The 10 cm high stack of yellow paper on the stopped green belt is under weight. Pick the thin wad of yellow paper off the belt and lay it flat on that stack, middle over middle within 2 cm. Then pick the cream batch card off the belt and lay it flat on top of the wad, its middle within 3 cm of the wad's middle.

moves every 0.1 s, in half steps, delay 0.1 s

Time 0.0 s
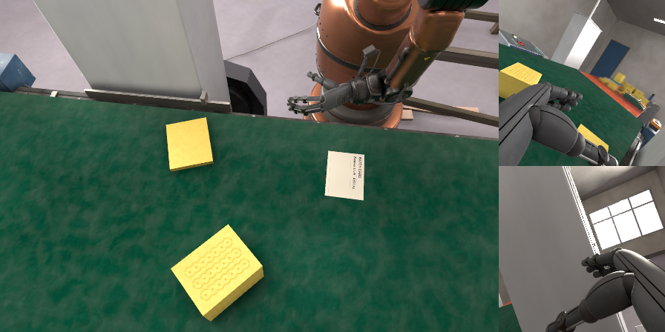C561 R492657506439513422424464554080t513490603i518589604m503590605r489590602e547649603 L522666397415513552552504585081t513510603i518411604m503411605r489410602e576590384

hold
Lt506497501i500497499m500499500
Lt531478501i501492497m500492499r500497499
Lt549452489i503479488m500481496r499489496
Lt544430472i504473481m500470487r497477487
Lt511424460i504477481m500471483r496474483
Lt489444468i502486486m500484489
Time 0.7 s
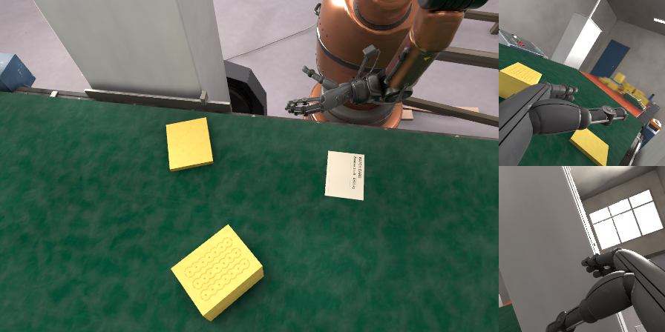C561 R492657506439513422424464554080t513490603i518589604m503590605r489590602e547649603 L522666397415513552552504585065t561470596i520393595m503392601r488399598e575590384

Li501496496m500491492
Li500501501r499497497
Li499516509m501507505r500503502
Lt501502501i498536510m501529513r502519511
Lt503504503i498544502m501547509r503539511
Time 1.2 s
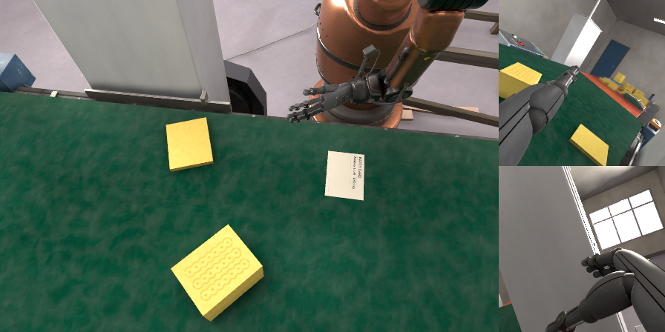C561 R492657506439513422424464554080t513490603i518589604m503590605r489590602e547649603 L522666397415513552552504585022t550415564i522386588m503375589r485381585e575590384

Li498533494m500543499r503541504
Lt503503502m500528494r502533496
Li500506497
Li500502499m500505498
Lr500504497
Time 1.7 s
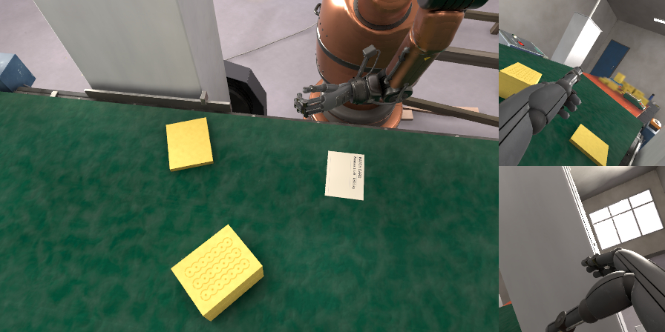C561 R492657506439513422424464554080t513490603i518589604m503590605r489590602e547649603 L522666397415513552552504585000t554419567i519431588m504428595r489430591e575590384

L501504496496498495500
L500514488487496487500
L501524479478492479500
L506534473471488471500
L515540467466486468500
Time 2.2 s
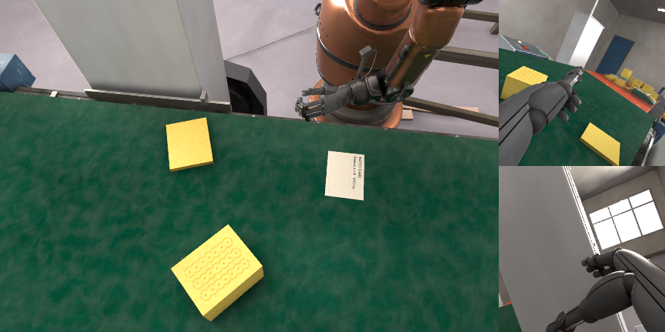C561 R492657506439513422424464554080t513490603i518589604m503590605r489590602e547649603 L522669394415525547550508586000t554419567i519432588m504430593r489434588e575588385

L521544464464484467500
L528548461465484470500
L533550460465484470500
L539552459465484470500
L546556459466484468500
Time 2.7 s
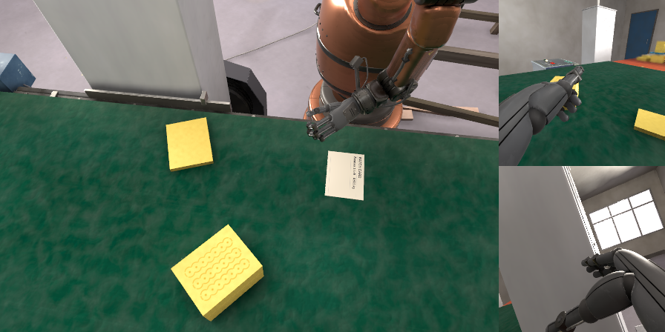C561 R492657506439513422424464554080t513490603i518589604m503590605r489590602e547649603 L528683383423560520541523588000t554419567i519432588m504430593r489434588e573589385

L550560456466482468500
L551562455466482468500
L550566456467484466500
L550570456469484463500
L544574462472484463500
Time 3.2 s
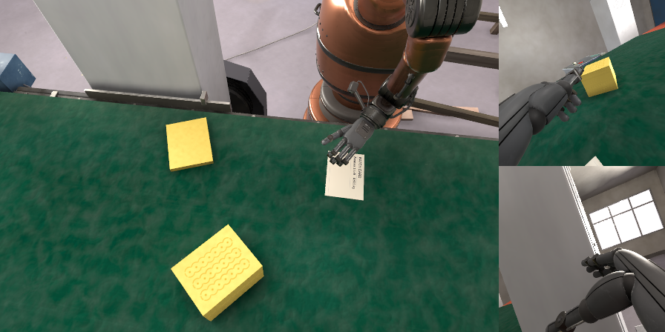C561 R492657506439513422424464554080t513490603i518589604m503590605r489590602e547649603 L543700370444582485537540584000t554419567i519432588m504430593r489434588e572602379

L532576466472486463500
L519568474477488466500
L507550486484490473500
L502528494490492482500
L498510499
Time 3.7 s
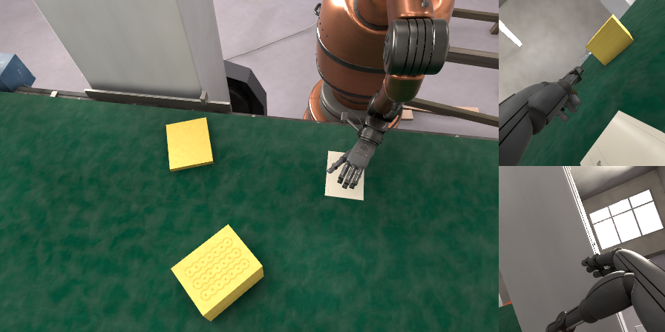C561 R492657505439513422424464554080t513490603i518589604m503590605r489590602e547649603 L551719361475589461540546579000t554419567i519432588m504430593r489434588e567619376

L500502500
hold
hold
L500512493500498500500
L500530481500492500500
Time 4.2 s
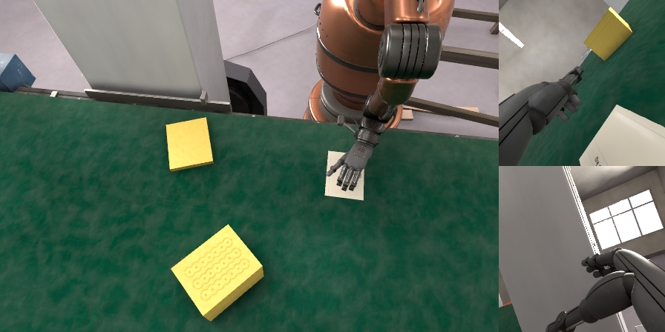C561 R492657506439513422424464554080t513490603i518589604m503590605r489590602e547649603 L551720360479589458540546579000t554419567i519432588m504430593r489434588e565620376

L501542472502490501500e507534497
L503544471502490501500e509536497
L503542481500492500500e503536499
L503538492e502538501
L501526498
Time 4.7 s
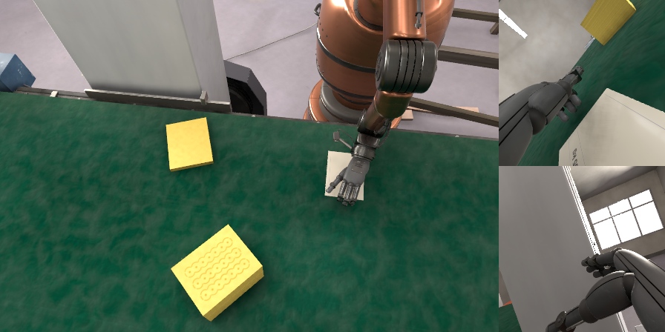C561 R492657505439513422424464554080t513490603i518589604m503590605r489590602e547649603 L552732354482589458534546582000t554419567i519432588m504430593r489434588e566629376

hold
hold
L500506500
hold
L500504507m500501502
L503504517
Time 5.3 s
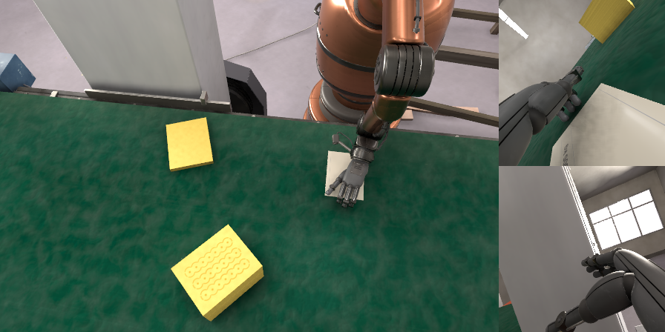C561 R492657506439513422424464554080t513490603i518589604m503590605r489590602e547649603 L552733354482588457534547582000t554419567i519432588m504428592r489434588e566633376

L504504524m500502502
L503504528m500505501
L505504539504500498500
L510502557509502497500m500507500
L513502568512504496500m500508499
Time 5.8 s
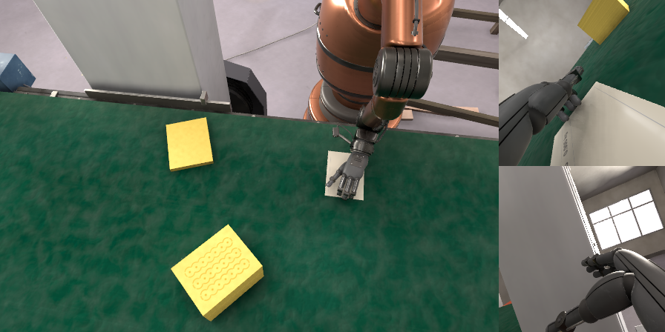C561 R492657506439513422424464554080t513490603i518589604m503590605r489590602e547649603 L553733361483589457534546582000t554419567i519432588m504425594r489434588e566634376

L513502571509504497500m501509499
L513502571509504497500m501509499
L513500571509504497500m501508499e503522502
L513500571509504497500m500508500e506524502
L513500571510502495500
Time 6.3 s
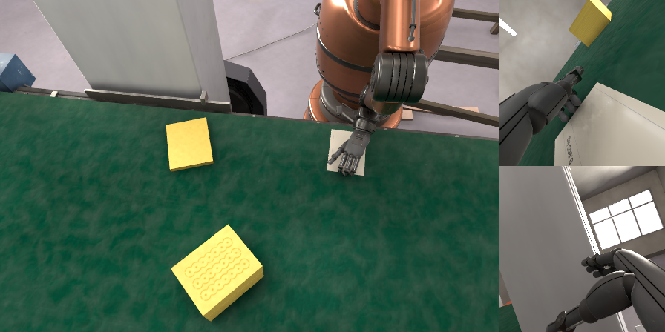C561 R492657506439513422424464554080t513490603i518589604m503590605r489590602e547649603 L556733380484592464538539584000t554419567i519432588m505430593r489434588e566638377

L512500563509502497500
L509502549508502498500m500504500
L508502539507502497500m500503501
L506502538507502497500m500502501
L505502529m500501501
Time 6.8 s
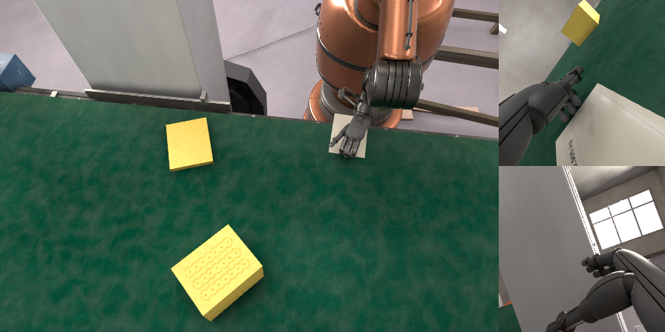C561 R492657506439513422424464554080t513490603i518589604m503590605r489590602e547649603 L559733393486594470541533585000t554419567i519432588m504432593r489434588e566644378

hold
Lm500501501
hold
Lm500501501
L500500493
L496494476m500500501
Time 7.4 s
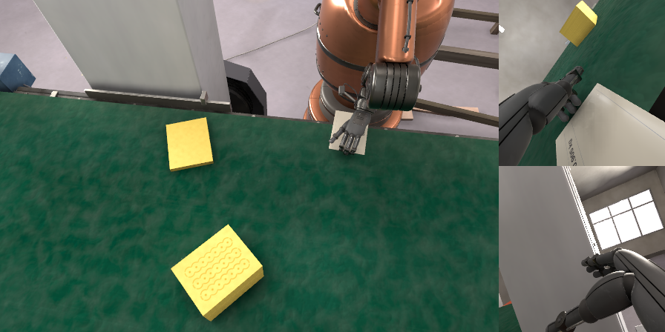C561 R492657506439513422424464554080t513490603i518589604m503590605r489590602e547649603 L559733396486595471541532585000t554419567i519432588m504431593r489434588e566646378

L495474468
L496450473m500498500
L470450483498512503500
L429468487495530508500
L403484491493536510500e454464508
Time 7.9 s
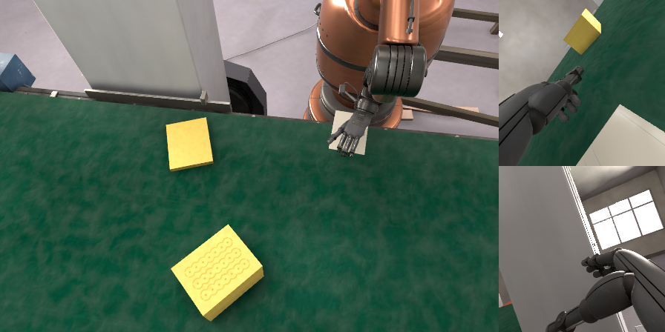C561 R492657506439513422424464554080t513490603i518589604m503590605r489590602e547649603 L554724390483594471546533582000t554419567i519432588m504430594r489434588e563633377

L396490494493536510500
L396490499495534511500
L396492501498530511500
L395494503499526509500
L394496505498526506500
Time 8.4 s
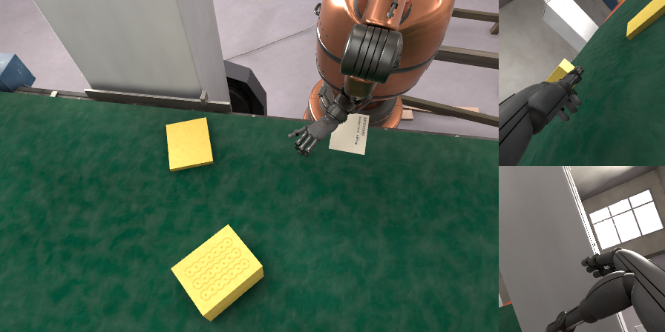C561 R492657506439513422424464554080t513490603i518589604m503590605r489590602e547649603 L524721389466591476566542563000t554419567i519432588m504430594r489434588e550625380

L396496506498524506500
L397496507500522507500
L396498509501522506500
L396500509499520504500
L395498510499518504500
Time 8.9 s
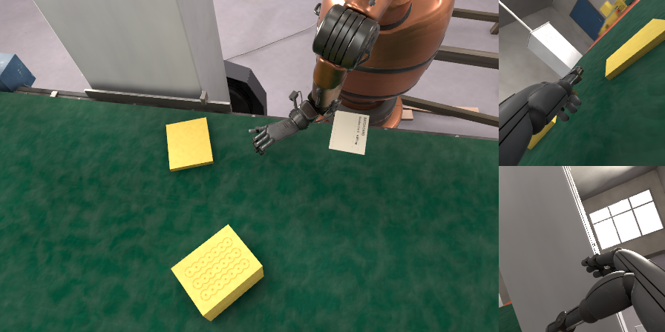C561 R492657506439513422424464554080t513490603i518589604m503590605r489590602e547649603 L495720391456588484576546547000t554419567i519432588m504430594r489434588e538620387

L395500510499518504500e470502521
L395500510499518502500e472506520
L397500511499516502500e466506526
L396500513499514502500e466512526
L396502513499514502500e469516525
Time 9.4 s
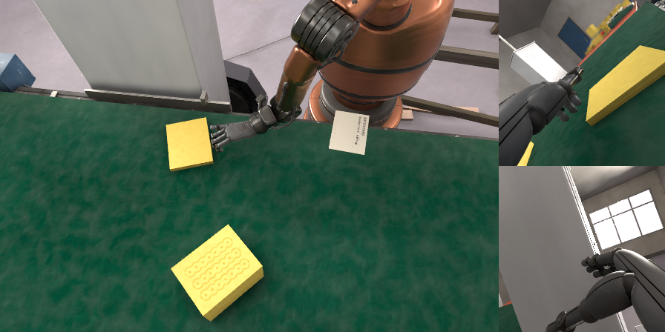C561 R492657505439513422424464554080t513490603i518589604m503590605r489590602e547649603 L465720394452587491581548534000t554419567i519432588m504430594r489434588e529620393

L396502513497514501500
L395502515497514501500
L395502515497512498500
L395502515496510495500
L411500511493506493500
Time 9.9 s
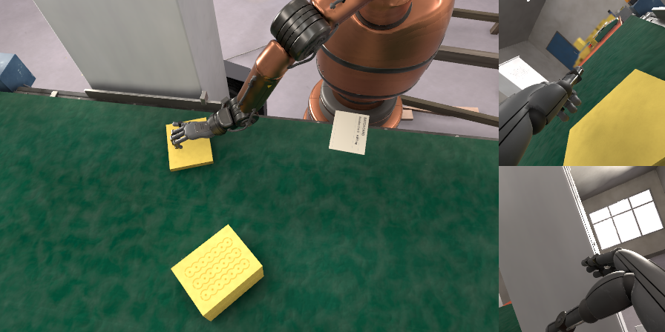C561 R492657506439513422424464554080t513490603i518589604m503590605r489590602e547649603 L436721398452588495585548522000t554419567i519432588m504430594r489434588e519627402

L433498507491504492500
L460498503493502493500
hold
hold
hold
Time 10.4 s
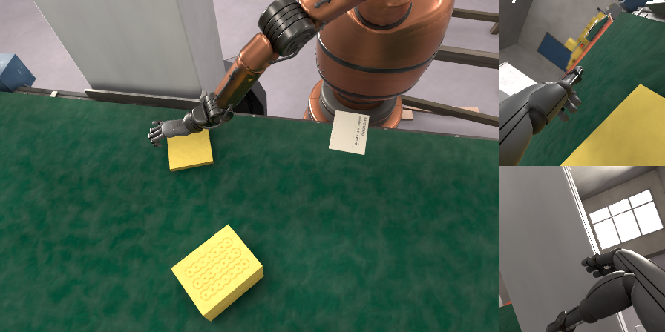C561 R492657506439513422424464554080t513490603i518589604m503590605r489590602e547649603 L423721400457590492588544517000t554419567i519432588m504430594r489434588e513631411

L500504500
L497526501
L497550501
L500552500
L503538499
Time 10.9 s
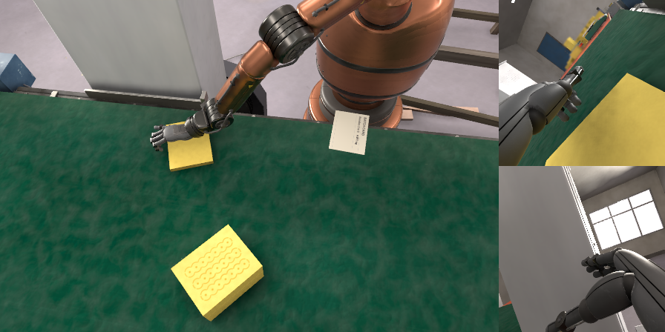C561 R492657506439513422424464554080t513490603i518589604m503590605r489590602e547649603 L423728400457590492588544517000t554419567i519432588m504430594r489434588e513638412

R502498501 L512520503
L529510507
L552502512
L573500519
L584500521
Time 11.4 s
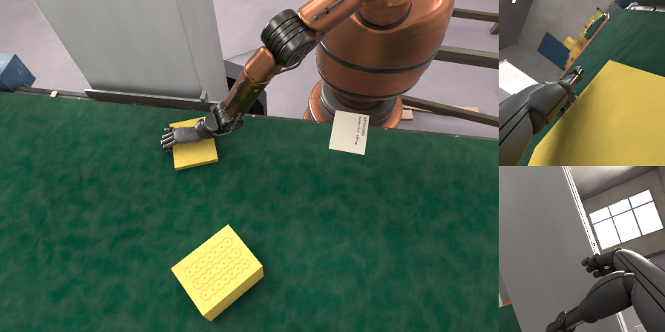C561 R492657506439513422424464554080t513490603i518589604m503590605r489590602e547649603 L431732402456590491588544517000t554419567i519432588m504429594r489434588e514640410

L585500520m500500499
L585498520m500500499
L582498520
L582498520
L582498520e522492474
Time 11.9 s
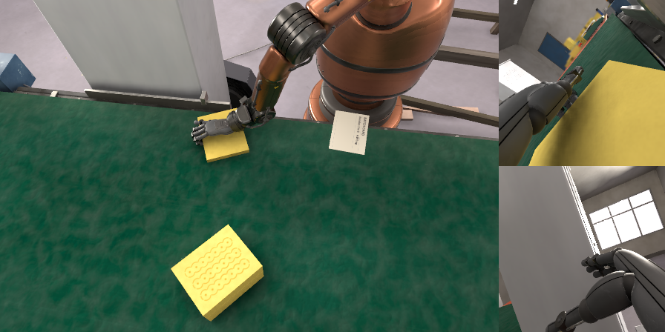C561 R492657506439513422424464554080t513490603i518589604m503590605r489590602e547649603 L454732407457590491588544517000t554419567i519432588m504429593r489434588e518631404

L582498520m500500501e520496477
L582498520e516498482
L582500520
L581500519
L574500518
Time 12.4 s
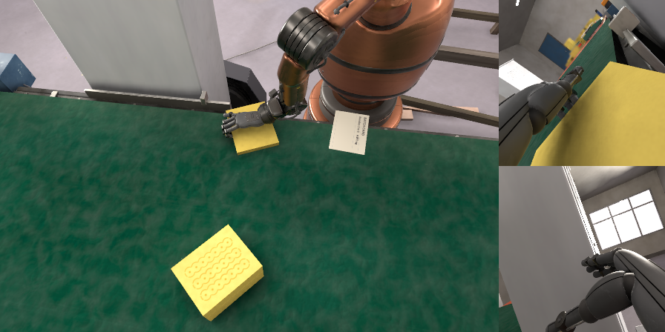C561 R492657506439513422424464554080t513490603i518589604m503590605r489590602e547649603 L477732413457590491588544517000t554419567i519432588m504429594r489434588e523630399

L566498517
L563500517
L555500514
L518496505
L482490495
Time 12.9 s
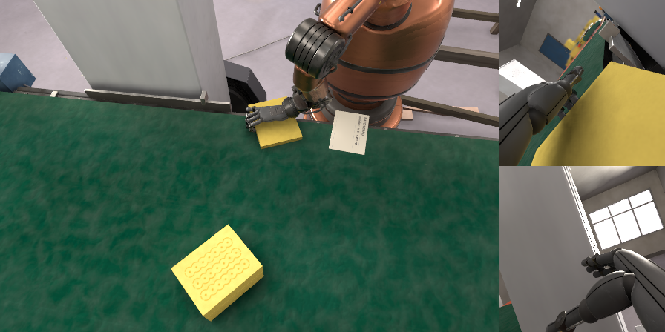C561 R492657506439513422424464554080t513490603i518589604m503590605r489590602e547649603 L493732417457590491588544517000t554419567i519432588m504429594r489434588e526633395

L470470495
L479448496
L489436498
L496436499
L499450502
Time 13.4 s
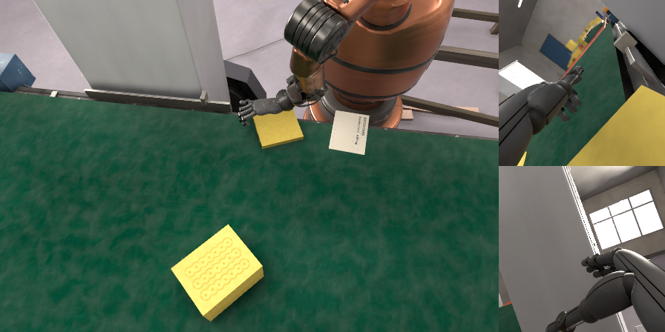C561 R492657506439513422424464554080t513490603i518589604m503590605r489590602e547649603 L488721416457590491588544517000t554419567i519432588m504429594r489434588e526622396

L500464500
L501480498
L500494500
hold
hold
hold
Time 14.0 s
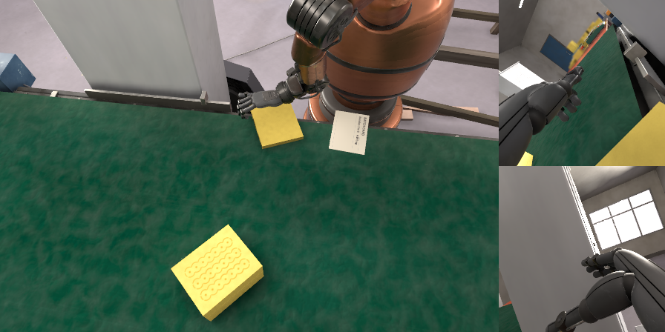C561 R492657506439513422424464554080t513490603i518589604m503590605r489590602e547649603 L488714416457590491588544517000t554419567i519432588m504429594r489434588e527614396

Lt506508505i500498505m500499501r500501500
Lt510531520i500491513m500496504r500509497
Lt496558534i501480515m501490509r501523487
Lt465576533i501482510m501485510r502529475
Lt455564520i500492504m501486507r503522472
Lt462537506r502511481
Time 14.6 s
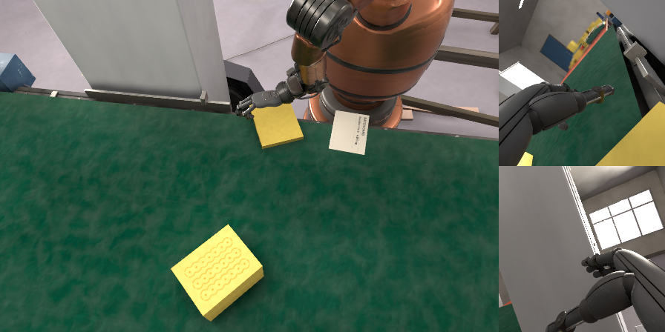C561 R492657506439513422424464554080t513490603i518589604m503590605r489590602e547649603 L488714416457590491588544517041t555469599i520413604m505419602r490455577e527614396

Lt482519497i500499500
Lt489508498r500501496
Lt494505498
hold
hold
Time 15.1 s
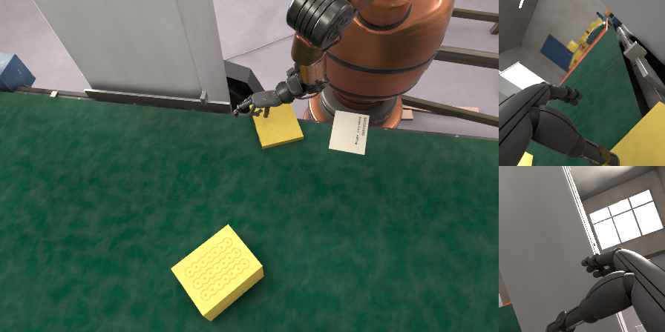C561 R492657506439513422424464554080t513490603i518589604m503590605r489590602e547649603 L488714416457590491588544517081t514509604i520410604m505411605r491466556e527614396

hold
L502498497501500503500t500499501i500502501m500501500
L514488483507498512500t500483501i500515501m500512500
L527478465516496520500
L542468454526494526500t500489501i500512500m500512500
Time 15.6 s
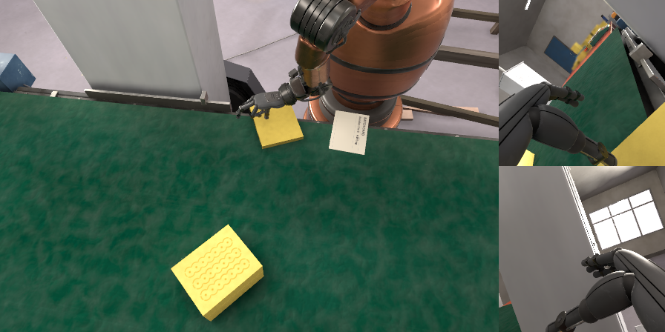C561 R492657506439513422424464554080t513490603i518589604m503590605r489590602e547649603 L490713414452588494585548520074t513504604i520419606m505417605r491466556e528614395

L552464453535492530500i500510500m500512500
L554468461542490530500t500489499i500512500m500512500
L552474472546490525500t500499498m500512500
L550478482547488519500t500496499i500505500m500505500
L549482491549488513500t500503500i500501500m500501500
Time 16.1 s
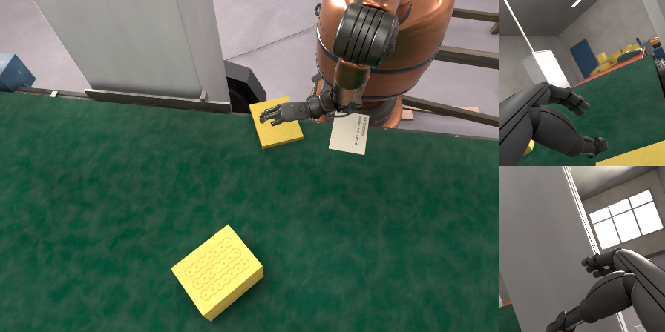C561 R492657506439513422424464554080t513490603i518589604m503590605r489590602e547649603 L503704404431570518569556546043t513490605i520436605m505435605r491466556e546616383

L547486497549486508500t500491499i500505499m500504499r500500499
L544490502549486506500t500497500i500501500m500502500
L541494507550486504500t500496500
L540496512550484500500t500493499i500502500m500503500
L537500517550484497500t501480495i499509498m500509497r500500498
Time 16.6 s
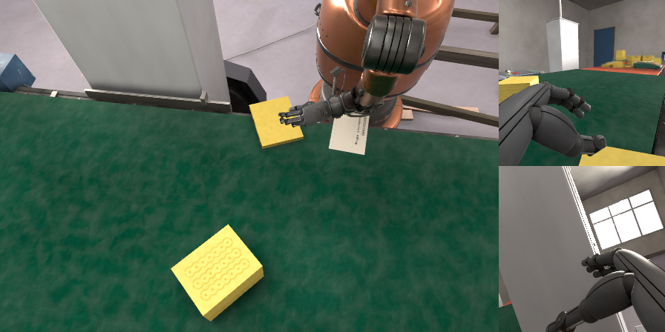C561 R492657506439513422424464554080t513490603i518589604m503590605r489590602e547649603 L516701405423552538558530576037t513487605i520438605m505437605r491466555e558618378

L535502520548484496500t500498500i500499500m501500500r500500501
L532504524549484494500m500497501
L531506525548482493500
L529510529548482493500
L526512529548482493500t500502500
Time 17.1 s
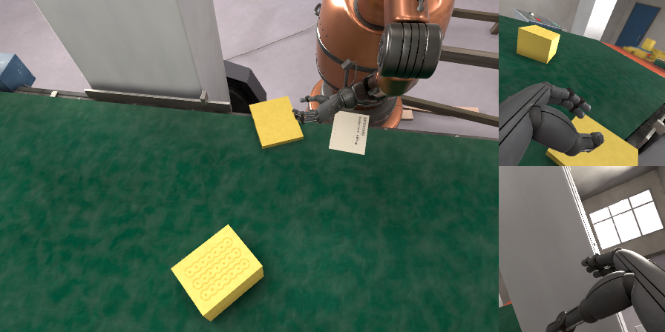C561 R492657506439513422424464554080t513490603i518589604m503590605r489590602e547649603 L525701412419536546545488589032t513483605i520438605m505438605r491466556e565620376

L522514529547480490500
L518516531547480490500
L517518533546480492500
L515520531546480492500
L512524532546478492500
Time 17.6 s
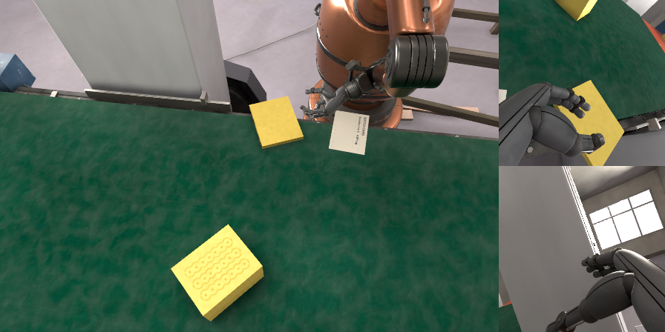C561 R492657506439513422424464554080t513490603i518589604m503590605r489590602e547649603 L530706420412522542525446580034t513484605i520437605m505438605r491466556e570626375

L510524533545476494500
L505526532545476494500
L502530530545476494500
L497532529545476496500
L495532530544474498500
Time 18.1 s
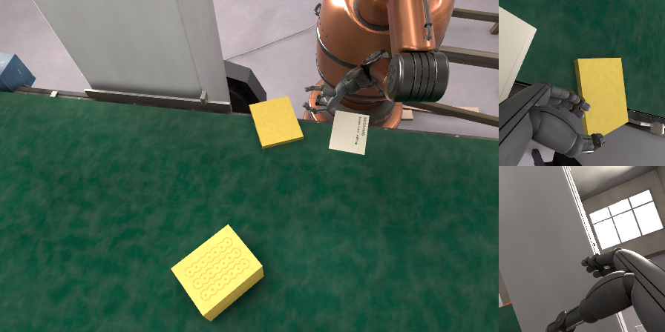C561 R492657506439513422424464554080t513490603i518589604m503590605r489590602e547649603 L532713428405511528506416553034t513484605i520437605m505438605r491466556e574637375

L491534528543472500500
L488534526542472501500
L484536525543472504500
L482538524540472505500
L484532518534476503500
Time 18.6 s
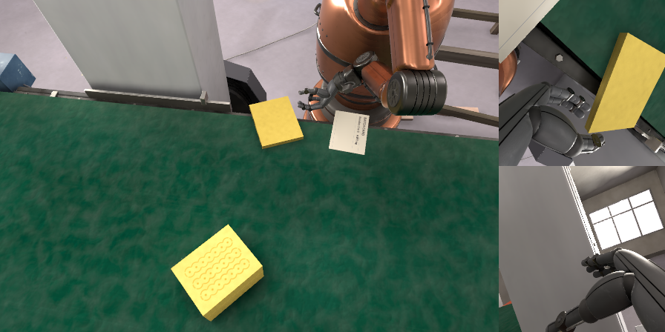C561 R492657506439513422424464554080t513490603i518589604m503590605r489590602e547649603 L528723435400502505499401515034t513484605i520437605m505438605r491466556e579652378

L488522511524484504500
L492512505511492502500
hold
hold
L500498500500500500500
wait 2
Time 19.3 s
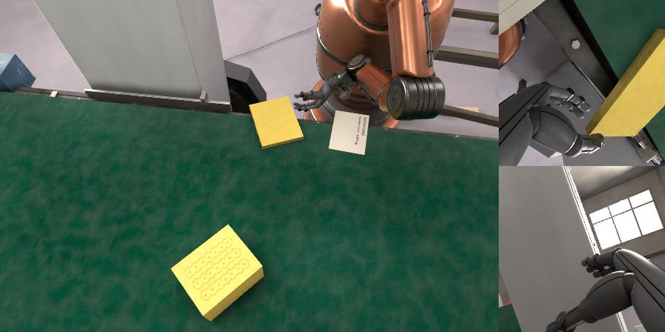C561 R492657506439513422424464554080t513490603i518589604m503590605r489590602e547649603 L526727437400500494500400500034t513484605i520437605m505438605r491466556e582660381

L489500495
L475500491
L469502489
L467502488
L469500489
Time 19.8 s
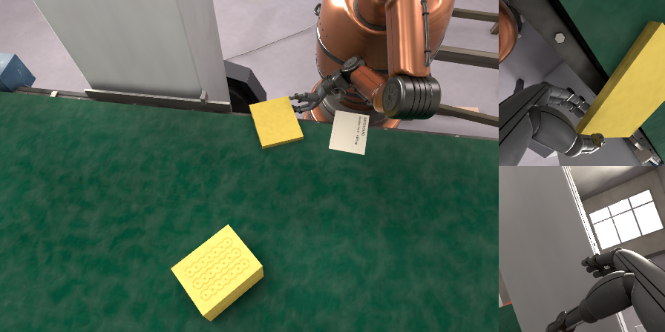C561 R492657506439513422424464554080t513490603i518589604m503590605r489590602e547649603 L520727435400500494500400500034t513484605i520437605m505438605r491466556e579659381

L471500490
L483500493
hold
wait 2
L500500500t500495500i500505500m500505500
hold
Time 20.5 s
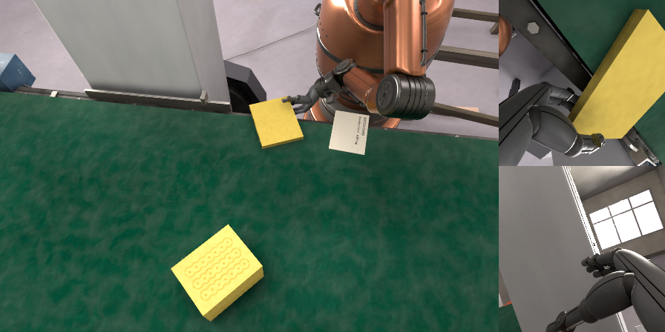C561 R492657506439513422424464554080t513490603i518589604m503590605r489590602e547649603 L515727433400500494500400500034t513484605i520437605m505438605r491466556e576657380

Lt500495500i500505500m500506500
Lt500495500i500505500m500506500
Lt500496500i500505500m500506500
Lt500496500i500505500m500506500
Lt500496500i500506500m500506499
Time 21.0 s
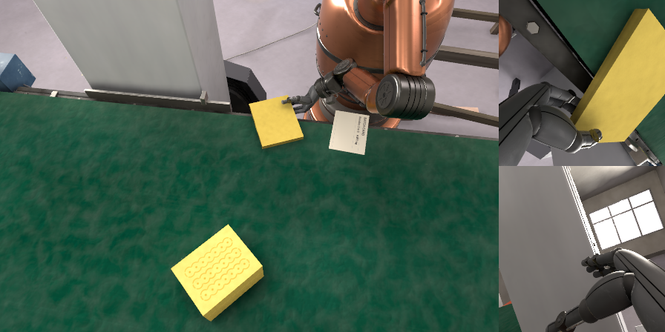C561 R492657506439513422424464554080t513490603i518589604m503590605r489590602e547649603 L515728433400500494500400500019t513477605i520445605m505445606r491466556e576657380

Lt500496500i500506500m500506499
Lt500495500i500506500m500506500
Lt500494498i499503499m500503499
Lt502481493i498508497m500508496r500500498
Lt503470486i497514494m499513492
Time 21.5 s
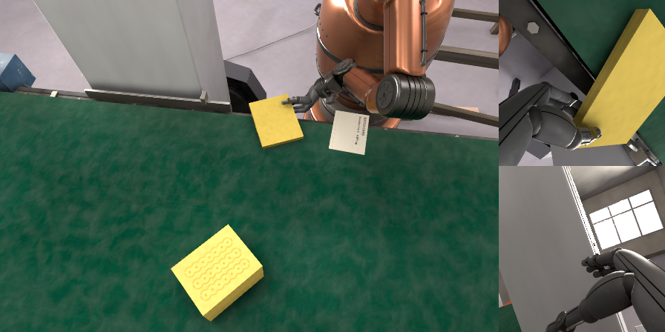C561 R492657506439513422424464554080t513490603i518589604m503590605r489590602e547649603 L515728433400500494500400500011t513475605i520450606m505451606r491466556e576657380

L499490497t504469484i497516493m499515491r500500497
L500474493t504469484i497517492m499516491
L499462490t504470485r500500498
L498460489i500518492r500500498
L498468492t503471485m501514492r500500498e494468491
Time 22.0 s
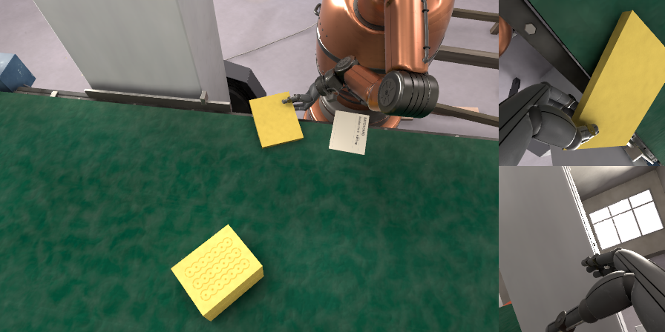C561 R492657506439513422424464554080t513490603i518589604m503590605r489590602e547649603 L515723432400500494500400500006t513470604i515451605m503453605r491466553e576653379

L501484496
Li495516493m501513493r500500498
hold
Lt500469484i495515493r500499498
L495498490i499518492r500499498
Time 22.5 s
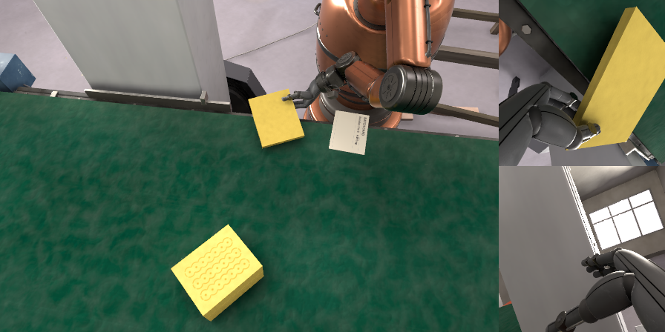C561 R492657506439513422424464554080t513490603i518589604m503590605r489590602e547649603 L515719431400500494500400500006t515471604i517451605m503454604r491466550e575648378

L486496467500498500500
L478486443500496500500
L473472425500494500500t498470485i497517492r500499499
L470460418500492500500
L471452416500490500500
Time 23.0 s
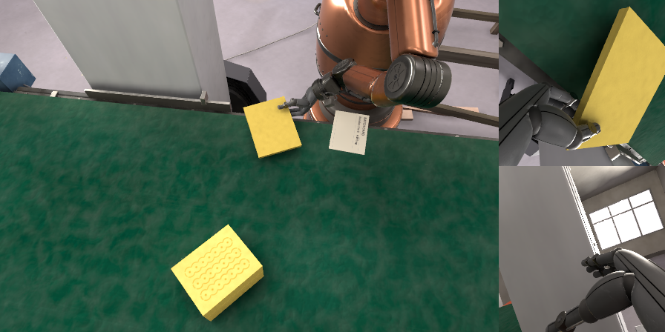C561 R492657506439513422424464554080t513490603i518589604m503590605r489590602e547649603 L511715419400500491500400500006t516471604i520451606m503454604r491465548e576638375

L473450418498490499500
L474450416498490499500
L472452415500490500500t498469484i496516493
L473454413500490500500e501428513
L473458413500490500500e500438514
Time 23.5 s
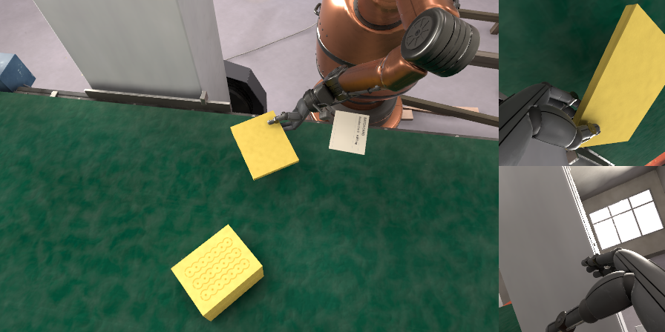C561 R492657506439513422424464554080t513490603i518589604m503590605r489590602e547649603 L503702395402500482500400500006t514471604i521451605m503453605r491464547e577614376

L473462410500490500500e503452514
L474466409500490500500
L473470406498490499500
L473478406498488499500t498470484
L471482405499488502500
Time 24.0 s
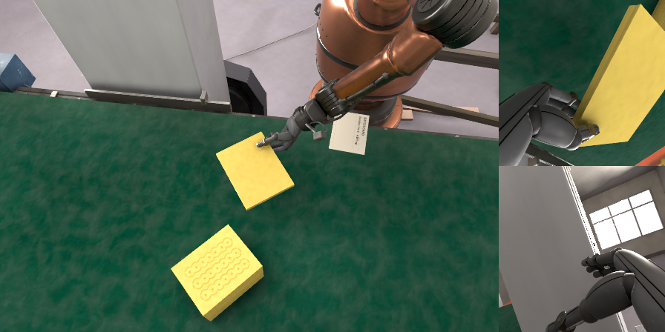C561 R492657506439513422424464554080t513490603i518589604m503590605r489590602e547649603 L495692370404500473500400500007t513471604i520451605m503453605r491464547e578601379

L473490403499488502500
L474496401500488500500
L473504403500488500500t500470485m501516491
L473510403500488500500
L477514415500490500500
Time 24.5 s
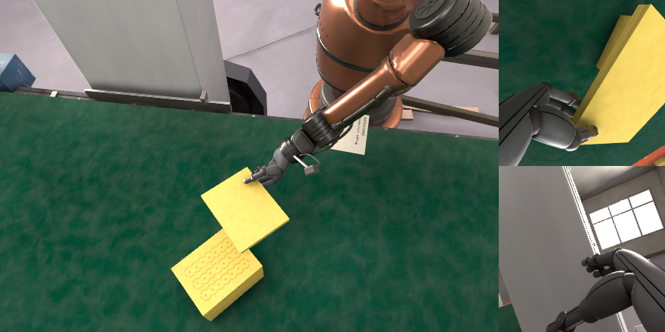C561 R492657506439513422424464554080t513490603i518589604m503590605r489590602e547649603 L488689343408500462500400500007t511471604i520452605m503452605r491464547e577607377

L483512434500492500500m499515492
L490508460
L498502484498498499500
L501500498t504471485i497513494
Lt507471486
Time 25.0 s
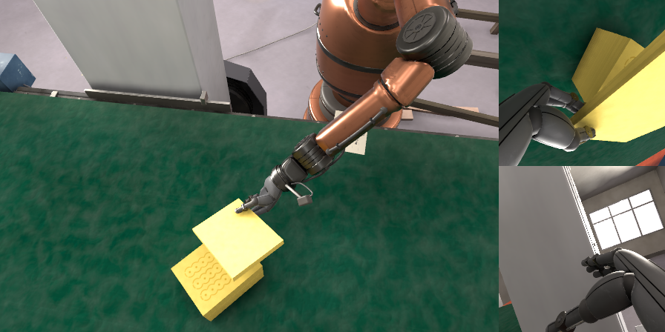C561 R492657506439513422424464554080t513490603i518589604m503590605r489590602e547649603 L484692328410500457500400500005t507470603i520455604m509450606r491464547e574616376

Lt510472486i497510495m495517491
L498502499506500502500t512472486m495518491
L495506497516500505500
L496510495521500509500
L497512493523500508500t510471486i498513494m498519490
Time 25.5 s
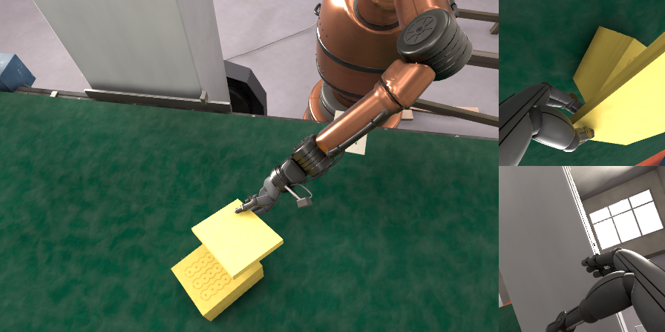C561 R492657506439513422424464554080t513490603i518589604m503590605r489590602e547649603 L483693327410501456502400494006t507470603i519454605m506450606r491464547e576618375

L495512492525500509500i498516493m498517490
L494512494525500509500
L496512495523502508500
L497512493523502508500
L497512493523500508500t506468484
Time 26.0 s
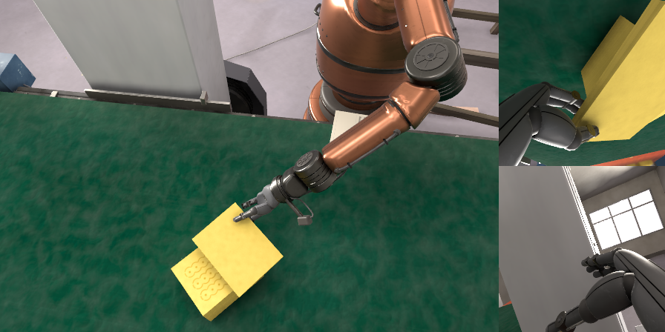C561 R492657506439513422424464554080t513490603i518589604m503590605r489590602e547649603 L482697326410504457509405471006t512472604i524454604m509452605r491464547e582633375

L494512494523498508500e496544507
L495516497519498508500
L497522498509500504500t510469484i493511494m495518490
L497518498
L498508499t513469484m495519489
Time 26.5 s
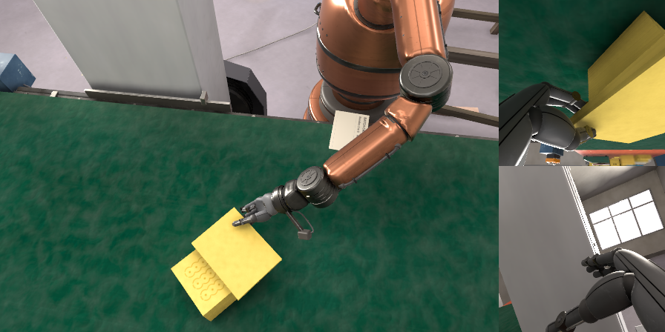C561 R492657506439513422424464554080t513490603i518589604m503590605r489590602e547649603 L481702324410506458515412455005t508471603i523456604m509450606r491464547e581644376

hold
Lt516469483i498510495m497520488
hold
Lt509483494i499505498m498511495
Lt499500500i499500500m500501500
Lt500502500i499498500m500498500
Lt500504500i500496500m501496500
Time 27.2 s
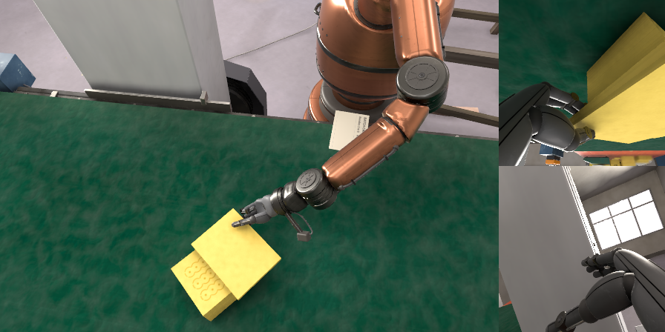C561 R492657506439513422424464554080t513490603i518589604m503590605r489590602e547649603 L481703324410506458515412455007t506472603i520455604m507449606r491464547e580645377

Lt503509500i501489500m500490499r500501502
Lt506510501i501486501m499490499r500501504
Lt506506501i500489501m498494499r500502505
Li499495501m499499500r500501505
L500500500t502499500m499502500r500501504
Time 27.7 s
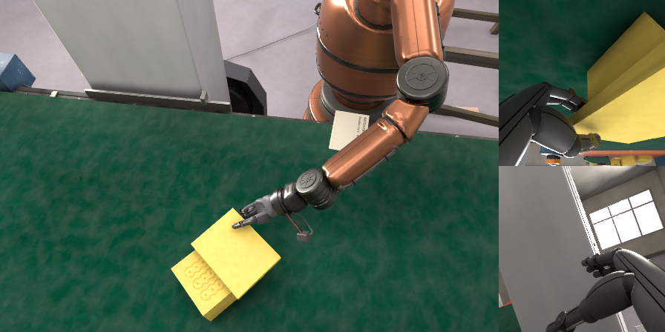C561 R492657506439513422424464554080t513490603i518589604m503590605r489590602e547649603 L481703324410506458515412455029t510482604i521442605m506438605r491465551e580645377

Lt501499500r500500503
Lt501499500
hold
L502498504495500497500
L509494508487500494500
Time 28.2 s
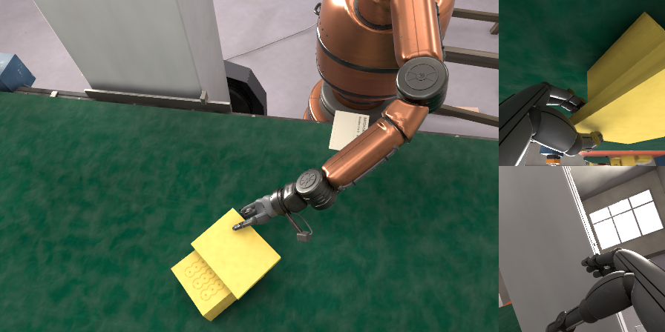C561 R492657506439513422424464554080t513490603i518589604m503590605r489590602e547649603 L481703324410506458515412455028t512481604i520441605m505440605r491466555e580645377

L514494512481502492500
L515496514477502492500
L515500514476500494500
L515500514477500495500
L515500514478502493500
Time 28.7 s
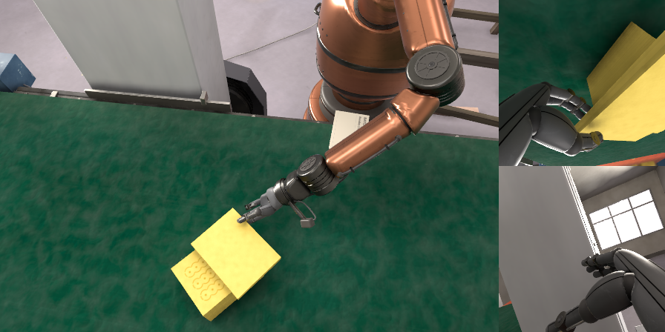C561 R492657506439513422424464554080t513490603i518589604m503590605r489590602e547649603 L484702328410504457509404474028t512481604i520441605m505440605r491466555e583637375

L515500514477502492500
L515500514477500492500
L515500514477500495500
L521494501484500492500
L529482481495500485500
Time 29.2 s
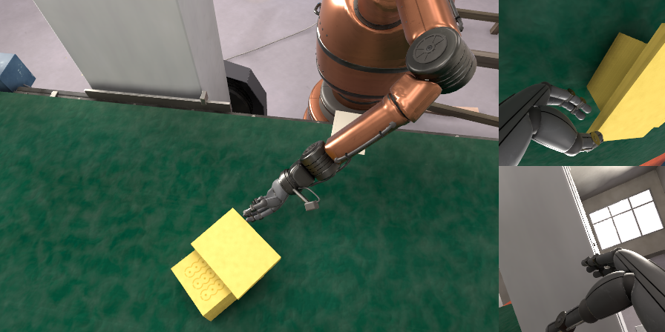C561 R492657506439513422424464554080t513490603i518589604m503590605r489590602e547649603 L488702331409501458502400495028t512481604i520441605m505440605r491466555e581626375

L534470467500500481500
L534468463503500481500
L526476471504500483500
L514488485
L502498497
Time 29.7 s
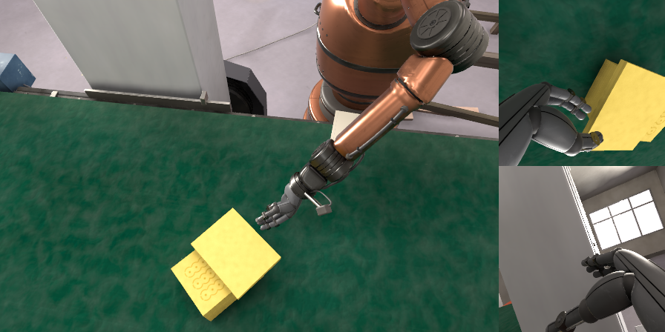C561 R492657506439513422424464554080t513490603i518589604m503590605r489590602e547649603 L496696324410514458487401494028t512481604i520441605m505440605r491466555e580614376

hold
hold
L501496498
L501494496
L490496489
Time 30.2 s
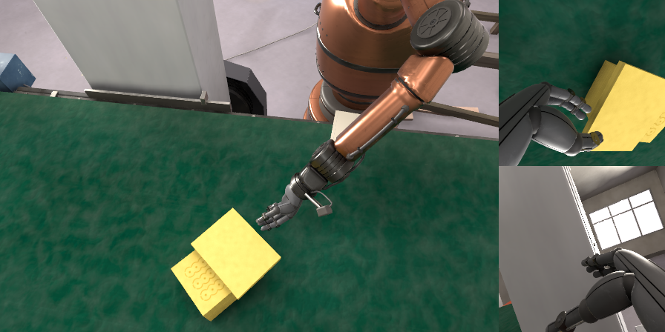C561 R492657506439513422424464554080t513490603i518589604m503590605r489590602e547649603 L496696323411515458486401494028t512481604i520441605m505440605r491466555e580613376

L479498484
L476500482
L476502482
L476500482
L477500480
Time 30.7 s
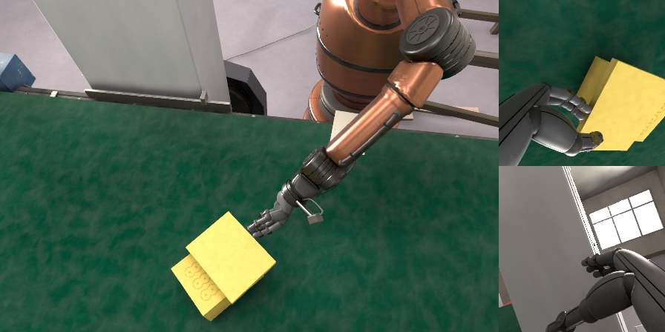C561 R492657506439513422424464554080t513490603i518589604m503590605r489590602e547649603 L491695318411515458487401494028t512481604i520441605m505440605r491466555e576617375

L474498481
L476498482
L476500482
L479500481e486528500
L486500488e491522499
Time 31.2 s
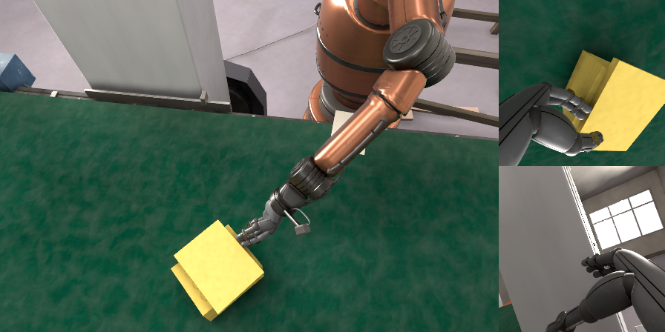C561 R492657506439513422424464554080t513490603i518589604m503590605r489590602e547649603 L484695313410515458487401494028t512481604i520441605m505440605r491466555e570622375

Le497506501
hold
hold
L500500500m501499500
Lm501498500
L505500503t500499500i500501500m501500500
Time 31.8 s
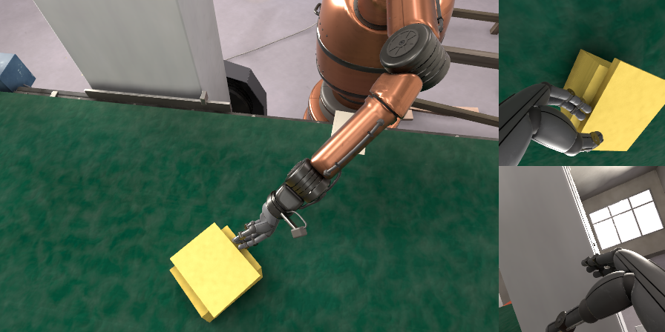C561 R492657506439513422424464554080t513490603i518589604m503590605r489590602e547649603 L483695312411515458486401494027t512481604i520441605m505441605r491466555e569624375

L526498515t501491498i500504499m500504499
L546496532t502480495i499510498m499510497r500500498
L554512557493494496500t503471488i499515495m499515494
L553532576487488491500t500500501i500501500m500501500r500500501
L561534578485486490500t499514504i501494502m500494503e455428521
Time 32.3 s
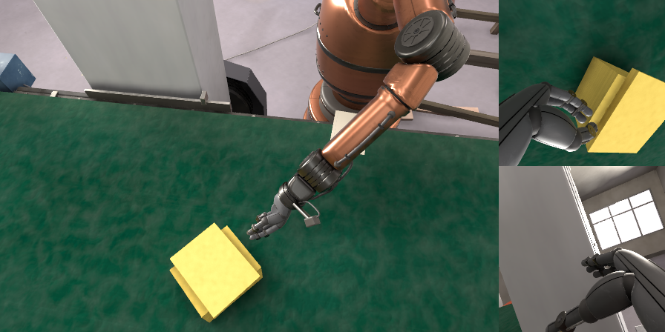C561 R492657505439513422424464554080t513490603i518589604m503590605r489590602e547649603 L491696319411515456485401496002t514464600i519450603m505450602r491466554e573615376

L571526575487488491500e475450517
L577520572491490492500m500496502e490464512
L576514571492492495500e499474509
L573512571493494496500
L573512571495494497500
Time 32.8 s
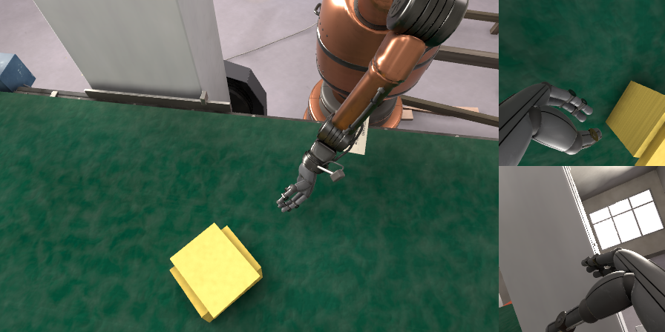C561 R492657505439513422424464554080t513490603i518589604m503590605r489590602e547649603 L510703340418515445478403505021t513477604i520444605m505444605r491466556e567601380

L577510569495496497500
L578508568496498499500
L578508568497498501500
L577508569497498501500
L578506568497498501500
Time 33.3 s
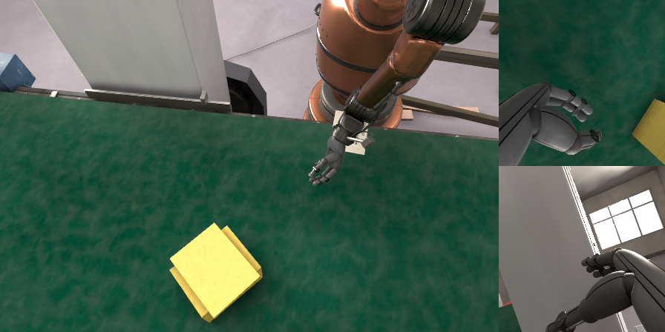C561 R492657506439513422424464554080t513490603i518589604m503590605r489590602e547649603 L532706359420515441476403508021t513478604i520444605m505444605r491466556e574602379

L578508568497498501500e531532489
L578508568e533540490
L576508566499500502500e550546492
L578510568499502504500e565552495
L577510569499502504500e560560499
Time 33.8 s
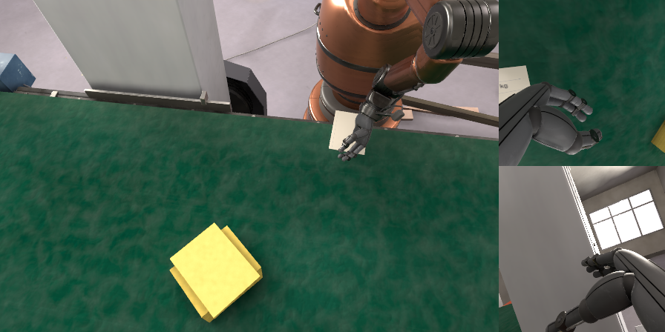C561 R492657506439513422424464554080t513490603i518589604m503590605r489590602e547649603 L553709378421514440476404510021t513478604i520444605m505444605r491466556e585611376

L574512570499502504500e554566502
L574516570501502506500e538576504
L573518571502504508500e546580511
L568520571503506509500e557574518
L564528573503508509500e541588522
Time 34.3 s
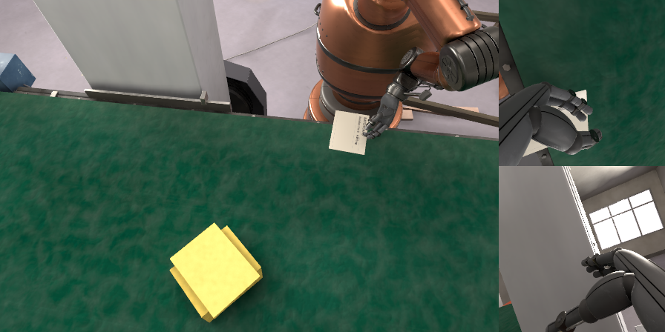C561 R492657506439513422424464554080t513490603i518589604m503590605r489590602e547649603 L574713397419510443481402510021t513478604i520444605m505444605r491466556e600630377

L559534577505510510500e535592527
L543546576509514515500e537586534
L529554572512516518500
L512552555512514515500
L498542537510512511500
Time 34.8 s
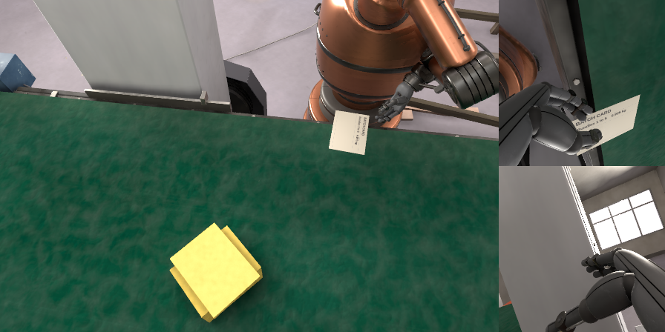C561 R492657506439513422424464554080t513490603i518589604m503590605r489590602e547649603 L588723418412503453495400504021t513478604i520444605m505444605r491466556e611653385

L493522517
L497506505502502501500
hold
hold
L484500495
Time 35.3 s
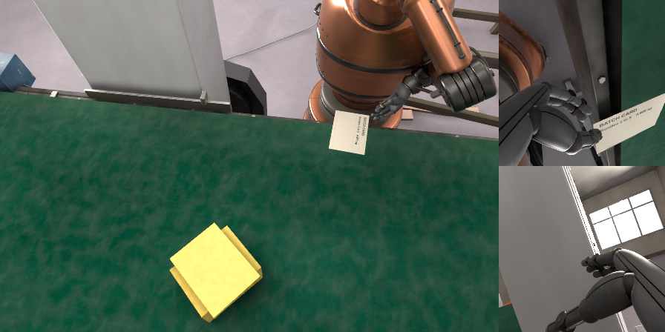C561 R492657506439513422424464554080t513490603i518589604m503590605r489590602e547649603 L587729424409500458500400500021t513478604i520444605m505444605r491466556e611659388

L469500492500498500500
L462498492500496500500
L464498493
L465498491500498500500
L467498493500496500500
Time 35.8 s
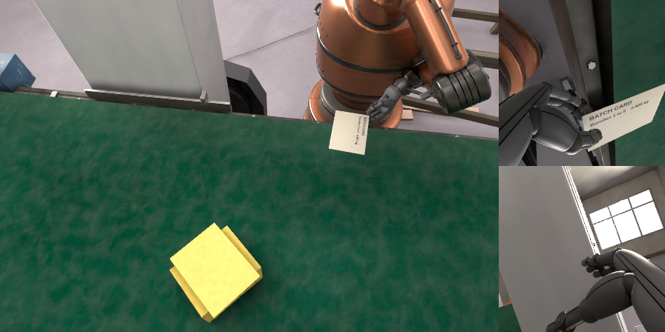C561 R492657506439513422424464554080t513490603i518589604m503590605r489590602e547649603 L579729422410500456500400500021t513478604i520444605m505444605r491466556e608659386

L479498496
hold
hold
hold
Lt500496500i500505500m500505500
hold
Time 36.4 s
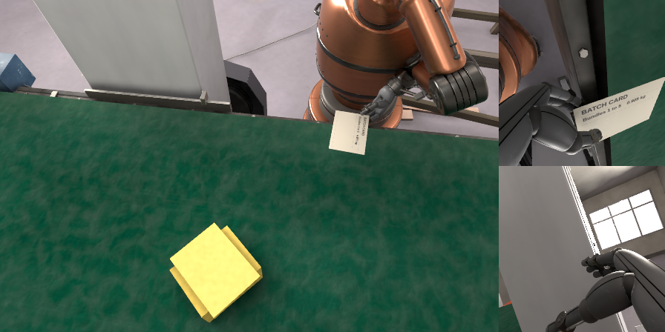C561 R492657506439513422424464554080t513490603i518589604m503590605r489590602e547649603 L575729421411500454500400500021t513478604i520444605m505444605r491466556e606658385

Lt500496500i500505500m500505500
Lt500497500i500505500m500506500
Lt500497500i500505500m500505500
Lt499497501i500505500m500506500
Lt499497501i500506500m500506500
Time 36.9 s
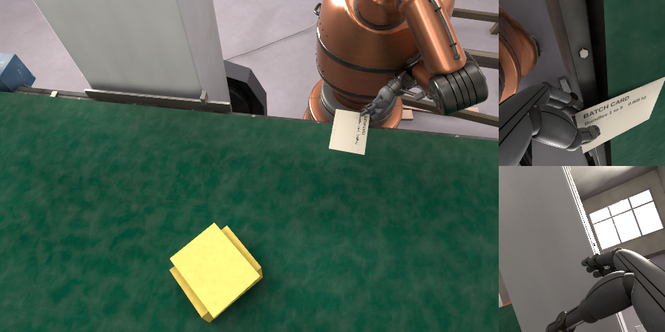C561 R492657506439513422424464554080t513490603i518589604m503590605r489590602e547649603 L575729421411500454500400500008t513472604i520452606m505452606r491466556e606658385

Lt500496500i500506500m500505500
Lt500494500
Lt500493499
Lt500498499i499502499m500502499
Lt501495498i499504499m499504498r500500499
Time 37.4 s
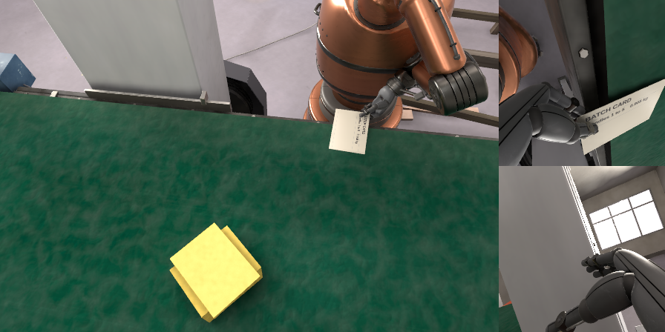C561 R492657506439513422424464554080t513490603i518589604m503590605r489590602e547649603 L575729421411500454500400500000t512468605i520457606m505457606r491466556e606658385

L499492497i499505498r500500497
L499476494t501493498m500504498
L499462490
L498458489i499503499r500500498
L498468492e489478488
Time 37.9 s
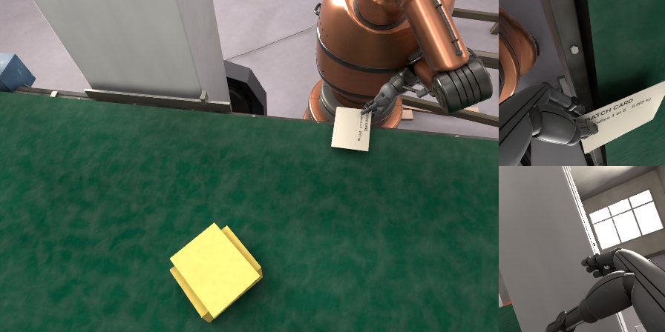C561 R492657506439513422424464554080t513490603i518589604m503590605r489590602e547649603 L575723419411500454500400500000t513468605i520459605m506458605r491466553e605655384

L499486494e490492493
Lr500499498
hold
hold
L480494487500496500500
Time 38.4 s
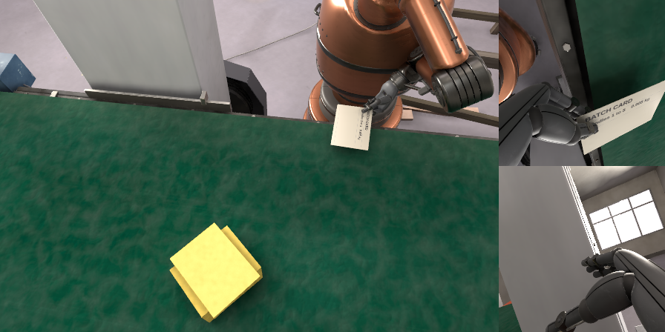C561 R492657506439513422424464554080t513490603i518589604m503590605r489590602e547649603 L575720418411500454500400500000t513468605i521459605m506458605r491465550e604651382

L456490472500488500500
L434484455500482500500
L420480443500480500500
L413478439500480500500
L413476439501480498500
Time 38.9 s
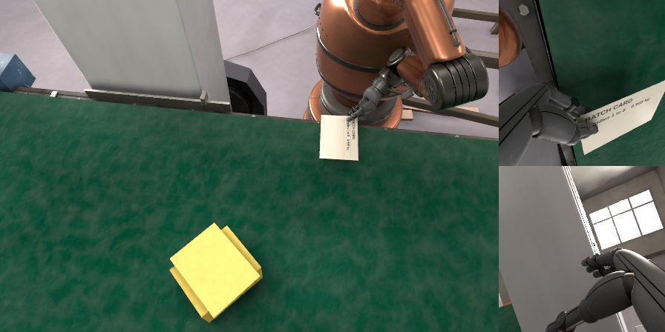C561 R492657506439513422424464554080t513490603i518589604m503590605r489590602e547649603 L559716407418500443500400500000t513468605i521459605m506458605r491465550e597645378

L416474438501480498500
L417472436500482500500
L418470435500482500500
L418470435500484500500
L421470434500488500500e446432503
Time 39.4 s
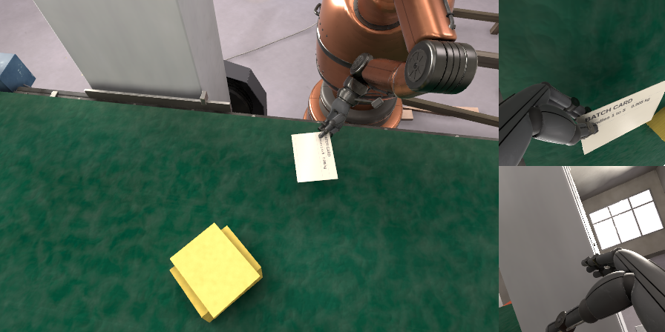C561 R492657506439513422424464554080t513490603i518589604m503590605r489590602e547649603 L536709389430500429500400500000t513468605i521459605m506458605r491465550e582630375

L422468432501490498500
L423468431501490498500
L424466429500492500500
L428466427
L428466427500498500500
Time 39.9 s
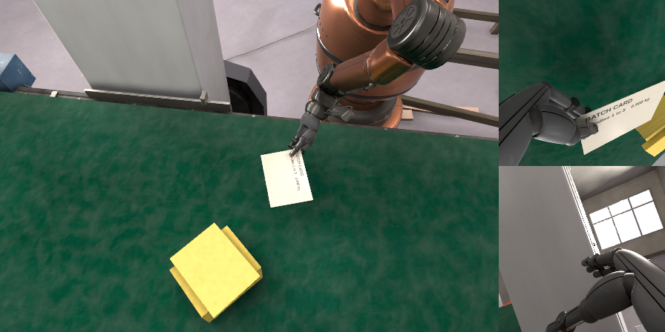C561 R492657506439513422424464554080t513490603i518589604m503590605r489590602e547649603 L514700369437500423500400500000t513468605i521459605m506458605r491465550e570612377

L431466424500502500500
L433466420498508499500
L438470416498514499500
L442474414500518500500
L448480408502528501500
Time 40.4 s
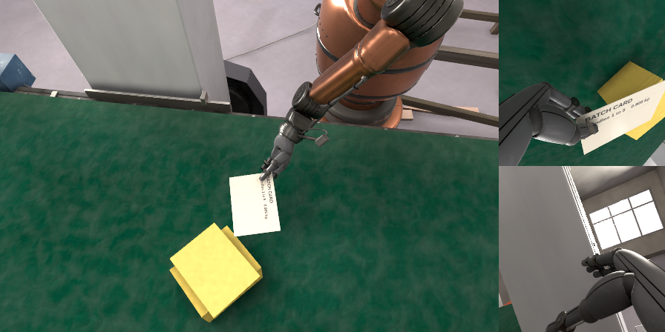C561 R492657506439513422424464554080t513490603i518589604m503590605r489590602e547649603 L496690347431499427500400501000t513468605i521459605m506458605r491465550e565601380

L454488406502538501500
L467502412500548500500
L480514420499552502500
L498518437499542502500
L510518456498528499500
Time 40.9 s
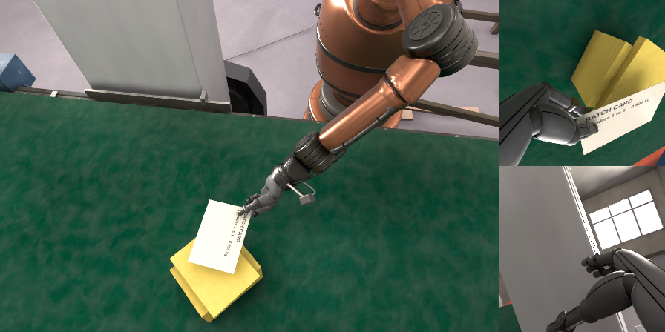C561 R492657506439513422424464554080t513490603i518589604m503590605r489590602e547649603 L485690325409500459500400500000t513468605i521459605m506458605r491465550e577615376

L506510480498516499500
hold
L500500500
hold
L501504498
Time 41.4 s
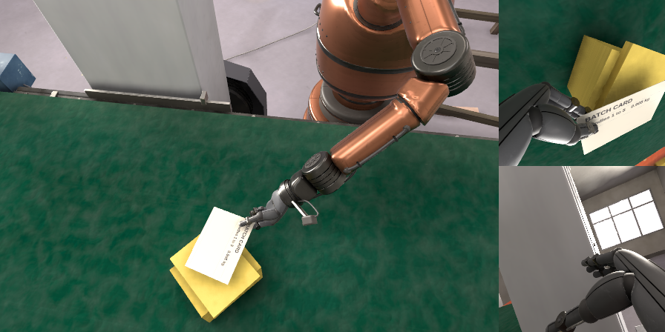C561 R492657506439513422424464554080t513490603i518589604m503590605r489590602e547649603 L486692321405500468500400500000t513468605i521459605m506458605r491465550e584628375

L497516491
L494528484
L496532488
L499528497
L502516501
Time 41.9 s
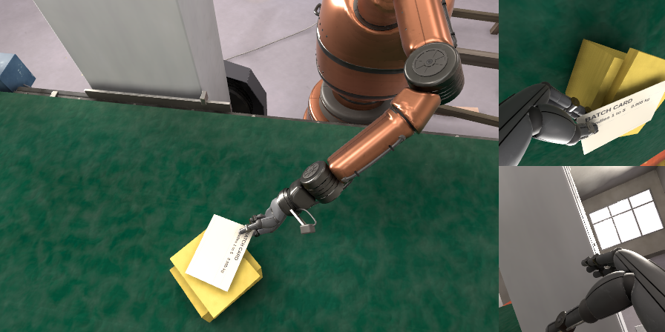C561 R492657506439513422424464554080t513490603i518589604m503590605r489590602e547649603 L485698318405500468500400500000t513468605i521459605m506458605r491465550e582635375

hold
hold
Lt501495499i499502500m499503499
Lt500498500i500501500m500501500
Lt500501500i500499500m500499500
Lt500503500i501494502m500497500
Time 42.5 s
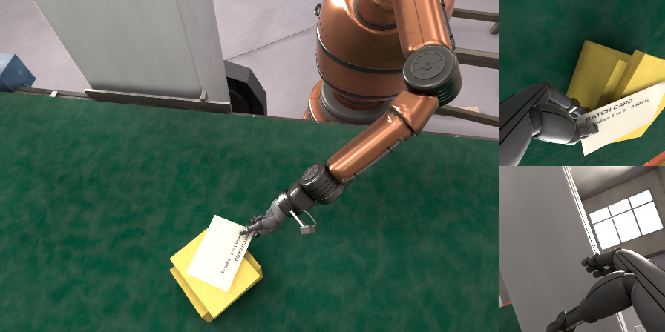C561 R492657506439513422424464554080t513490603i518589604m503590605r489590602e547649603 L485700319405500468500400500000t513469605i520459605m506458606r491465550e582637375

Lt500505499i500494500m500495499
Lt500509499i500487500m500489499r500501502
Lt500504500i500490500r500501504
Li499494499r500501504
L502498501t500499500r500500503
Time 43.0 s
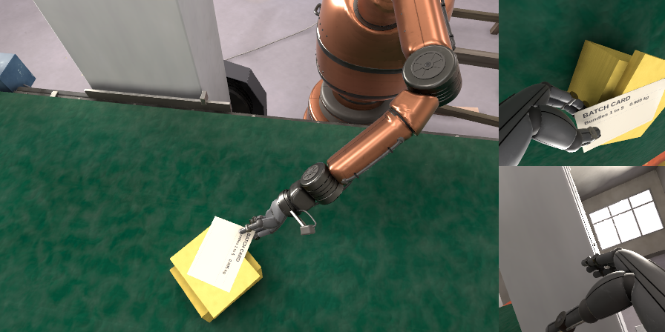C561 R492657506439513422424464554080t513490603i518589604m503590605r489590602e547649603 L485700319405500468500400500015t513476604i521447606m506449605r491466552e582637375

L515498514m499500501r500500502
L529500529
L536498533
L530496531
L499494528
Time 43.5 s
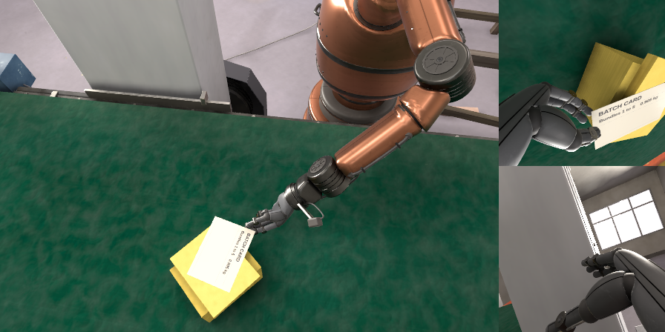C561 R492657506439513422424464554080t513490603i518589604m503590605r489590602e547649603 L490700323405500468499400500015t513475604i520447605m505447606r491466555e587633375

L466490526
L449488527
L451488523
L472492513
L492496505
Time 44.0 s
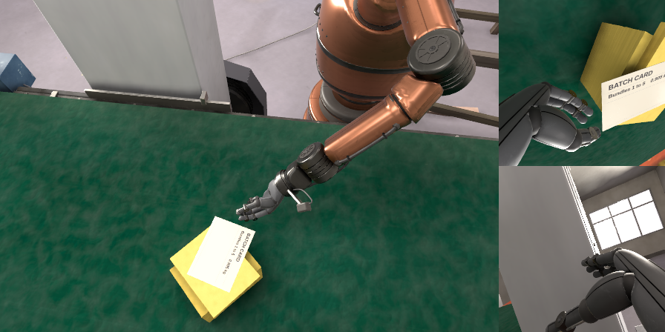C561 R492657506439513422424464554080t513490603i518589604m503590605r489590602e547649603 L483697331405500468500400500015t513475604i520446605m505447606r491466555e581626375

hold
hold
hold
hold
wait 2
L509500497
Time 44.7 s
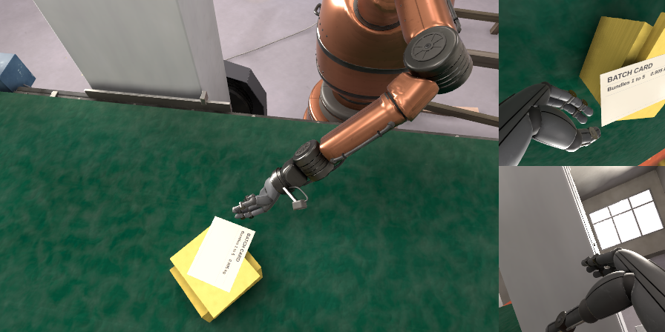C561 R492657506439513422424464554080t513490603i518589604m503590605r489590602e547649603 L482697331405500468500400500015t513475604i520446605m505447606r491466555e580626375

L514500493
L507500486
L495500478
L488500475
L486498474
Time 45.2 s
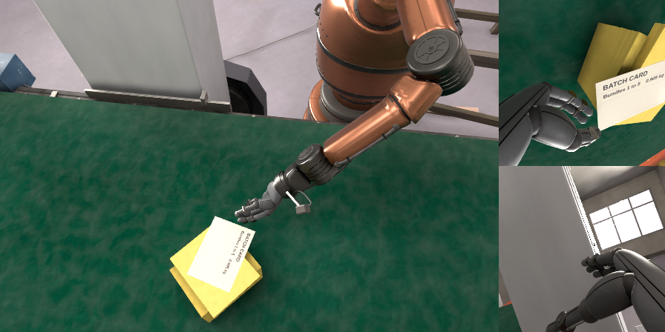C561 R492657506439513422424464554080t513490603i518589604m503590605r489590602e547649603 L483697328405500468500400500015t513475604i520446605m505447606r491466555e581628375

L485498476
L488500475
L488500475
L488500478
L493498486
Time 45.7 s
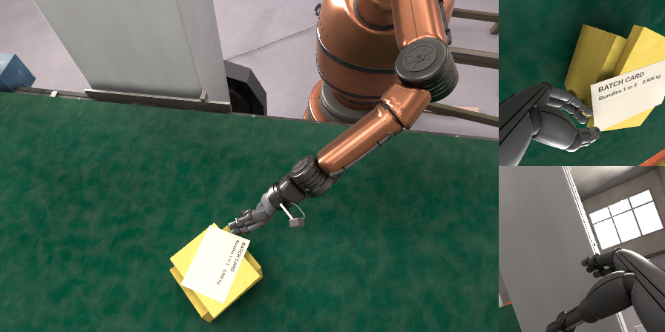C561 R492657506439513422424464554080t513490603i518589604m503590605r489590602e547649603 L480697322405500468500400500015t513475604i520446605m505447606r491466555e577633375

hold
hold
Lm501499500
L505500503t500506500i500494500m501492499
L524500518t500517500i500483500m501480499
L545494534498500499500
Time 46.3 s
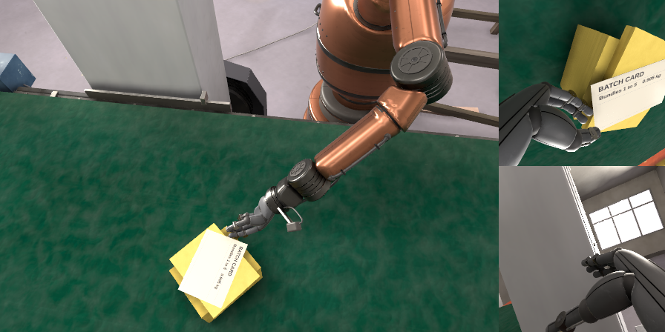C561 R492657506439513422424464554080t513490603i518589604m503590605r489590602e547649603 L479697320405500468500400500017t513475604i520445605m506446605r491466555e576634375

L563470539485502486500t500512500i500489500m500489500
L577446536471502471500
L587438531465504465500e476328532
L587440528467504466500
L571448520473504473500
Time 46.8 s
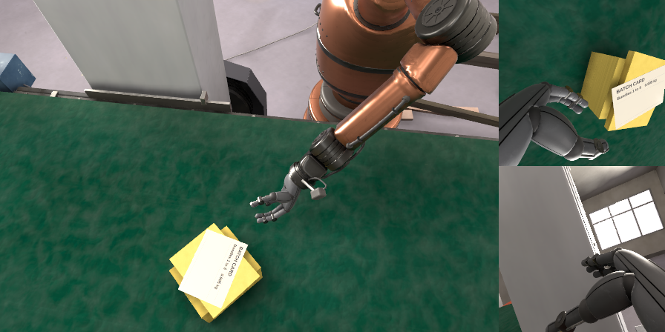C561 R492657506439513422424464554080t513490603i518589604m503590605r489590602e547649603 L496688329406511469483403518050t513492605i520430605m506429605r491466555e580604378

L549460513480504480500
L524478506489504488500
hold
L500500500
hold
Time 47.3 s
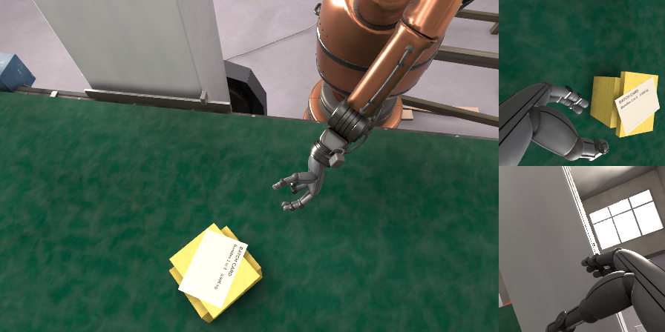C561 R492657506439513422424464554080t513490603i518589604m503590605r489590602e547649603 L508679332407521469469411534050t513492605i520430605m506429605r491466555e575586386

hold
hold
hold
hold
hold
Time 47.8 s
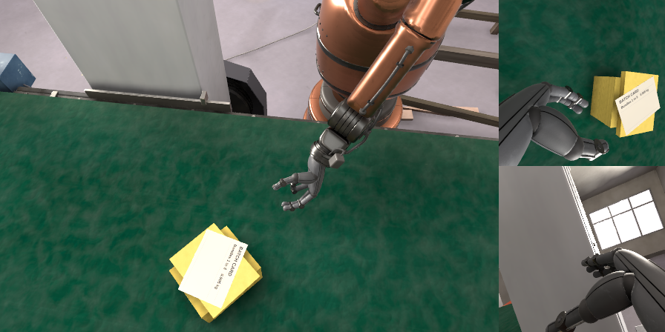C561 R492657506439513422424464554080t513490603i518589604m503590605r489590602e547649603 L508679332407521469469411534050t513492605i520430605m506429605r491466555e575586386

hold
hold
hold
hold
hold
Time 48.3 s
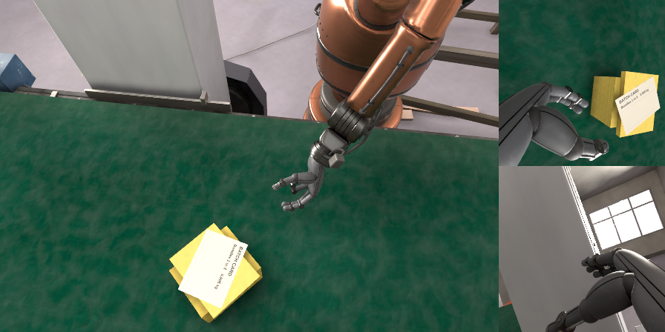C561 R492657506439513422424464554080t513490603i518589604m503590605r489590602e547649603 L508679332407521469469411534050t513492605i520430605m506429605r491466555e575586386

done
